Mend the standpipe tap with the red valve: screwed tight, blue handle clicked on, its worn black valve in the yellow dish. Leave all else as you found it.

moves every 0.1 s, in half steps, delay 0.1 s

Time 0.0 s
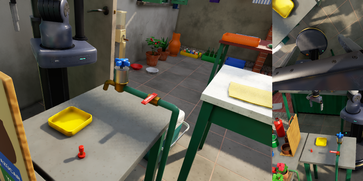C528 R401532376500600499416500446110e404437453

hold
R518500503500502500500
R544500508500506500500
R570498512500510500500
R591498515500512500460
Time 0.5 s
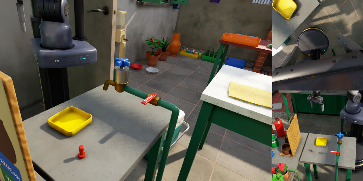C528 R410531377500600499414499449110e406437454

R600500516500512500460
R600500516500514500464
R597500517500514500500
R600500516501514498500
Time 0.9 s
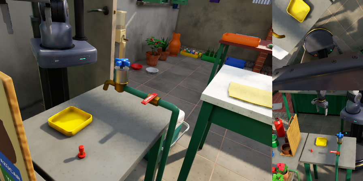C528 R432532381499600499409499458074e411437454

R598502515501514498500
R600502516500514500500
R600502516500512500500
R598502515500512497500
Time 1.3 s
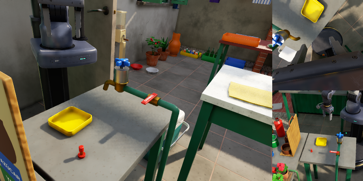C528 R453532384499600500405499468065e418438452

R600504516500514497500
R600506516501514498500
R594506514500512500500
R589508514500512500500
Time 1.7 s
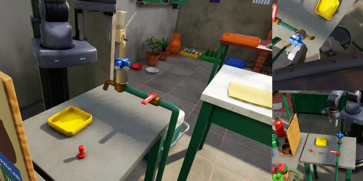C528 R475533387499600500403499477065e428442449

R575508513500510497500
R557508510500508497500
R535504506
R513500502500502500500
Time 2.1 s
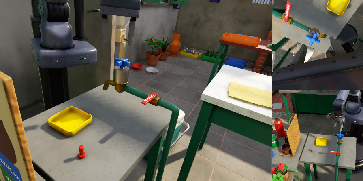C528 R488535389500600500401500483065e434445446

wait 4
R497498500
hold
R496498502
hold
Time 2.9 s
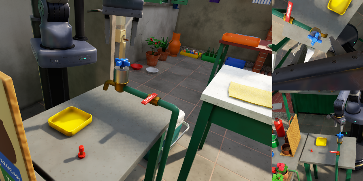C528 R488535389500600500401500484065e435445447

R497498500
hold
R504514505
R512536514500498500500
R514552515
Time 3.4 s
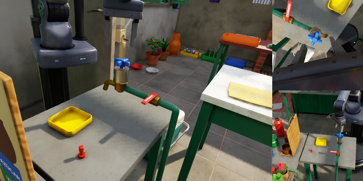C528 R490539391500600500401500483065e436445446

R509562512500498500500
R504560508501498498500
R502546504
R498528503
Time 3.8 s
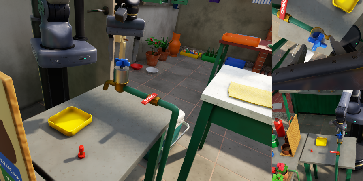C528 R491551392500600500402500482065e440448443

R499510502
hold
R497498500500500500460
R497498500500500500460
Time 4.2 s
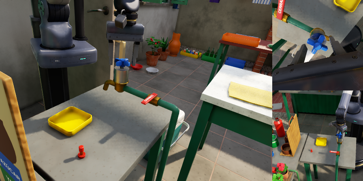C528 R491552392500600500402500482065e440449443

R497498500500500500460
R499498502500500500460
R497498500500500500460
R497498500498500499462
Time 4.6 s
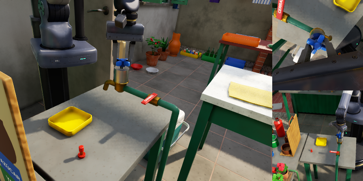C528 R491552392500600500402500482037e440449443

hold
R497498500500500500500
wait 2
R499490502
R499480502
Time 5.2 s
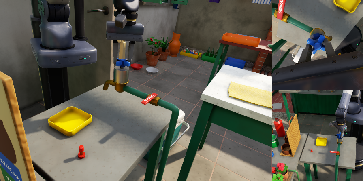C528 R491552392500600500402500481035e440449443

R497472500
R500474500
R508470503500496500500
R520470510500490500500
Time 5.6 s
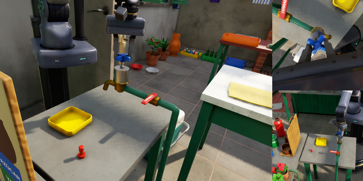C528 R492546393500600500402500480035e439447445

R545488520500480500500
R569510531500474500500
R577544534500470500500
R567570530500468500500
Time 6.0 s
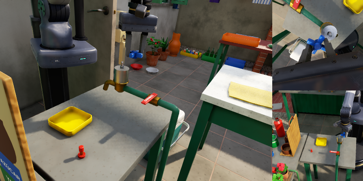C528 R505548398500600500407500463035e447451445

R551588522501466498500
R539596519501466498500
R527602515501468498500
R517604510500468497500
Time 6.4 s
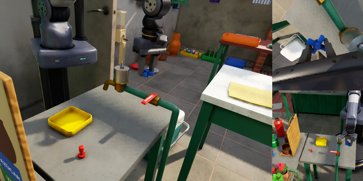C528 R515570402499600501419500441035e459461441

R509596504500470497500
R505590504500472500500
R500570503500482500500
R496548502498490499500
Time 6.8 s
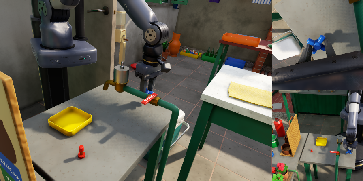C528 R517589403500600500432500427035e466472437

R497520500
hold
R497498500
hold
hold
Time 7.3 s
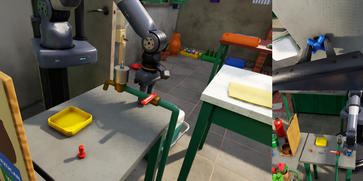C528 R516592403500600500433500426035e467473437

R497502500
R497506500
R497508500
R500506500
hold
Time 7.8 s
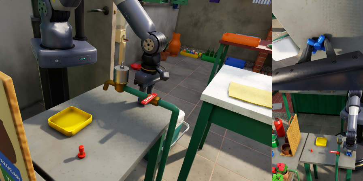C528 R516593403500600500433500426035e468474436

hold
R497498500
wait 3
R500498500500500500523
hold
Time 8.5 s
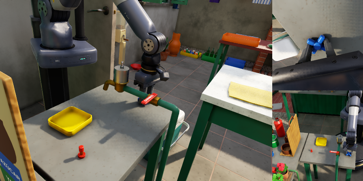C528 R517593403500600500433500426041e468474436

hold
R497498500
hold
hold
R497476500500500500512
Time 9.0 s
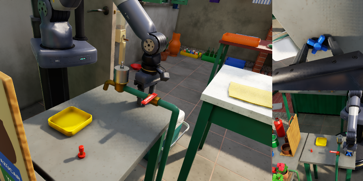C528 R517593403500600500433500426058e468474436

R497450500
R497424500500504500500
R496410499500510500500
R491396498500512500500
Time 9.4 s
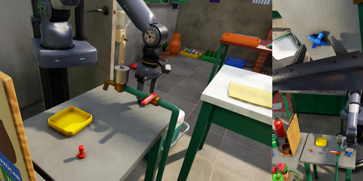C528 R516582403500600500431500427070e462466439

R488394496500512500500
R482394494500512500500
R474396491500514500500
R460400483500514500500
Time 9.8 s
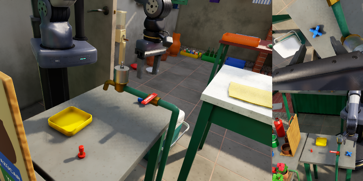C528 R514559402500600500425500434070e453455444

R447414478502512501500
R435444474502512501500
R427482471500510500500
R430522471500510500500
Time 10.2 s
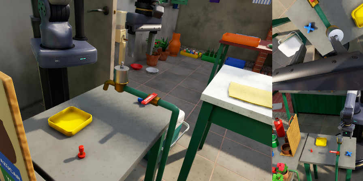C528 R502544397500600500419500442070e442448446

R441552476500510500500
R462564484500508500500
R483558493500506500500
R496548499
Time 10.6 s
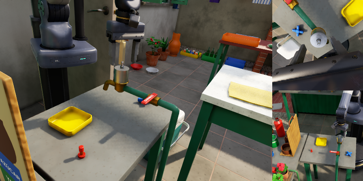C528 R491555392500600500415500447070e442450441

R499536502
R499520502
hold
hold
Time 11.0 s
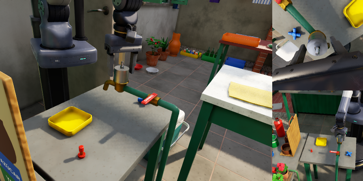C528 R491562392500600500415500448070e443452440

hold
hold
R497500500500500500476
hold
hold
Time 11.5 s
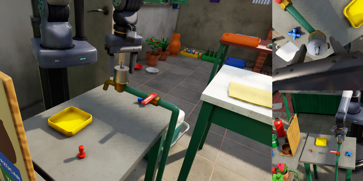C528 R491562392500600500415500448059e443452440

hold
hold
R499498502
R499498502498500499494
hold
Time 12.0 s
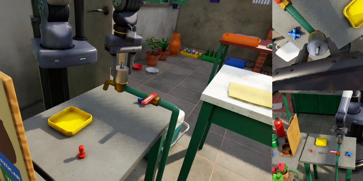C528 R491562392500600500415500448051e443452440

R497498500500500500500
hold
hold
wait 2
R499474502
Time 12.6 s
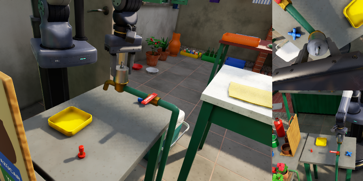C528 R491562392500600500415500448051e443452440

R500450500
R500436500
R497436500
R494430511500502500500
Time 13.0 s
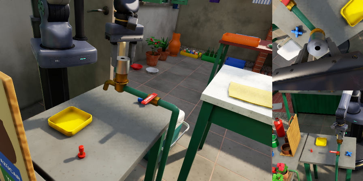C528 R491550392500600500415500448051e439448444

R489428524500506500500
R482442551500510500500
R474470575500512500500
R471512586500512500500
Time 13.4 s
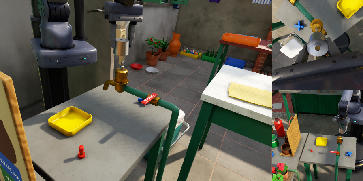C528 R488538403500600500412500453051e432441454

R473550580500512500500
R478578563502512501500
R482594549502512501500
R487604535500512500500
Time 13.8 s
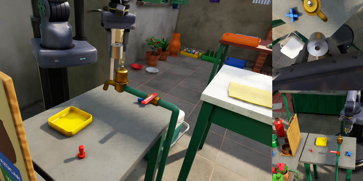C528 R483554417500600500408500462051e433441456

R489604524498512499500
R493608517501512498500
R494604511501512498500
R495586506500510500500
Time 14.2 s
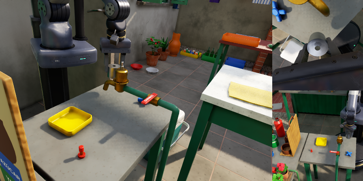C528 R482577421500600500405500470051e445448449

R496566502500508500500
R497546500
R498530499
R500512500
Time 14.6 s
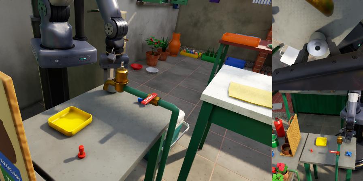C528 R482589421500600500404500474051e451455444

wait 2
R497498500
hold
R497500500
hold
R500500500
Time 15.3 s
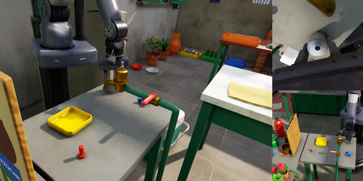C528 R482589421500600500404500473051e452455443

hold
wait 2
R497502500498500499520
hold
hold
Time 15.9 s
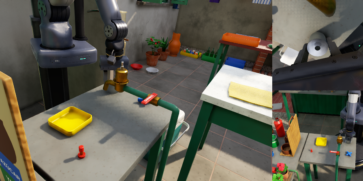C528 R482590421500600500404500473060e452455443

hold
hold
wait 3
R500474500
R498448499500502500500
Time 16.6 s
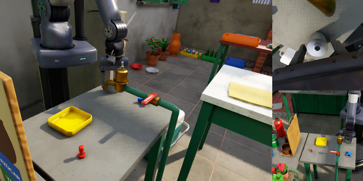C528 R482589421500600500404500473071e451454444

R499426494500508500500
R501416488500514500500
R507408473500520500500
R514406458500522500490
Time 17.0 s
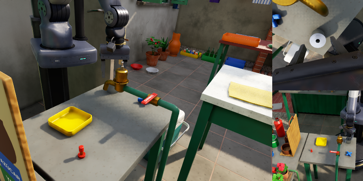C528 R483573420500600500402500481071e441446451

R518414441502524501500
R523424428500524500500
R525444419500522500500
R523464418500522500500
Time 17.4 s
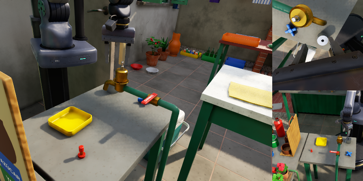C528 R487555406501600500400501498061e437445449

R519496430500518500500
R515522449499514502500
R508542476499510502500
R502548491
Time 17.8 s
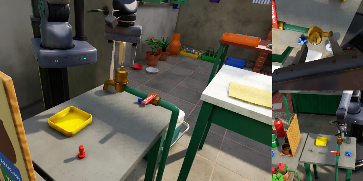C528 R491556393499600500401499511061e442450441

R497546500
R499536502
R499520502
hold
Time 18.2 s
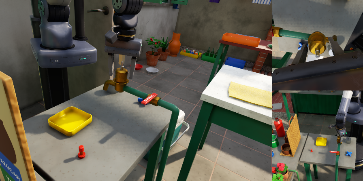C528 R491565392499600500401499512061e445453438

hold
hold
R499498502500500500460
R499500502500500500460
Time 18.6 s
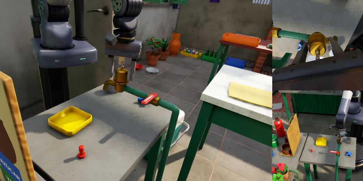C528 R491565392499600500401499512055e445453439

R497500500500500497460
R497498500500500497460
R497498500500500500490
R497498500500500500490
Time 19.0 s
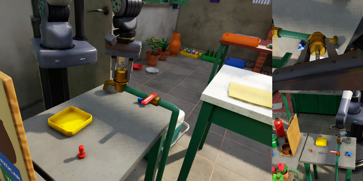C528 R491565392501600500401501512041e445453439

R497498500500496500490
R497498500500492500500
R497498500500486500500
R497498500500480500500
R497498500500484500500
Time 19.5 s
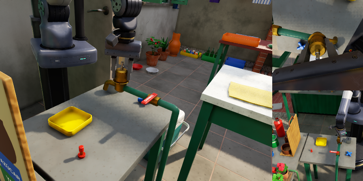C528 R491565392501600500400501504041e445453439

R497498500500490500500
hold
hold
R497496500500452500500
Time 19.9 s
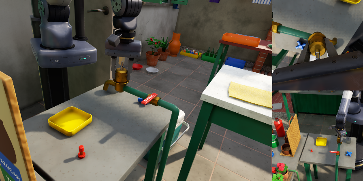C528 R491565392501600500400501500041e445453439

R497494500500406500500
R497494500502388501500
R497494500502388501500
R497494500503390500500
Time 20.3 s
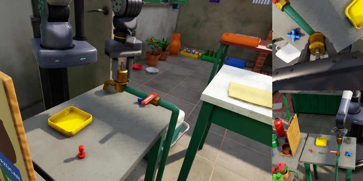C528 R491565392500600500427500432041e445453439

R497494500503390500500
R497494500503388500500
R497494500503388500500
R497494500503388500500
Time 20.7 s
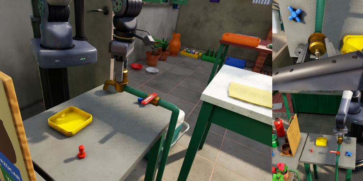C528 R491565392500600499500499400041e445453439

R497492500503388500500
R496492502503388500500
R496492502503388500500
R496492502503388500500
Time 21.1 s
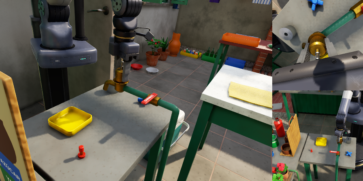C528 R491565392500600499574499433041e444453439

R496492502504390501500
R496492502504392501500
R496492502503392502500
R496492502502388501500
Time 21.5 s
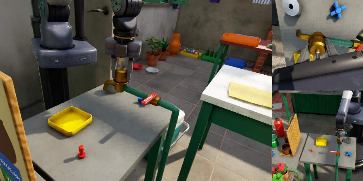C528 R491565392501600499600499507041e444453439

R496492502502394501500
R496492502502436501500
R496492502502476501500
hold
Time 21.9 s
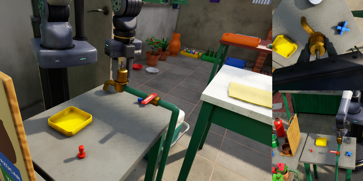C528 R491565392501600499584500555041e444453439

hold
R496494502502502501510
R496496502502508501500
R496498502502548501500
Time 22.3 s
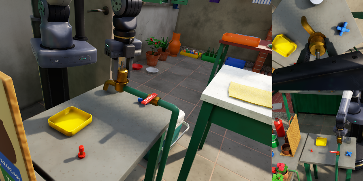C528 R491565392501600500585500553050e444453439

R497502500500590503500
R497502500500610503500
R499500502500610500500
R499498502500612500500
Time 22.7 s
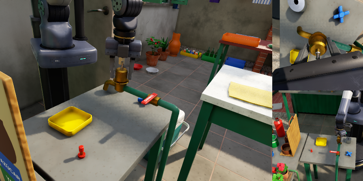C528 R491565392500600500599500484051e445453438

R499498502499614502500
R497498500499614502500
R497498500499612502500
R497498500497614500500
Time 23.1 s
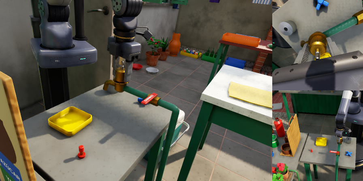C528 R491565392500600500554501416051e445453438

R499500502497614500500
R499498502500612500500
R497498500500612500500
R498498499500612500500
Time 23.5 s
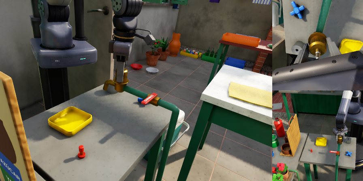C528 R491565392500600500473500404051e445453439

R499498502500612500500
R499500502499614502500
R497500500499612502500
R498498499497610500500
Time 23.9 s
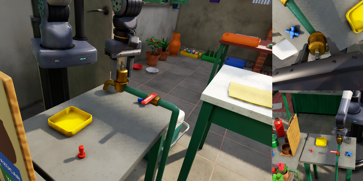C528 R491565392500600500410500456051e445453438

R497498500498612499500
R499498502500614500500
R499498502500614500500
R499498502499612502500
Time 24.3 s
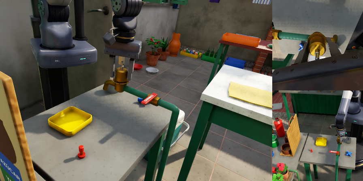C528 R491565392500600500407500537051e445453439

R497498500499612502500
R498498499497612500500
R497500500497614500500
R499498502500612500500
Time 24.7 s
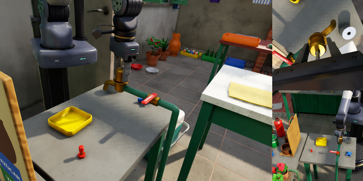C528 R491565392500600500466500594051e445453439

R499498502500612500500
R497498500497612500500
R497500500497604500500
R499498502500564500500
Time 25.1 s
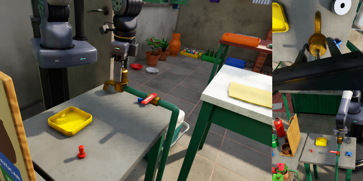C528 R491565392500600500545501589051e445453439

hold
R498498499500504500500
R498500499500500500460
R497500500500500500460
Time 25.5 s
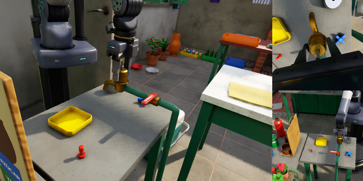C528 R491565392500600500554500584050e445453438

R499498502500500500460
R497498500498498499460
R497498500498492499500
R497496500500454500500
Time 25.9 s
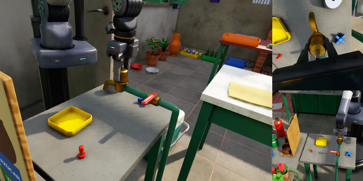C528 R491565392500600500552500585041e445453439

R497496500500412500500
R497494500501392498500
R497494500501388498500
R497494500501386498500
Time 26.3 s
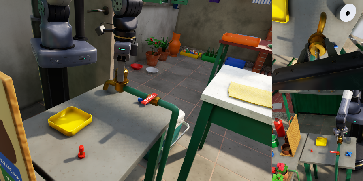C528 R491565392500600499482501598041e445453439

R499494502503386500500
R499494502503386500500
R499494502503388500500
R496494502503390500500
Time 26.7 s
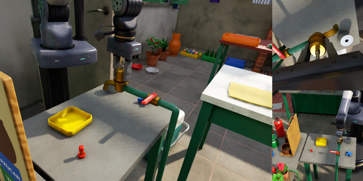C528 R491565392500600498415501553041e445453439

R496494502504386501500
R496494502504386501500
R496494502504388501500
R496494502503386502500
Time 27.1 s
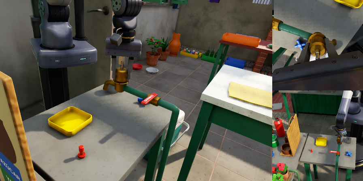C528 R491565392501600499404501472041e444453439

R496494502503386502500
R496494502503388502500
R496492502503388502500
R496492502503386502500
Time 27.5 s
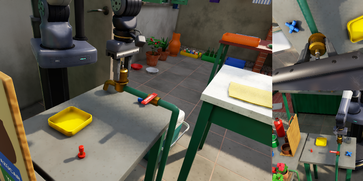C528 R492565392501600499457500410041e444453439

R496492502503390502500
R494492501502390501500
R494492501502388501500
R494492501502388501500
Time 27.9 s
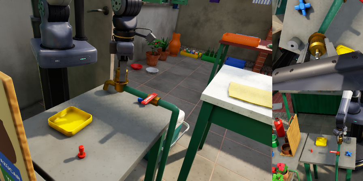C528 R492565392501600500538499407041e444453439

R494492501502386501500
R494492501502388501500
R494492501502386501500
R496492499502386501500
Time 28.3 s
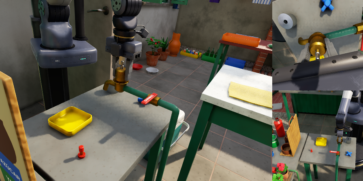C528 R491565392501600500594499466041e444453439

R496492499502388501500
R496492499502388501500
R496492499502394501500
R497492500502436501500
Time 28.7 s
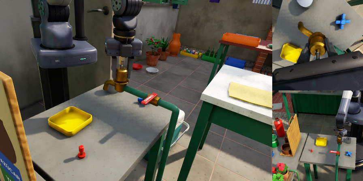C528 R491565392501600500589500546041e444453439

R497492500502476501500
hold
hold
R497494500502500501510
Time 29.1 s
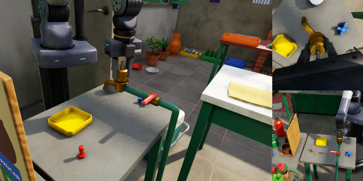C528 R491565392500600500584500555041e444453439

R497496500502508501500
R497498500500546503500
R496502502500588503500
R497500500500608500500
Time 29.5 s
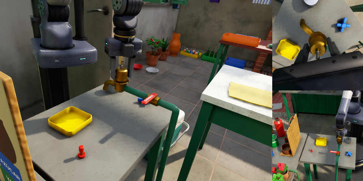C528 R491564392500600500597500525051e445453439

R497498500500614500500
R499500502499612502500
R499500502499614502500
R499498502499612502500
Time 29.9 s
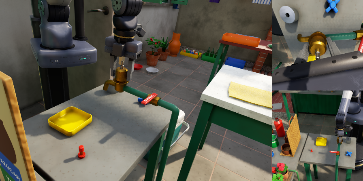C528 R491565392500600500583500445051e445453439

R497498500500614500500
R497498500498610499500
R497498500499614502500
R499498502499614502500
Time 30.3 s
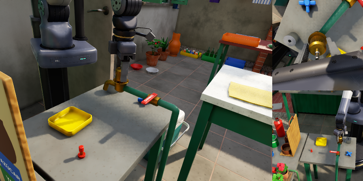C528 R491564392500600500514500401051e444453439

R499500502499612502500
R497498500500612500500
R497498500498612499500
R497498500497612500500
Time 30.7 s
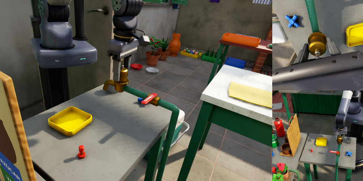C528 R491564392500600500435500424051e444453439

R499498502499610502500
R500500500500614500500
R500500500500612500500
R497498500500610500500
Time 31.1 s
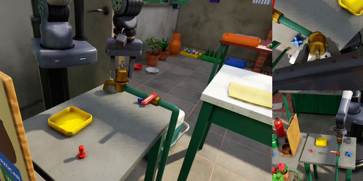C528 R491565392500600500400500496051e445453439

R497498500497612500500
R497498500497614500500
R499498502500610500500
R497498500500612500500
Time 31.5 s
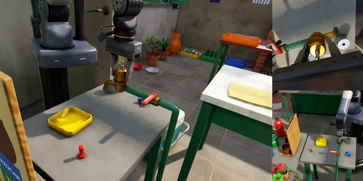C528 R491564392500600500430500571051e444453439

R497498500499612502500
R499498502499612502500
R499500502497612500500
R497500500498612499500
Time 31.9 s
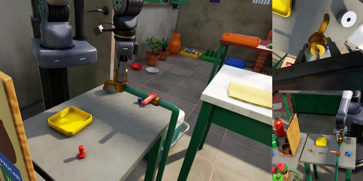C528 R491565392499600500507500600051e445453439

R497498500498604499500
R500498500500566500500
R499498502500522500500
hold
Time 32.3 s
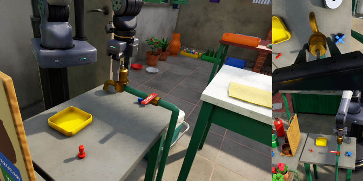C528 R491565392500600500554500584051e444453439

R497498500500500500460
R500498500500500500460
R500500500500500500460
R497500500500498500460
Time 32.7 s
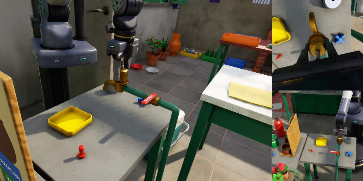C528 R491564392500600500554500584041e444453439

R497498500500492500500
R497498500500454500500
R497496500500412500500
R497496500501392498500
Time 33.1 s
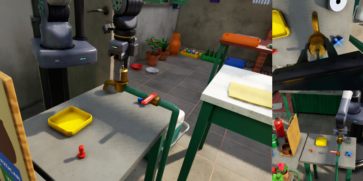C528 R491564392500600500523500597040e444453439

R497496500501388498500
R499496502501388498500
R499496502503388500500
R499496502503390500500
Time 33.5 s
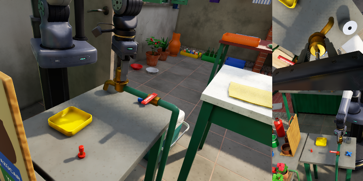C528 R491564392500600499444501583040e444453439

R499496502503386500500
R498496503503386500500
R498496503504388501500
R498496503504390501500
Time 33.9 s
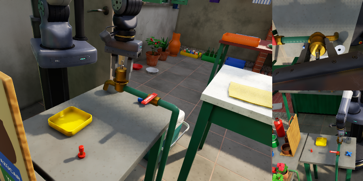C528 R491564392500600498401501514040e444452439

R496494502504386501500
R496494502504386501500
R496494502503388502500
R496494502502386501500
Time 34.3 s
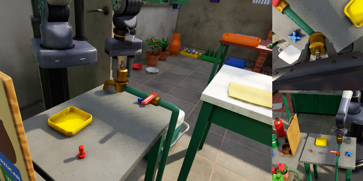C528 R492564392501600499424500435040e444452439

R496494502502388501500
R496494502502386501500
R496494502502386501500
R494494501502388501500
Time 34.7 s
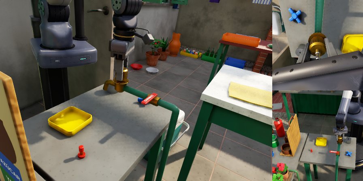C528 R492564392501600499497499400040e444452439

R494494501502388501500
R494494501502388501500
R494494501502386501500
R494494501502388501500
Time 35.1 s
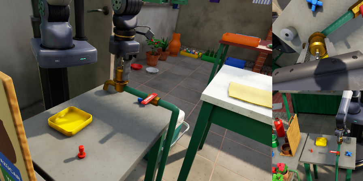C528 R492564392501600500572499431040e444452439

R496494499502388501500
R496494499502386501500
R496494499502386501500
R496494499502386501500
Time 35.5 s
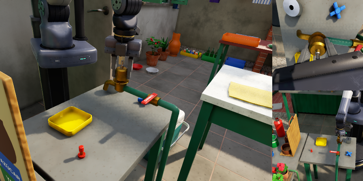C528 R491564393501600500600499507040e444452439

R496492499502394501500
R496492499502434501500
R497494500500476503500
hold
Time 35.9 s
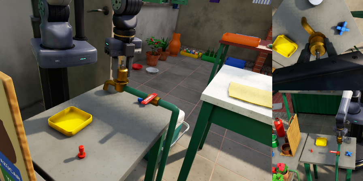C528 R491564392501600500584500555040e444452439

hold
R497496500500500503510
R497498500500508503500
R497500500500546503500
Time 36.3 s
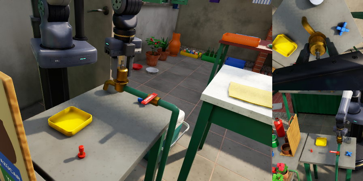C528 R491564392500600500585500553050e444452439

R497502500500588500500
R497500500500608500500
R497498500499614502500
R499498502499612502500
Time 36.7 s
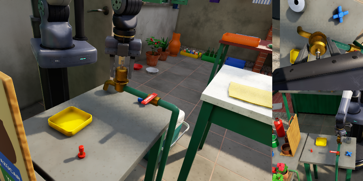C528 R491564392500600500598500482050e444453439

R499500502499610502500
R497500500500610500500
R497498500500614500500
R497498500499614502500
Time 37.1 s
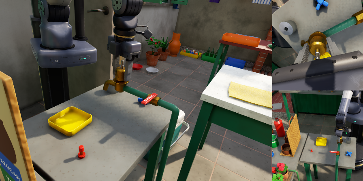C528 R491564392500600501552500415050e444453439

R499498502499610502500
R499498502497612500500
R497498500498614499500
R497500500500612500500
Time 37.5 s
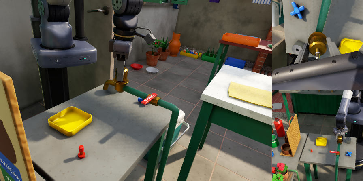C528 R491564392500600500472500404050e444453439

R498500499500612500500
R500498500499612502500
R499498502499612502500
R499498502500610500500
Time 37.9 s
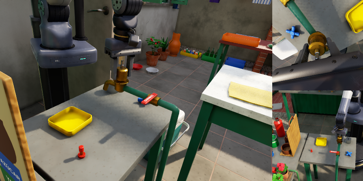C528 R491564392500600500411500455050e444453439

R497498500498614499500
R497498500497614500500
R499498502499610502500
R499500502500610500500
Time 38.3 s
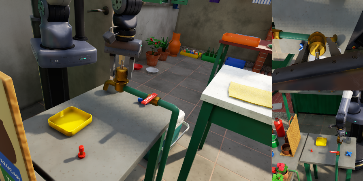C528 R491564392500600500407500536050e444453439

R497500500498614499500
R497498500500612500500
R497498500500612500500
R498498499499612502500
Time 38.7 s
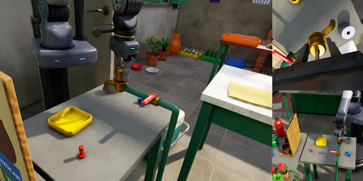C528 R491564392500600500465500594050e444453439

R499498502499614502500
R499498502497612500500
R497498500497604500500
R497498500500566500500
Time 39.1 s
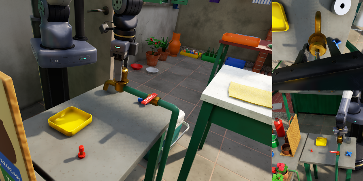C528 R491564392500600500545500589050e444453439

R499500502500524500500
R499500502500504500500
R499498502500500500460
R498498499500498500460
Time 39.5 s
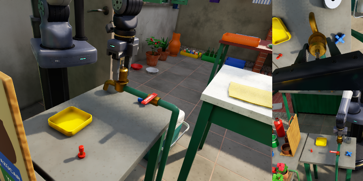C528 R491564393500600500554500584047e444453439

R498498499500498500460
R497500500500500500490
R497498500500492500490
R497498500500454500490
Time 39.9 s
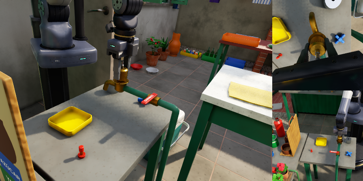C528 R491564392500600500552500585040e444453439

R497496500501412498500
R497496500501392498500
R497496500501388498500
R499496502503390500500
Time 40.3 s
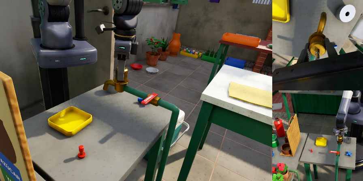C528 R491564392500600499481501598040e444453439

R499496502503388500500
R499496502503386500500
R499496502503388500500
R498496503504386501500
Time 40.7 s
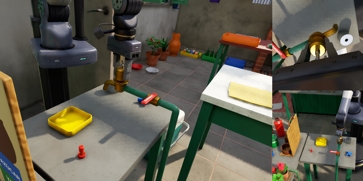C528 R491564392500600498415501552040e444452439

R496496502504388501500
R496496502504388501500
R496496502503388502500
R496494502502388501500
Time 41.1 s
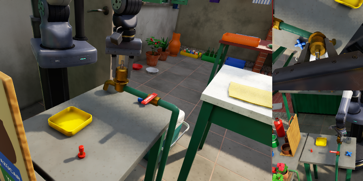C528 R491564392501600499404501472040e444452439

R496494502502388501500
R496494502502388501500
R496494502502388501500
R496494502502388501500
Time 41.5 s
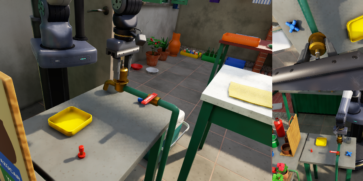C528 R492564392501600500457500410040e444452439

R496494502502388501500
R496494502502388501500
R494494501502388501500
R494494501502388501500
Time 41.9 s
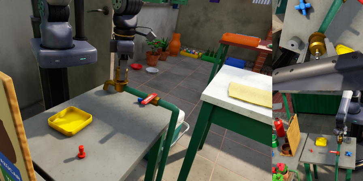C528 R492564392501600499539499408040e444452439

R494494501502388501500
R494494501502388501500
R496494499502388501500
R496494499502390501500
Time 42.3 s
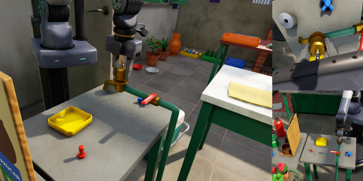C528 R491564392501600499594499467040e444452439

R496494499502390501500
R496494499502388501500
R496494499502394501500
R497494500502434501500
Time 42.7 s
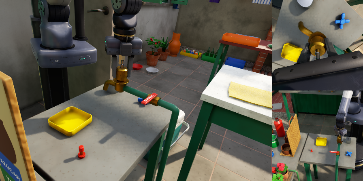C528 R491564392501600500589500546040e444452439

hold
hold
hold
R497496500502500501510
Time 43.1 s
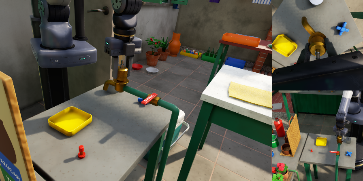C528 R491564392501600500584500555040e444452439

R497498500500508503500
R497502500500546503500
R497502500500588500500
R497500500500608500500
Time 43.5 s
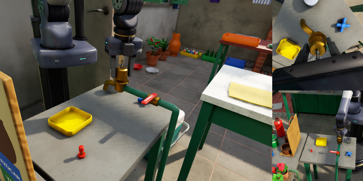C528 R491564392500600500597500525050e444453439

R496498502499614502500
R499498502499610502500
R499498502499612502500
R499500502500612500500
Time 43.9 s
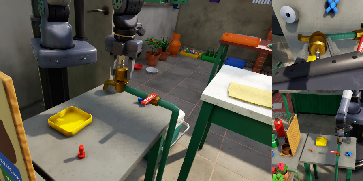C528 R491564392500600500583500444050e444453439

R497500500498612499500
R497498500499612502500
R497498500499612502500
R499498502499612502500
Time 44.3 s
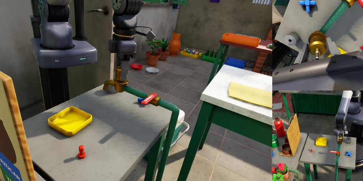C528 R491564392500600500514500401050e444453439

R499498502500612500500
R500498500498612499500
R498498499497614500500
R497498500499610502500
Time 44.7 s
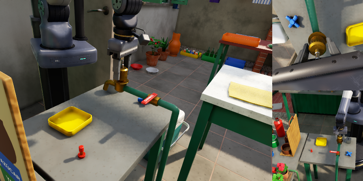C528 R491564392500600500436500423050e444452439

R497500500500612500500
R497500500500612500500
R499498502500614500500
R499498502497612500500
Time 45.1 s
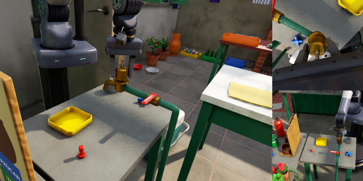C528 R491564392500600500400500497050e444453439

R497498500497610500500
R497498500500612500500
R498498499500612500500
R499500502499612502500
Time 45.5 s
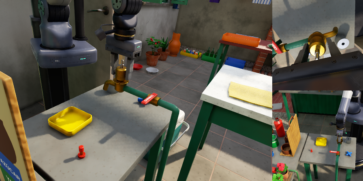C528 R491564392500600500430500572050e444453439

R499500502499612502500
R499498502498612499500
R497498500498612499500
R497498500499612502500
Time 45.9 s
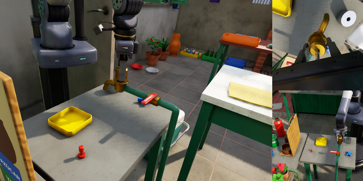C528 R491564392500600500506500600050e444452439

R497498500499604502500
R499498502500566500500
R499498502500524500500
hold
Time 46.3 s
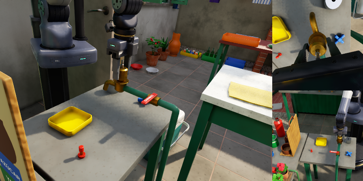C528 R491564392500600500554500584050e444453439

R497500500500500500460
R497500500500500500460
R497498500500500500460
R498498499498500499460
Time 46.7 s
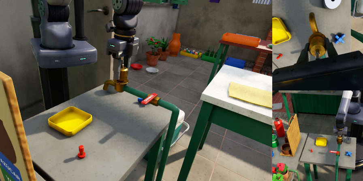C528 R491564393500600500554500584041e444453439

R498498499498492499500
R498496499500456500500
R498496499500416500500
R498494499501398498500
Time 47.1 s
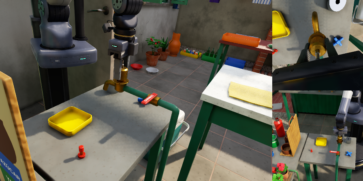C528 R491564392500600500525500597041e444453439

R500494500501394498500
R499494502501394498500
R499494502503394500500
R499494502503396500500
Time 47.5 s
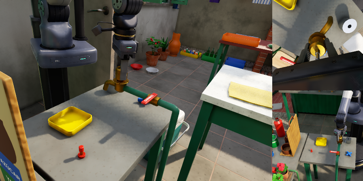C528 R491564392500600499449501586041e444452439

R499494502503394500500
R498494503503392500500
R498494503503392500500
R498494503504394501500
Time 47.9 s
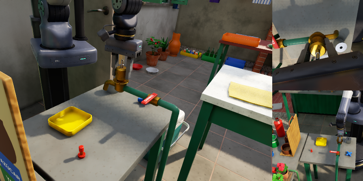C528 R491564392501600499403501524041e444452439

R498494503504394501500
R498492503502396501500
R496492502502394501500
R496492502502392501500
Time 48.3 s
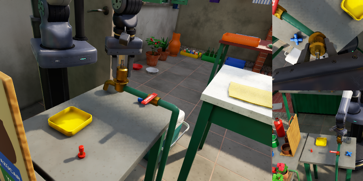C528 R492564392501600500415500448041e444452439

R496492502502394501500
R496492502502394501500
R496492502502392501500
R496492502503394500500
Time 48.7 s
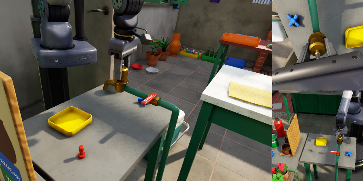C528 R492563392500600500477500403041e444452439

R494492501503400500500
R494492501503438500500
R496496502500478500500
R496498502
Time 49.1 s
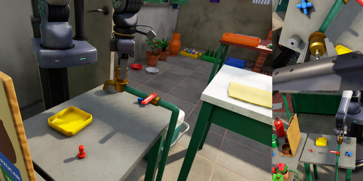C528 R491563392500600500524500403041e444452439

hold
R496494502
R496474502502500501500
R497454498
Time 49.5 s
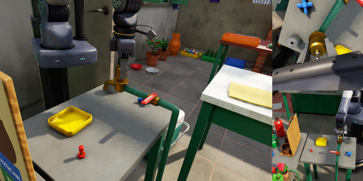C528 R491561393500600500524500403041e443451440

R498450486500506500500
R497460468500514500500
R495484439500522500500
R493512415500528500500
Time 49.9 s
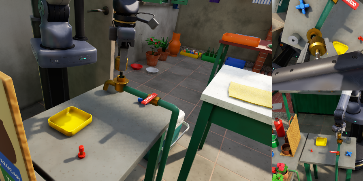C528 R491553385500600500515500401041e441451438

R494544411500532500500
R495564419498532499500
R495582436497532500500
R494592451497532500500
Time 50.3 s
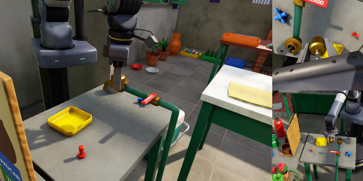C528 R490566368500600501492501400041e446463425

R497598468498530499500
R495594479498530499500
R497580490498526499500
R500560497500518500500
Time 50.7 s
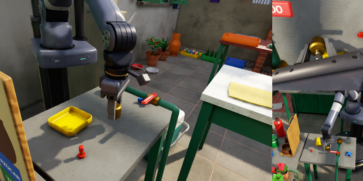C528 R489586362500600500470500404041e450476416

R499542502
R499526502
R499510502
R499502502
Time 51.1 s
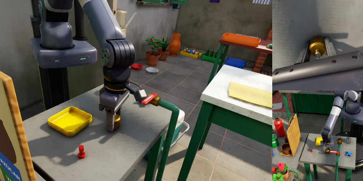C528 R489593362500600500467500406041e451480414

hold
hold
R499498502
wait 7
R499498502500500500519
hold
hold
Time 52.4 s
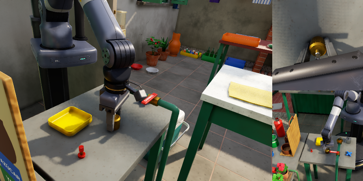C528 R489593362500600500467500406047e451480414

hold
hold
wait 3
R497478500
R498456499
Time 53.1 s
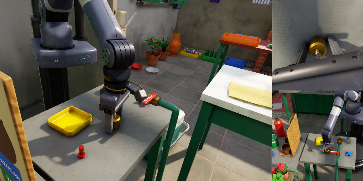C528 R489593363500600500467500406060e451479415

R499440502
R499432504
R499418512
R500408520
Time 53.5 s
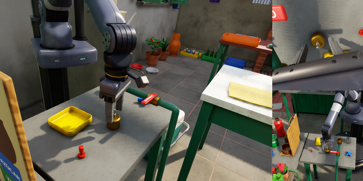C528 R489579363500600500467500406060e448470419

R501406536
R501412553500500500471
R502428568
R504442582
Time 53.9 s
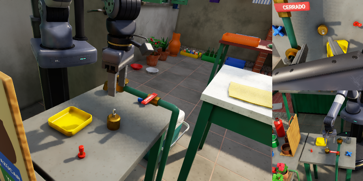C528 R490560372500600500467500406054e444457431

R503466587
R503488584
R502514558
R499530534
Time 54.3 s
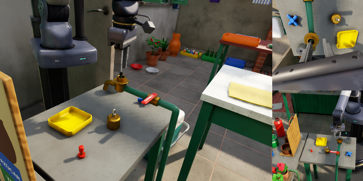C528 R491555389500600500467500406031e442450441

R498536516
R498532506
R499518502
R497506500
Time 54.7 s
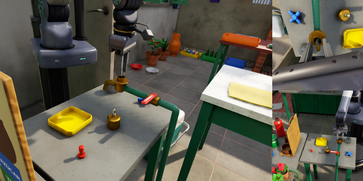C528 R491562393500600500467500406031e444452440

hold
hold
R500498500500500500478
hold
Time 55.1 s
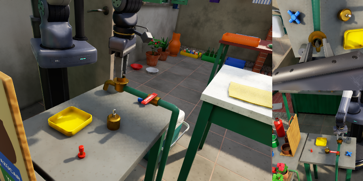C528 R491562392500600500467500406027e444452439

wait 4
R497500500500500500497
hold
hold
hold
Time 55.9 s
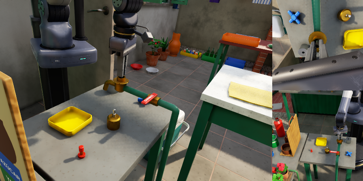C528 R491562392500600500467500406011e444452439

hold
R497474500
R494450498
R484446488
R467460473
R446490455
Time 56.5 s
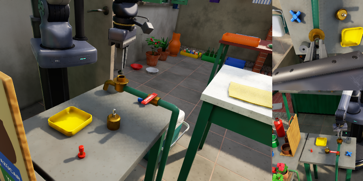C528 R489554391500600500467500406011e439449441

R430520443
R423544436
R428554439
R428562442
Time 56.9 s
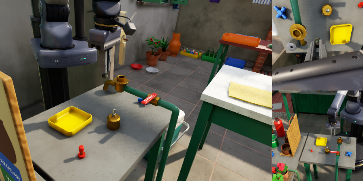C528 R474559378500600501467501406011e435452433

R432564445
R438566449498500499500
R446566455
R459558468
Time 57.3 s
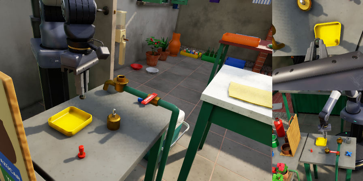C528 R460573366500600500467500406011e432459421

R474544481
R486524492
hold
hold
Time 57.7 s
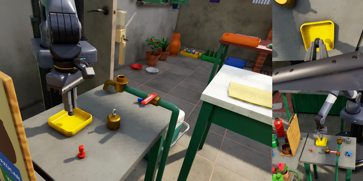C528 R456582362500600500467500406011e432463417

hold
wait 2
R502498501
hold
hold
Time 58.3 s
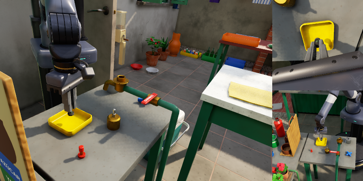C528 R456581362500600500467500406011e432463417

hold
R499516502
R499532502
R499536502
R499530502
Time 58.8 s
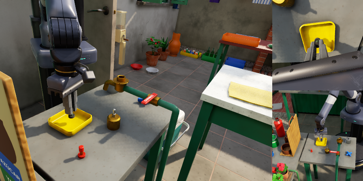C528 R456586362500600500467500406011e433466415

R499516502
hold
hold
R499500502500500500519
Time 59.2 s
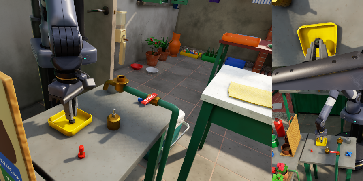C528 R456589362500600500467500406011e433467414

hold
hold
hold
hold
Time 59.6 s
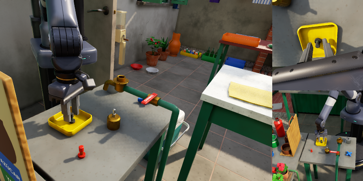C528 R456589363500600500467500406030e433467414

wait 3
R499480502500500500503
R501462498
R506456485
R515462469
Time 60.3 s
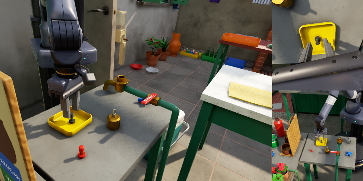C528 R457583361500600500467500406033e433464416

R528470446
R536480427
R541492418
R543500418
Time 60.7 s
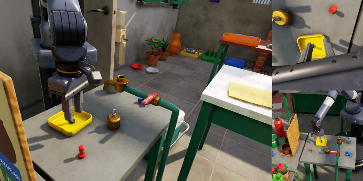C528 R464578347500600500467500406033e435472410

R539508424
R534514433
R523520452
R514522471
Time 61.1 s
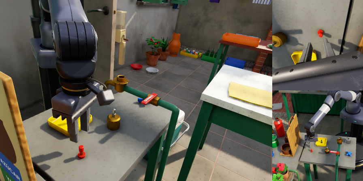C528 R472582333500600501467500406033e440488402

R507514488
hold
hold
hold
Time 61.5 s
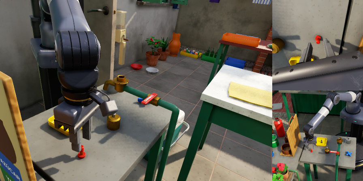C528 R473583331500600500467500406033e440491401

R497514500
R496528499
R497530500
R499522502
R499512502
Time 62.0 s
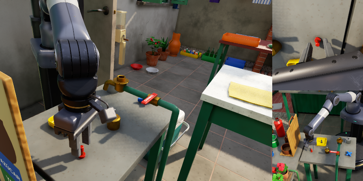C528 R472589331500600500467500406033e440494400

hold
hold
R499498502500502500476
hold
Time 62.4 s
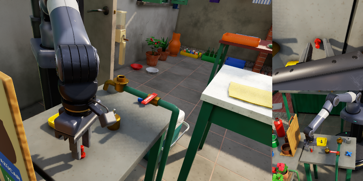C528 R472590331500600500467500406033e441495400

hold
hold
hold
R499498502500498500497
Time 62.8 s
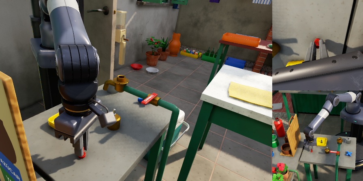C528 R472590331500600500466500406011e441495400

hold
R500498500500500500497
hold
R499498502
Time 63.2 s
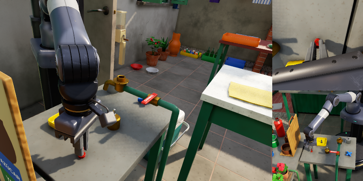C528 R472590331500600500467500406011e441495400

hold
R498492503
R502470511
R507446528
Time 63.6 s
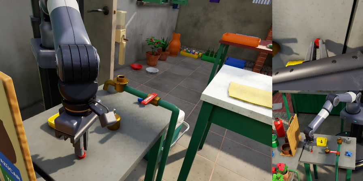C528 R472589331500600500467500406011e440492401

R515432553
R521430575
R526432586
R528438593
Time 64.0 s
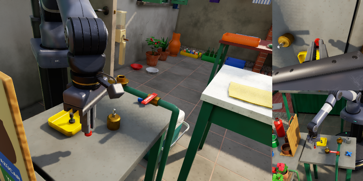C528 R476575343500600500467500406011e441475411

R529444596
R526446596
R528450597
R529452599
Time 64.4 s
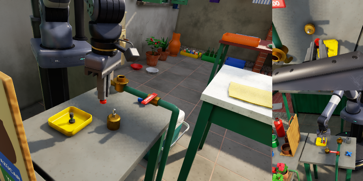C528 R483563364500600500467500406011e442460426

R529458599
R528462597
R524474585
R519488566
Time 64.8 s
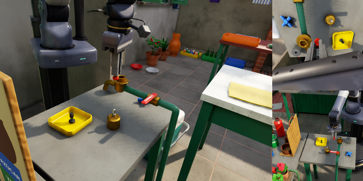C528 R489555385500600500467500406011e441451439

R510508540
R503522520
R501518506
hold
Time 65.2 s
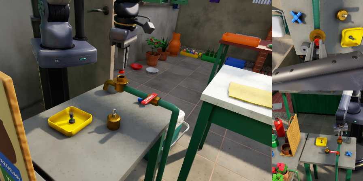C528 R492557393500600500466500406011e442450441

hold
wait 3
R496500499
hold
hold
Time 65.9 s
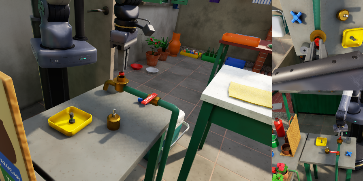C528 R491557392500600501467500406011e442450441

hold
R499500502
R499504502
R499508502
R497510500
R497508500
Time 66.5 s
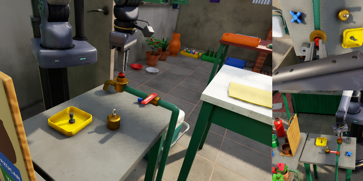C528 R491559393500600501467500406011e443451440

R497508500
R499508502
R499510502
R499508502
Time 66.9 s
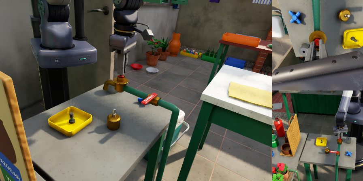C528 R491561393500600500467500406011e444452440

R497508500
R497506500
R497504500
hold
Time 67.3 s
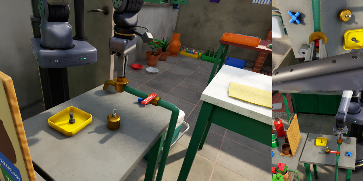C528 R491563392500600500467500406011e444452439

hold
R499500502500500500519
hold
hold
hold
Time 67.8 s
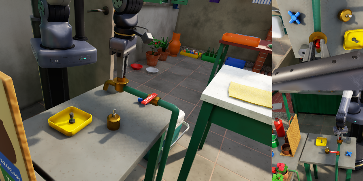C528 R492563393500600500467500406027e444452439

hold
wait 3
R497478500500500500530
R498458496
R496454475
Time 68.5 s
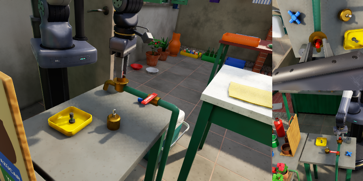C528 R491560393500600500467500406039e443451440

R495462449
R491486424
R492508407
R492534410
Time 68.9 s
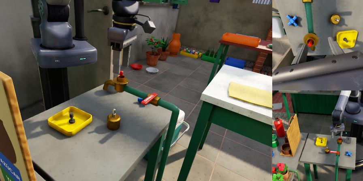C528 R490555380500600501467501406060e443455433

R492554420
R492570440
R494574461
R497562480
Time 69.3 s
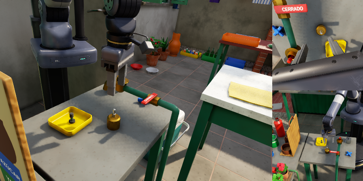C528 R489567364500600501467501406060e446467421

R499544494498500499500
R498522499
hold
R499498502
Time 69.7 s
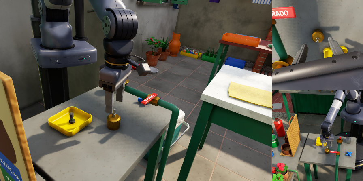C528 R489575362500600500467500406060e448470419

hold
hold
hold
R499524502
R499550502
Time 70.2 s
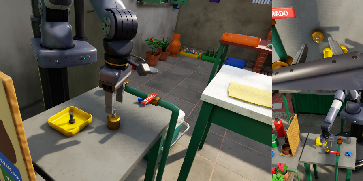C528 R489576362500600500467500406060e448471419

R499566502
R499564502
R499552502
R497536500
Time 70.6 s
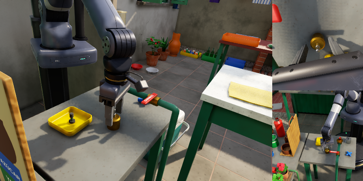C528 R489590363500600501467500406060e451478415

R497520500
hold
hold
R499496502500500500460
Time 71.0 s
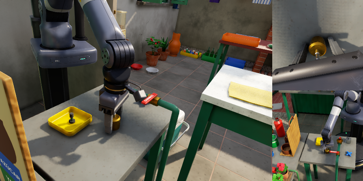C528 R489593362500600500467500406060e451480414

R499498502500500500460
R500498500500500500460
R500498500500500500460
R499498502500500500460
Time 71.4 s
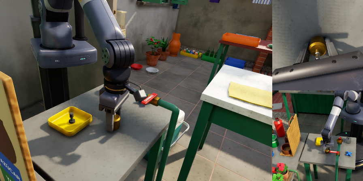C528 R489593362500600500466500406041e451480414

hold
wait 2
R499466502500494500500
R499432504500488500500
R499402512498482499500
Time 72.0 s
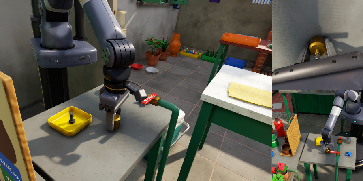C528 R489589363500600500469500405041e450475416

R499394522500478500500
R501392533501476498500
R502398548501476498500
R502408564500476500500
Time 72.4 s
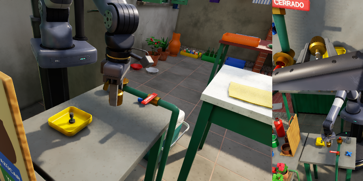C528 R490567368501600500485500401041e445461427

R505422578502476501500
R504448585502478501500
R503472587500480500500
R501502566500484500500
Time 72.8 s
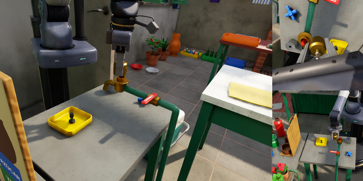C528 R491553385500600500503500400041e441450440

R500526537500490500500
R498538516
R498536506501498498500
R499520502
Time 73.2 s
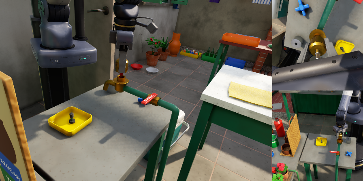C528 R491559393500600500509500400041e443451441

R497508500500500500500
hold
hold
hold
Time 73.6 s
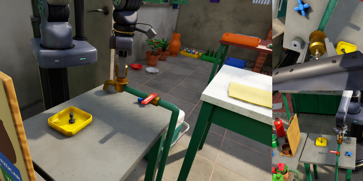C528 R491561393500600500509500400041e443451440

R500500500
R500504500
R497506500
R497506500
R497506500
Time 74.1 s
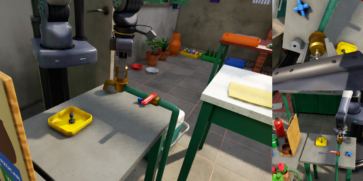C528 R491563392500600500509500400041e444452439

R499506502
hold
R496500502
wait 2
R496500502500520500500
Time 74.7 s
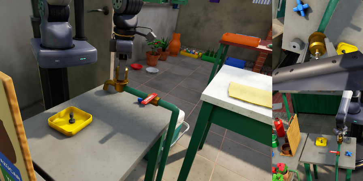C528 R491564392500600500509500400041e444452439

R496498502500542500500
R496498502500570500500
R496498502500596500500
R496498502499608502500
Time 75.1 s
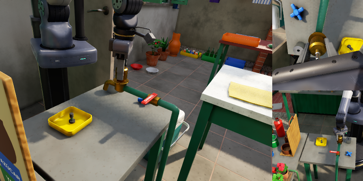C528 R491564392500600500470500404041e444452439

R496498502499608502500
R496498502499608502500
R496498502499610502500
R496498502499610502500
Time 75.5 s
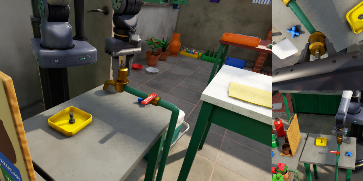C528 R491564392501600500411501454041e444452439

R496498502499610502500
R496498502499608502500
R496498502500610503500
R496498502500612503500
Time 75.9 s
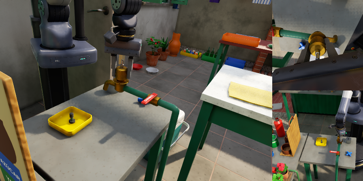C528 R491564392501600500405501533041e444452439

R496498502500610503500
R496498502500606503500
R496498502500606503500
R496498502500608503500
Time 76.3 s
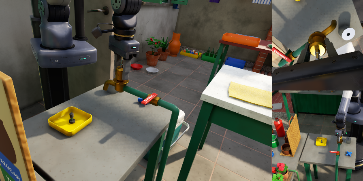C528 R491564392501600499459501591041e444452439

R496498502500608503500
R498498503500608503500
R498498503500602503500
R499498502500564500500
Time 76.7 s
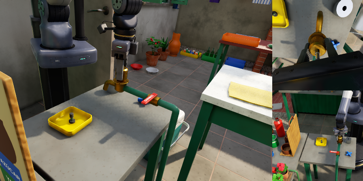C528 R491564392500600500537500593041e444453439

R497498500500522500500
hold
hold
R497500500500500500510
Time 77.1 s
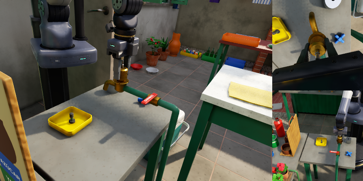C528 R491564392500600500554500584041e444453439

hold
R499498502
hold
R499498502500492500500
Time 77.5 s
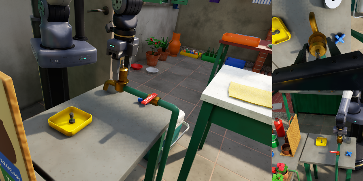C528 R491564393500600500554500584051e444453439

R497498500500454500500
R497498500500412500500
R497498500501392498500
R499498502501386498500
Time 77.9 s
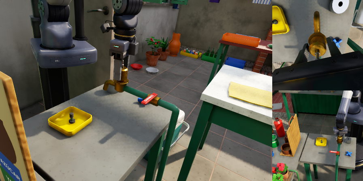C528 R491564393500600500513500599051e444452439

R498498499501388498500
R500498500501388498500
R497500500500388500500
R499500502500388500500
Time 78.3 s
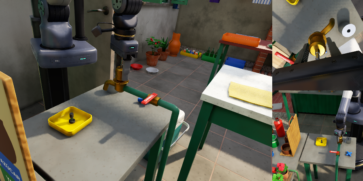C528 R491564392500600500435500576051e444452439

R499498502501386498500
R497498500501388498500
R497498500500390500500
R497498500500388500500
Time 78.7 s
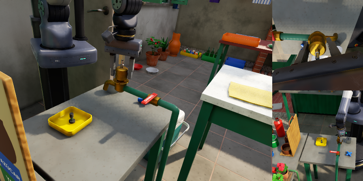C528 R491564392500600500400500502051e444452439

R499498502503388500500
R497500500503388500500
R498500499500390500500
R497498500500388500500
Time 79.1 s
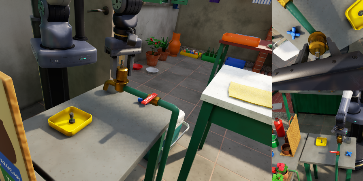C528 R491564392500600500431500427051e444453439

R499498502501388498500
R499498502501388498500
R497500500501390498500
R499498502501388498500
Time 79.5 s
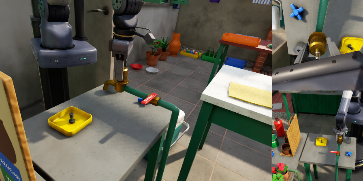C528 R491564393500600500508500400051e444453439

R497498500500388500500
R497498500500388500500
R499500502501386498500
R500500500501386498500
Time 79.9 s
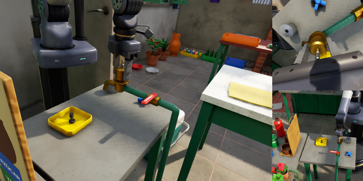C528 R491564393500600500579500439051e444453439

R497498500500386500500
R497498500500388500500
R499498502501390498500
R498498499501396498500
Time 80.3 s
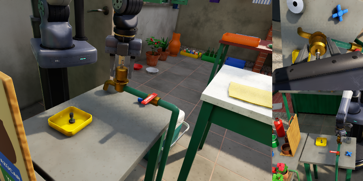C528 R491564393499600500598501518051e444453439

R497498500501434498500
hold
R499500502500496500500
R500500500500500500460
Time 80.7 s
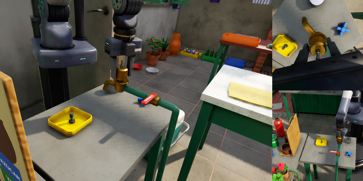C528 R491564393500600500584500555051e444453439

R497498500500500500460
R497498500500502500460
R497498500500502500490
R497498500500508500490
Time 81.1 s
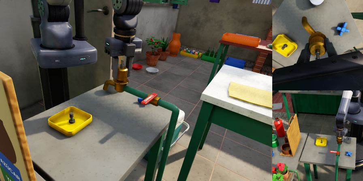C528 R491564392500600500584500555040e444453439

R497498500500546500490
R497500500499588502500
R497500500499608502500
R497500500499612502500
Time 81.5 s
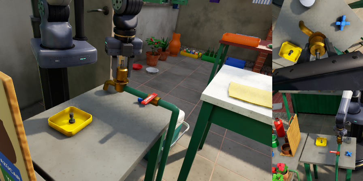C528 R491564392500600501599500514040e444453439

R497500500499614502500
R497500500498612503500
R497500500498614503500
R496500502500612503500
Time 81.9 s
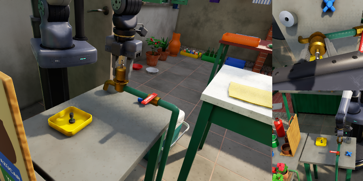C528 R491564392501600500577499436040e444453439

R496500502500612503500
R496500502500612503500
R496500502500612503500
R496500502500612503500
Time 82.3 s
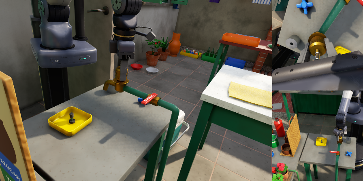C528 R492564392501600500504500400040e444453439

R496500502500614503500
R496500502500614503500
R496500502499614502500
R496500502499614502500
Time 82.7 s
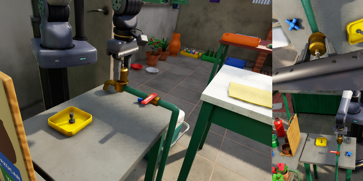C528 R491564392501600500428501430040e444453439

R496500502500610503500
R496500502500614503500
R496500502500614503500
R496500502500610503500
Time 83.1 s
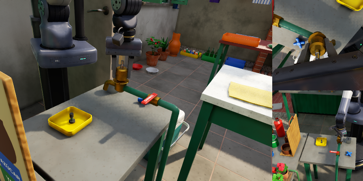C528 R491564392501600500400501506040e444453439

R496500502500614503500
R496500502500614503500
R496500502500614503500
R496500502500614503500
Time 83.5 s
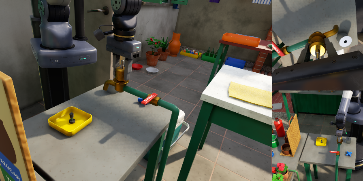C528 R491564392501600499438501579040e444452439

R496500502500612503500
R498500503500612503500
R498500503500612503500
R496500502500606503500
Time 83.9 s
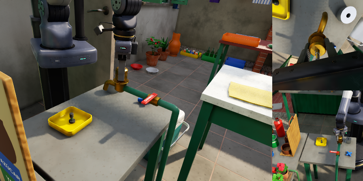C528 R491564392501600499517501599040e444452439

R496500502500566503500
R497500500502524501500
hold
hold
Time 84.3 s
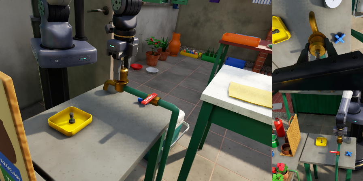C528 R491564392501600499554500584040e444452439

R497500500502500501510
R496498502
hold
hold
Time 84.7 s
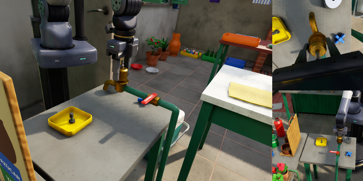C528 R491564393500600500554500584050e444453439

R500498500500492500500
R500498500500454500500
R500498500500412500500
R499498502500392500500
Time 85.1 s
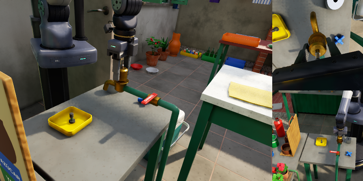C528 R491564392500600500533500594050e444453439

R497498500501386498500
R497498500503388500500
R497500500500386500500
R499500502500388500500
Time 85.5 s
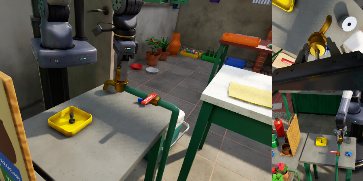C528 R491564392500600500453500588050e444453439

R499498502501386498500
R498498499501386498500
R497498500501386498500
R499498502500388500500
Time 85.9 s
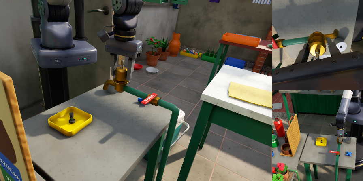C528 R491564392500600500403500523050e444453439

R499500502500390500500
R497500500503388500500
R497498500503388500500
R498498499501386498500
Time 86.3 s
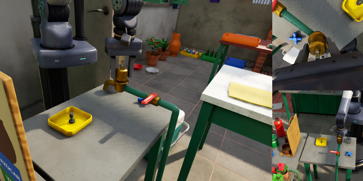C528 R491564392500600500418500443050e444453439

R499498502500388500500
R499500502500388500500
R499498502501388498500
R497498500501388498500
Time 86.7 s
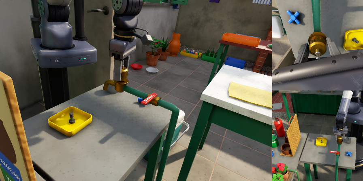C528 R491564393500600500487500401050e444453439

R497498500501388498500
R497500500501386498500
R498500499500390500500
R497498500500388500500
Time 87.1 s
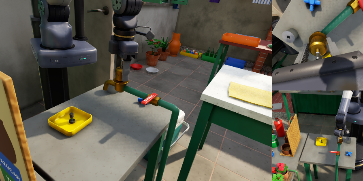C528 R491564392500600501565500424050e444453439

R499498502501386498500
R499498502501388498500
R497498500501388498500
R497498500501388498500
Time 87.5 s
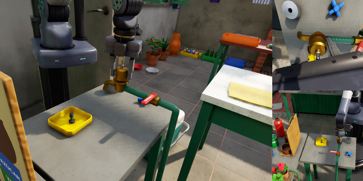C528 R491564393500600500600500497050e444453439

R497500500500396500500
R499500502500434500500
R499498502500476500500
hold
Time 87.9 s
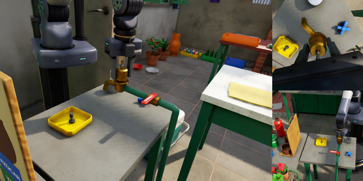C528 R491564393499600500584500555050e445453439

R498498499500500500460
R498500499501502498460
R497500500501502498460
R499498502500500500460
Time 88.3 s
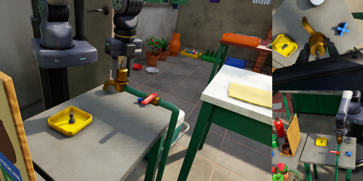C528 R491564392500600501584500555041e444453439

R497498500500508500500
R497500500497546500500
R497500500499588502500
R497500500499610502500
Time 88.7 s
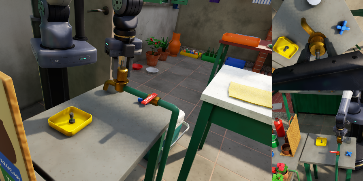C528 R491564392500600500594500535040e444453439

R497500500499614502500
R497500500499612502500
R497500500499612502500
R496500502499612502500
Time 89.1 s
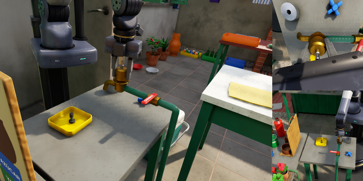C528 R491564392501600500588499453040e444453439

R496500502499610504500
R496500502499612504500
R496500502500614503500
R496500502500614503500
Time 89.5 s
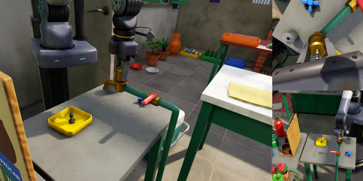C528 R491564392501600500525500403040e444453439

R496500502500612503500
R496500502500612503500
R496500502500612503500
R496500502500612503500
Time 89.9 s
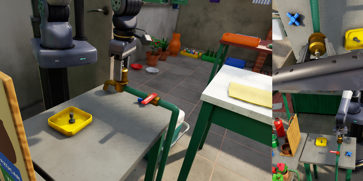C528 R491564392501600500444500417040e444453439

R496500502500612503500
R496500502500612503500
R496500502500614503500
R496500502500614503500
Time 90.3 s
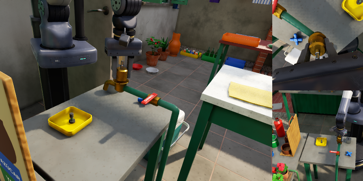C528 R491564392501600499401501486040e444453439

R496500502500612503500
R496500502500612503500
R496500502500614503500
R496500502500612503500
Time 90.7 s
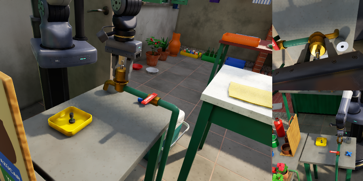C528 R491565392501600499423501564040e444453439

R496500502502612501500
R496500502502614501500
R496500502502612501500
R496500502502610501500
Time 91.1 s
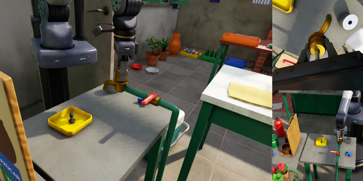C528 R491565392501600499496501600040e444453439

R496500502502606501500
R496500502502568501500
R496500502502526501500
hold
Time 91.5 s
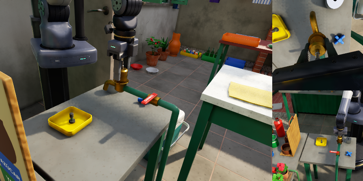C528 R491565392500600499554501584040e444453439

hold
R496500502502498501510
hold
R499498502
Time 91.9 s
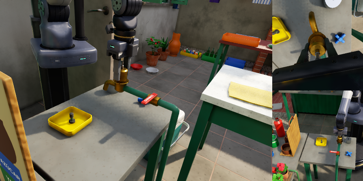C528 R491565393500600499554500584047e444453439

R500496500
R500498500500492500500
R497498500500454500500
R497498500501412498500
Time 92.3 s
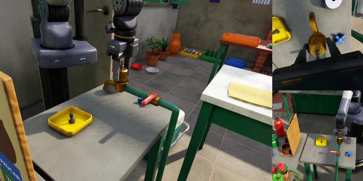C528 R491565392500600500549500587050e445453439

R497498500501390498500
R500498500501388498500
R500498500500388500500
R499500502500390500500
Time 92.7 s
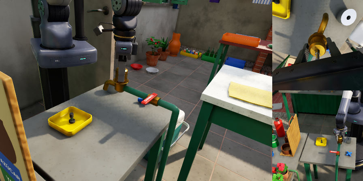C528 R491564392500600500471500596050e444453439

R497500500501388498500
R497498500503386500500
R497498500500388500500
R499498502501388498500
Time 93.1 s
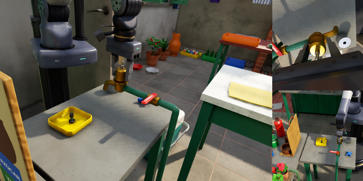C528 R491565392500600500410500543050e444453439

R499498502501388498500
R497500500501388498500
R497500500500386500500
R497498500500388500500
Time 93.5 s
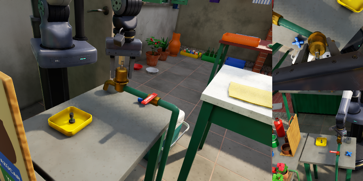C528 R491565392500600500408500461050e444453439

R499498502500388500500
R499498502501388498500
R500498500503390500500
R498498499500390500500
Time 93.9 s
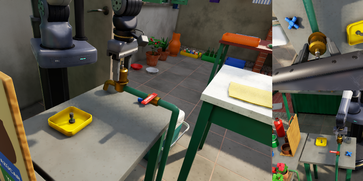C528 R491565393500600500467500406050e444453439

R497500500500388500500
R499498502501388498500
R499498502501388498500
R497498500501390498500
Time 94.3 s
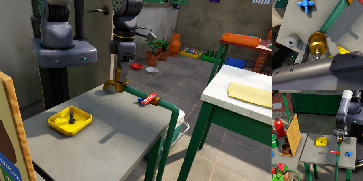C528 R491564393500600500548500412050e444453439

R497500500500388500500
R497500500500388500500
R499498502501388498500
R497498500501388498500
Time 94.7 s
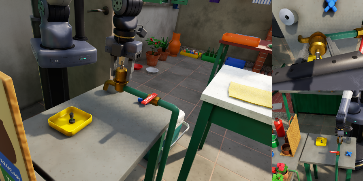C528 R491565393500600500597500476050e445453439

R498498499501388498500
R499498502500394500500
R499498502500434500500
R497498500500474500500
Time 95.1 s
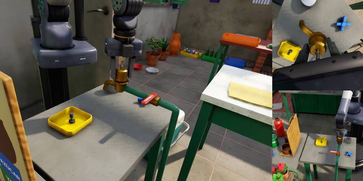C528 R491564393499600500586501551050e445453439

hold
R497500500500500500460
R499500502500502500460
R499500502500502500460
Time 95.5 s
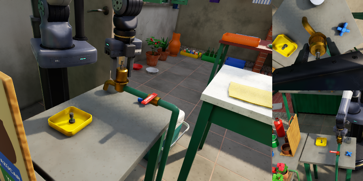C528 R491565392499600500583501555042e445453439

R497498500500500500490
R497498500500508500490
R497500500500546500490
R497500500498588499500
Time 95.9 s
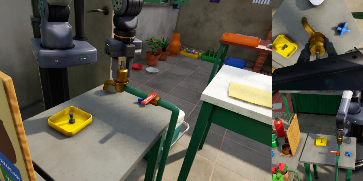C528 R491565393500600500587500549041e445453439

R497500500497608500500
R497500500499612502500
R497500500499612502500
R497500500499614502500
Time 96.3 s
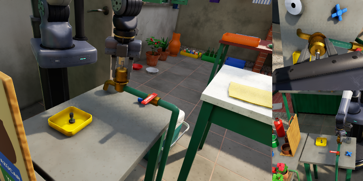C528 R491565393501600501596500473041e444453439

R496500499498614503500
R496500499498614503500
R494500501500610503500
R494500501500612503500
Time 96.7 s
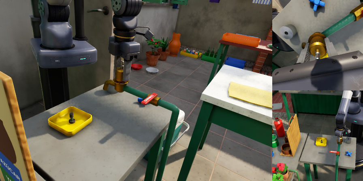C528 R492565392501600500544500410041e444453439

R494500501500612503500
R494500501500614503500
R496500502500612503500
R496500502500612503500
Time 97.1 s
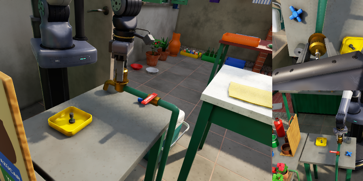C528 R492565392501600500463500407041e444453439

R495500504500612503500
R495500504500614503500
R495500504500612503500
R495500504500612503500
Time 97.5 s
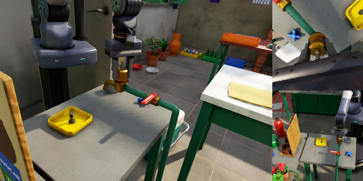C528 R492565392501600499406501466041e444453439

R495500504500612503500
R496500505502612501500
R498500503502612501500
R498500503502612501500
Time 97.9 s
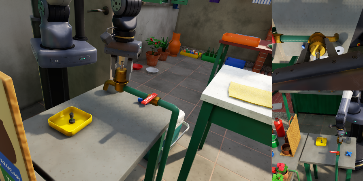C528 R491565392501600499411501546041e444453439

R498500503502614501500
R498500503502612501500
R498500503502612501500
R498500503502610501500
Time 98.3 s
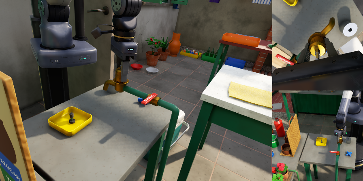C528 R491565392501600499475501597041e444453439

R499500502502614501500
R499500502502604501500
R499500502502568501500
hold
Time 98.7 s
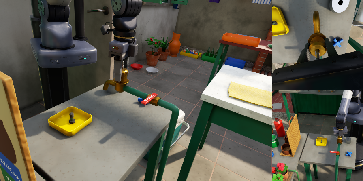C528 R491565392500600499550500587041e445453439

R499500502502504501500
hold
hold
R499500502502500501510
hold
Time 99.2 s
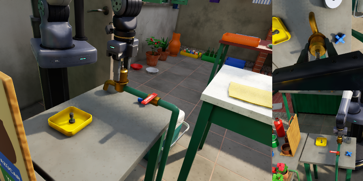C528 R491565392500600499554500584041e445453439

R497498500
hold
R498498499500492500500
R500498500500454500500
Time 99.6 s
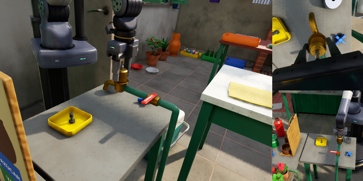C528 R491565393500600500553500585051e445453439

R499498502501412498500
R497498500501392498500
R497498500501388498500
R499498502501388498500
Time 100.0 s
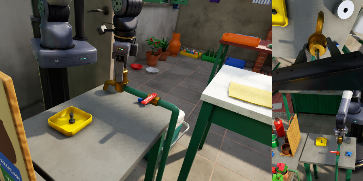C528 R491565392500600500492500600051e445453439

R499500502501386498500
R497500500500386500500
R497498500500388500500
R499498502501388498500
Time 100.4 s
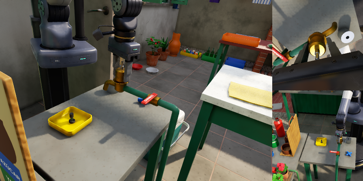C528 R491565393500600500421500561051e445453439

R497498500501388498500
R498498499501386498500
R498498499501386498500
R499500502500388500500
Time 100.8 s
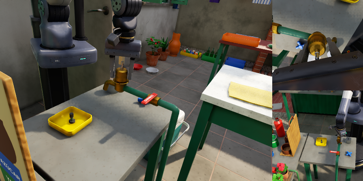C528 R491565392500600500402500481051e444453439

R499500502500388500500
R499498502500388500500
R497498500501390498500
R497498500503388500500
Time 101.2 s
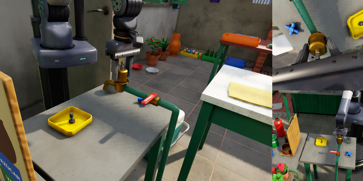C528 R491565393500600500447500415051e445453439

R497498500500386500500
R499500502500388500500
R499498502501390498500
R498498499501388498500
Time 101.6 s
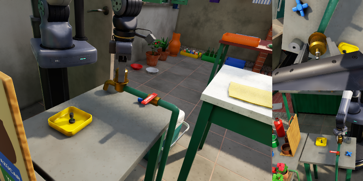C528 R491565393500600500529500404051e445453439

R497498500501388498500
R497500500500386500500
R497500500500388500500
R499498502501390498500
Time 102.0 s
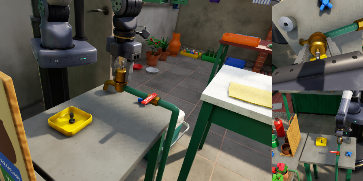C528 R491565392500600500591500458051e445453439

R499498502501390498500
R498498499501388498500
R497498500501396498500
R497498500500436500500
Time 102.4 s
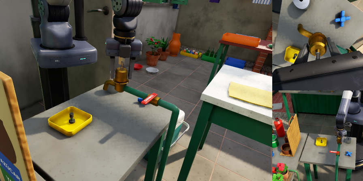C528 R491565392500600500593500538051e445453438

R499498502500476500500
hold
R497500500500500500460
R497500500498500499460
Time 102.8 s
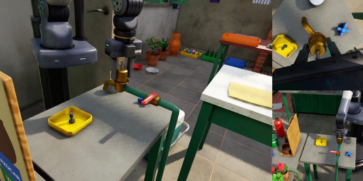C528 R491565393500600500583500555051e445453439

R497500500498500499460
R497498500500502500460
R497498500500508500500
R497498500500546500500
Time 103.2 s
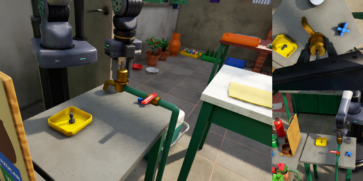C528 R491565393500600500584500554041e445453439

R497498500500588500500
R497498500499608502500
R497498500499612502500
R497498500499612502500
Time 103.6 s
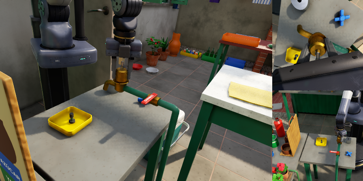C528 R491565393500600500600500493041e445453439

R497498500499612502500
R496498499499614502500
R496498499500612503500
R494498501499612504500
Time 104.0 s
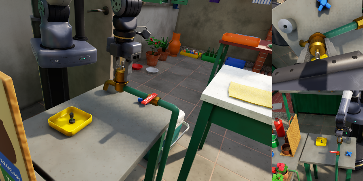C528 R492565393501600500562500422041e444453438

R494498501499612504500
R494498501500614503500
R496498502500612503500
R496498502500612503500
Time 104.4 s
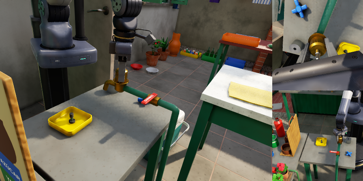C528 R492565392501600500483500401041e445453439

R496498502500612503500
R496498502499614502500
R496498502499608502500
R496498502499590502500
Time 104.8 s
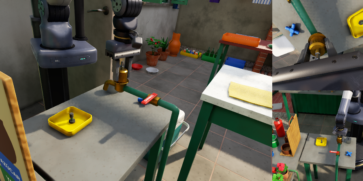C528 R492565392501600500416501446041e445453438

R496498502499568502500
R496498502499550502500
R496498502499542502500
R498498503500536503500
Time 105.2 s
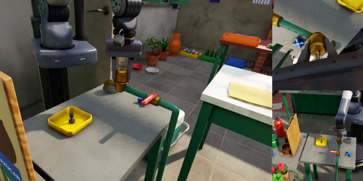C528 R491565392501600500400501490041e445453438

R498498503500530503500
R498498503500518503500
hold
R496498502499504502500
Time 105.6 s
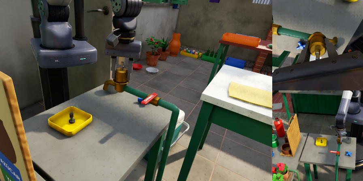C528 R491565392501600500400501506041e445453438

hold
hold
R496498502499504502519
hold
hold
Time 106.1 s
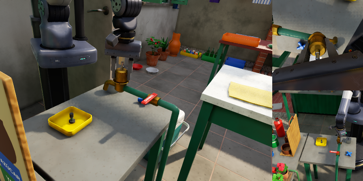C528 R491565393500600500400500507051e445453439

hold
hold
hold
R500478500
R500456500500500500510
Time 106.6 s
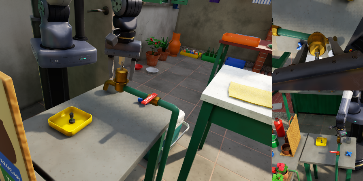C528 R491565393500600500400500508060e444452439

R498446503500498500500
R493456510500496500500
R487474530501492498500
R481498556501486498500
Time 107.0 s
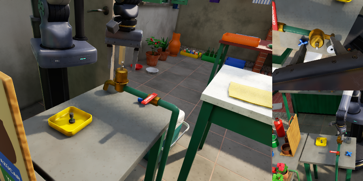C528 R491555394500600499400500506070e440448444

R475522574500482500500
R472540581500478500500
R473556577500478500500
R475566571502478501500
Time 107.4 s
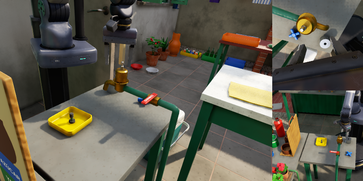C528 R486561410501600500400500492070e439445450

R478570556502478501500
R485570541500480500500
R491558523500486500500
R494544511501490498500
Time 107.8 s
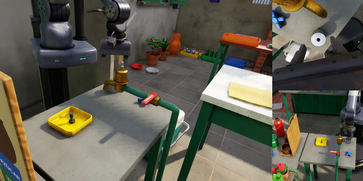C528 R482576421500600500403500477070e445449449

R498524503
hold
R498498499500500500500
hold
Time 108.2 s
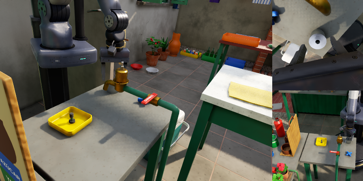C528 R482581421500600500404500473070e447450447

R497502500
R497518500
R500536500
R500538500
R498530499
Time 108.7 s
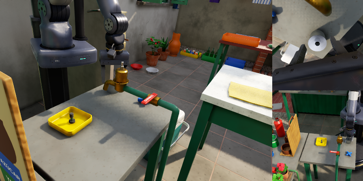C528 R482586421500600500404500473070e451454444

R498516499
hold
hold
R499498502500500500477
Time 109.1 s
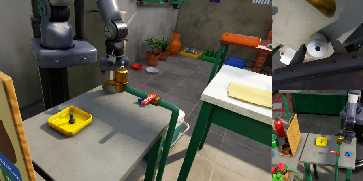C528 R482590421500600500404500473070e452455443

hold
hold
hold
hold
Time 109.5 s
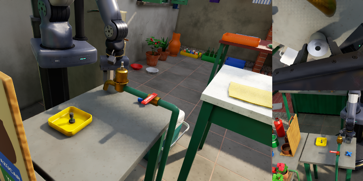C528 R482589421500600500404500473051e452455443

hold
R498498499500500500494
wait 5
R497468500
R498434499500498500500
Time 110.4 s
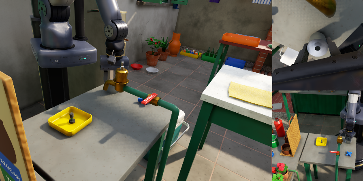C528 R482587421500600500404500473051e450454444

R499410494
R504398488500496500500
R507392480
R506396475500498500500
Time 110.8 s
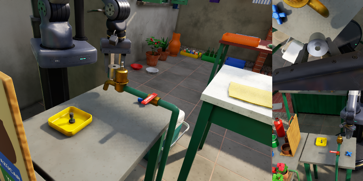C528 R483566419500600500404500471051e439444452

R510398463500496500500
R514402453500496500500
R518416441
R522428429500496500500
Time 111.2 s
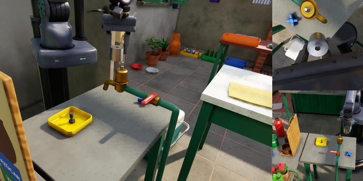C528 R486545409500600500405500469051e432441455

R523458422
R523486425500498500500
R515520446500498500500
R509544472
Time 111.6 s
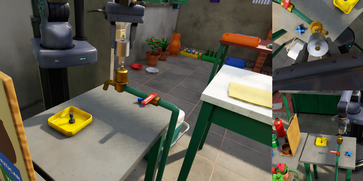C528 R491541394500600501406500467051e437445447

R501548488
R500540497
R499522502
hold
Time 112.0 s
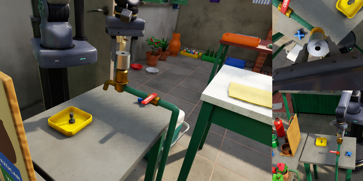C528 R491550392500600500406500467051e440448443

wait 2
R497498500
R497500500
R497510500
R497522500
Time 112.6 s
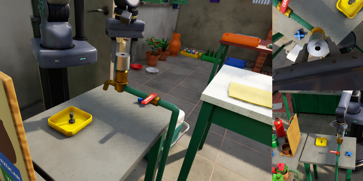C528 R491551393500600500406500467051e440448443

R497528500
R497528500
R497528500
R499526502
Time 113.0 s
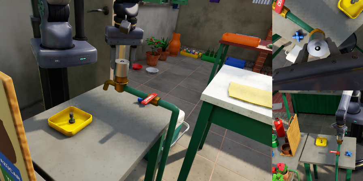C528 R491557392500600500406500467051e442450441

R499524502
R499522502
R497512500
hold
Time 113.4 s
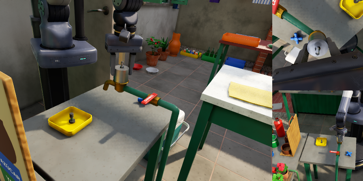C528 R491562393500600500406500467051e444452440

hold
R497500500498500499520
hold
hold
hold
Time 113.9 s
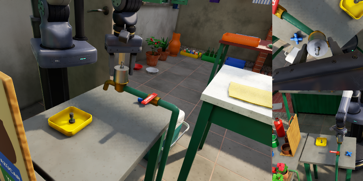C528 R491562392500600500406500467067e443452440

hold
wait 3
R500476500
R500450500500498500500
R508430503500492500500
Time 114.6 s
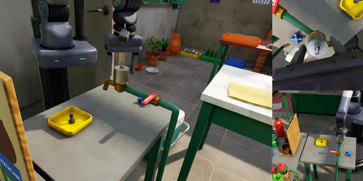C528 R491559392500600500406500467071e442450441

R518424509500486500488
R539438519500484500500
R558464526500482500500
R569510531502480501500
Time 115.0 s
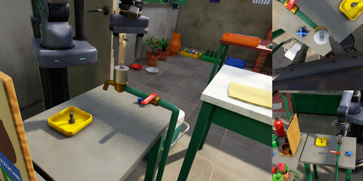C528 R497545395500600499410500457059e442448446

R571546532502478501500
R558576526501478498500
R543590519500476497500
R529602514498476499500
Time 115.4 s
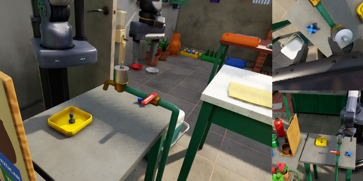C528 R512556401500600500418500443059e454457443

R520602510500478500500
R512598507501480498500
R506586505501482498500
R500564503498484499500
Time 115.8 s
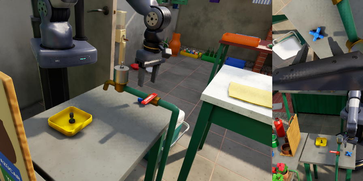C528 R516578403500600500428500430059e463467439

R499542502498490499500
R496520502
R497504500501498498500
hold
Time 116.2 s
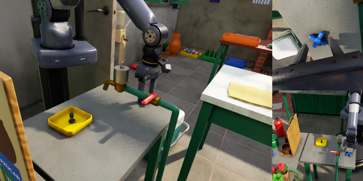C528 R516586403500600500433500426059e465470438

R497498500500500500500
R497502500
R497516500
R498530499
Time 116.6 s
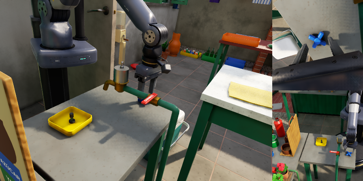C528 R516587403500600500433500426059e466471437

R497534500
R499526502
R499514502
hold
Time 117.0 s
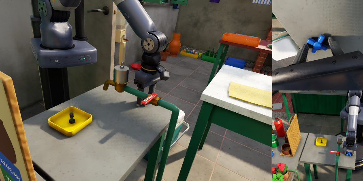C528 R516594403500600500433500426059e468474436

R497498500
R497498500500500500460
R497498500500500500460
R497498500500500500460
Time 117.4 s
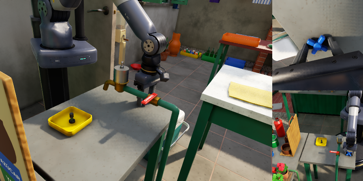C528 R516594403500600500433500426049e468475436

R497498500500500500460
R498498499500500500460
hold
hold
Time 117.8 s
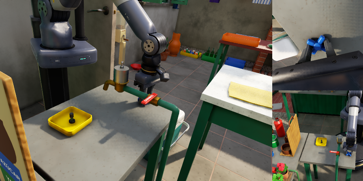C528 R516594403500600500433500426036e468475436

hold
R497466500498508499500
R497432500498516499500
R493406500500524500500
R488394496500530500500
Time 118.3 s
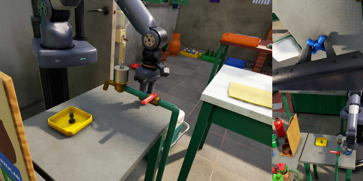C528 R516585403500600499427500431035e463467439

R480390493500532500500
R473394490502532501500
R463398485502532501500
R453400480500532500500
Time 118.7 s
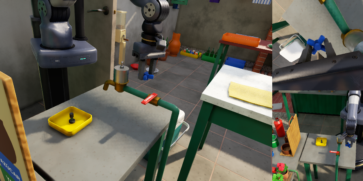C528 R512562401500600500413500451035e453456443

R439412475500530500500
R429430472500530500500
R429460472500526500500
R435488474499522502500
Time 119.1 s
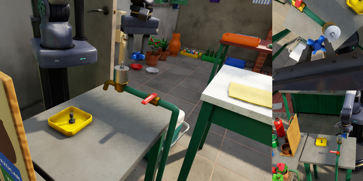C528 R499544396501600500404501472035e440447446

R457514484499516502500
R482526494500508500500
R494520498
hold
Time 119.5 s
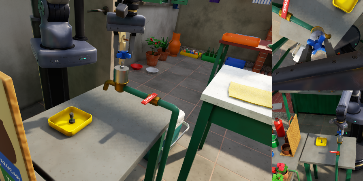C528 R491548393500600500402500481035e439447444

hold
hold
R500500500
R500504500
R499508502
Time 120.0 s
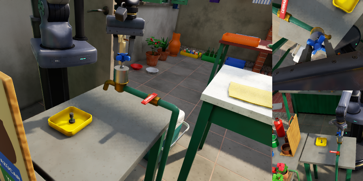C528 R491549392500600500402500481035e439448444

R499508502
R499508502
R499508502
R497506500
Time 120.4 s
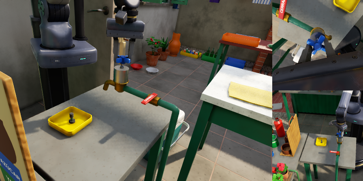C528 R491551393500600500402500481035e440448443

R497506500
R497508500
R499508502
R499506502
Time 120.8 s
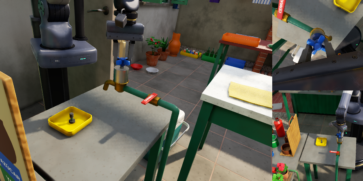C528 R491553393500600500402500481035e440449443

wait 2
R497508500
R497514500
R497520500
R497524500
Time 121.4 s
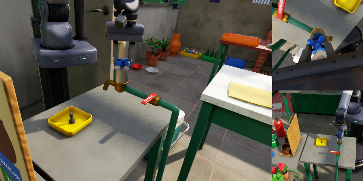C528 R491553392501600500402501481035e441449443

R499524502
hold
hold
R499516502
R499508502
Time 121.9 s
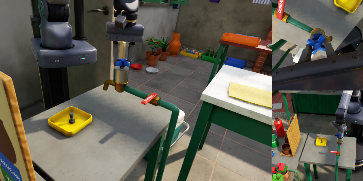C528 R491553392501600500402501481035e441449442

R499502502
R499496502
hold
hold
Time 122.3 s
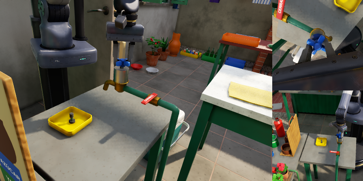C528 R491553392500600500402500481035e440449443

R499494502500500500523
hold
hold
R497500500
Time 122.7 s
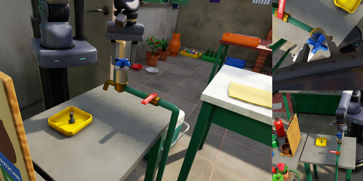C528 R492552393500600500402500481058e440449443

hold
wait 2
R497476500
R496452502
R490430510
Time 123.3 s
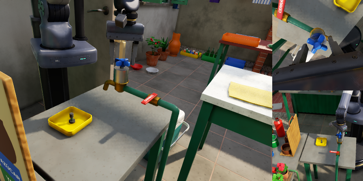C528 R491549393500600500402500481058e439447444

R481422519
R473420527
R466428532
R466448532
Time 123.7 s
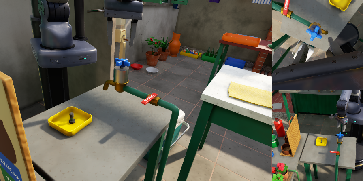C528 R487533397501600500402501481058e430441453

R471470526
R483488513
hold
hold
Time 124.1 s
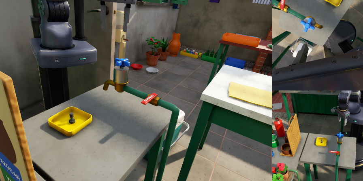C528 R482527401501600500402500481058e426439457

hold
R499498502
hold
hold
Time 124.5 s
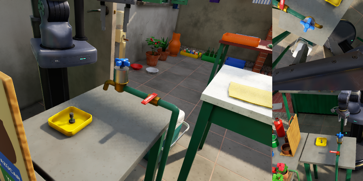C528 R482527401500600500402500481058e426439457

hold
hold
hold
hold
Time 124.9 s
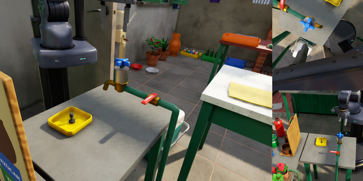C528 R483527401500600500402500481058e426439457

done
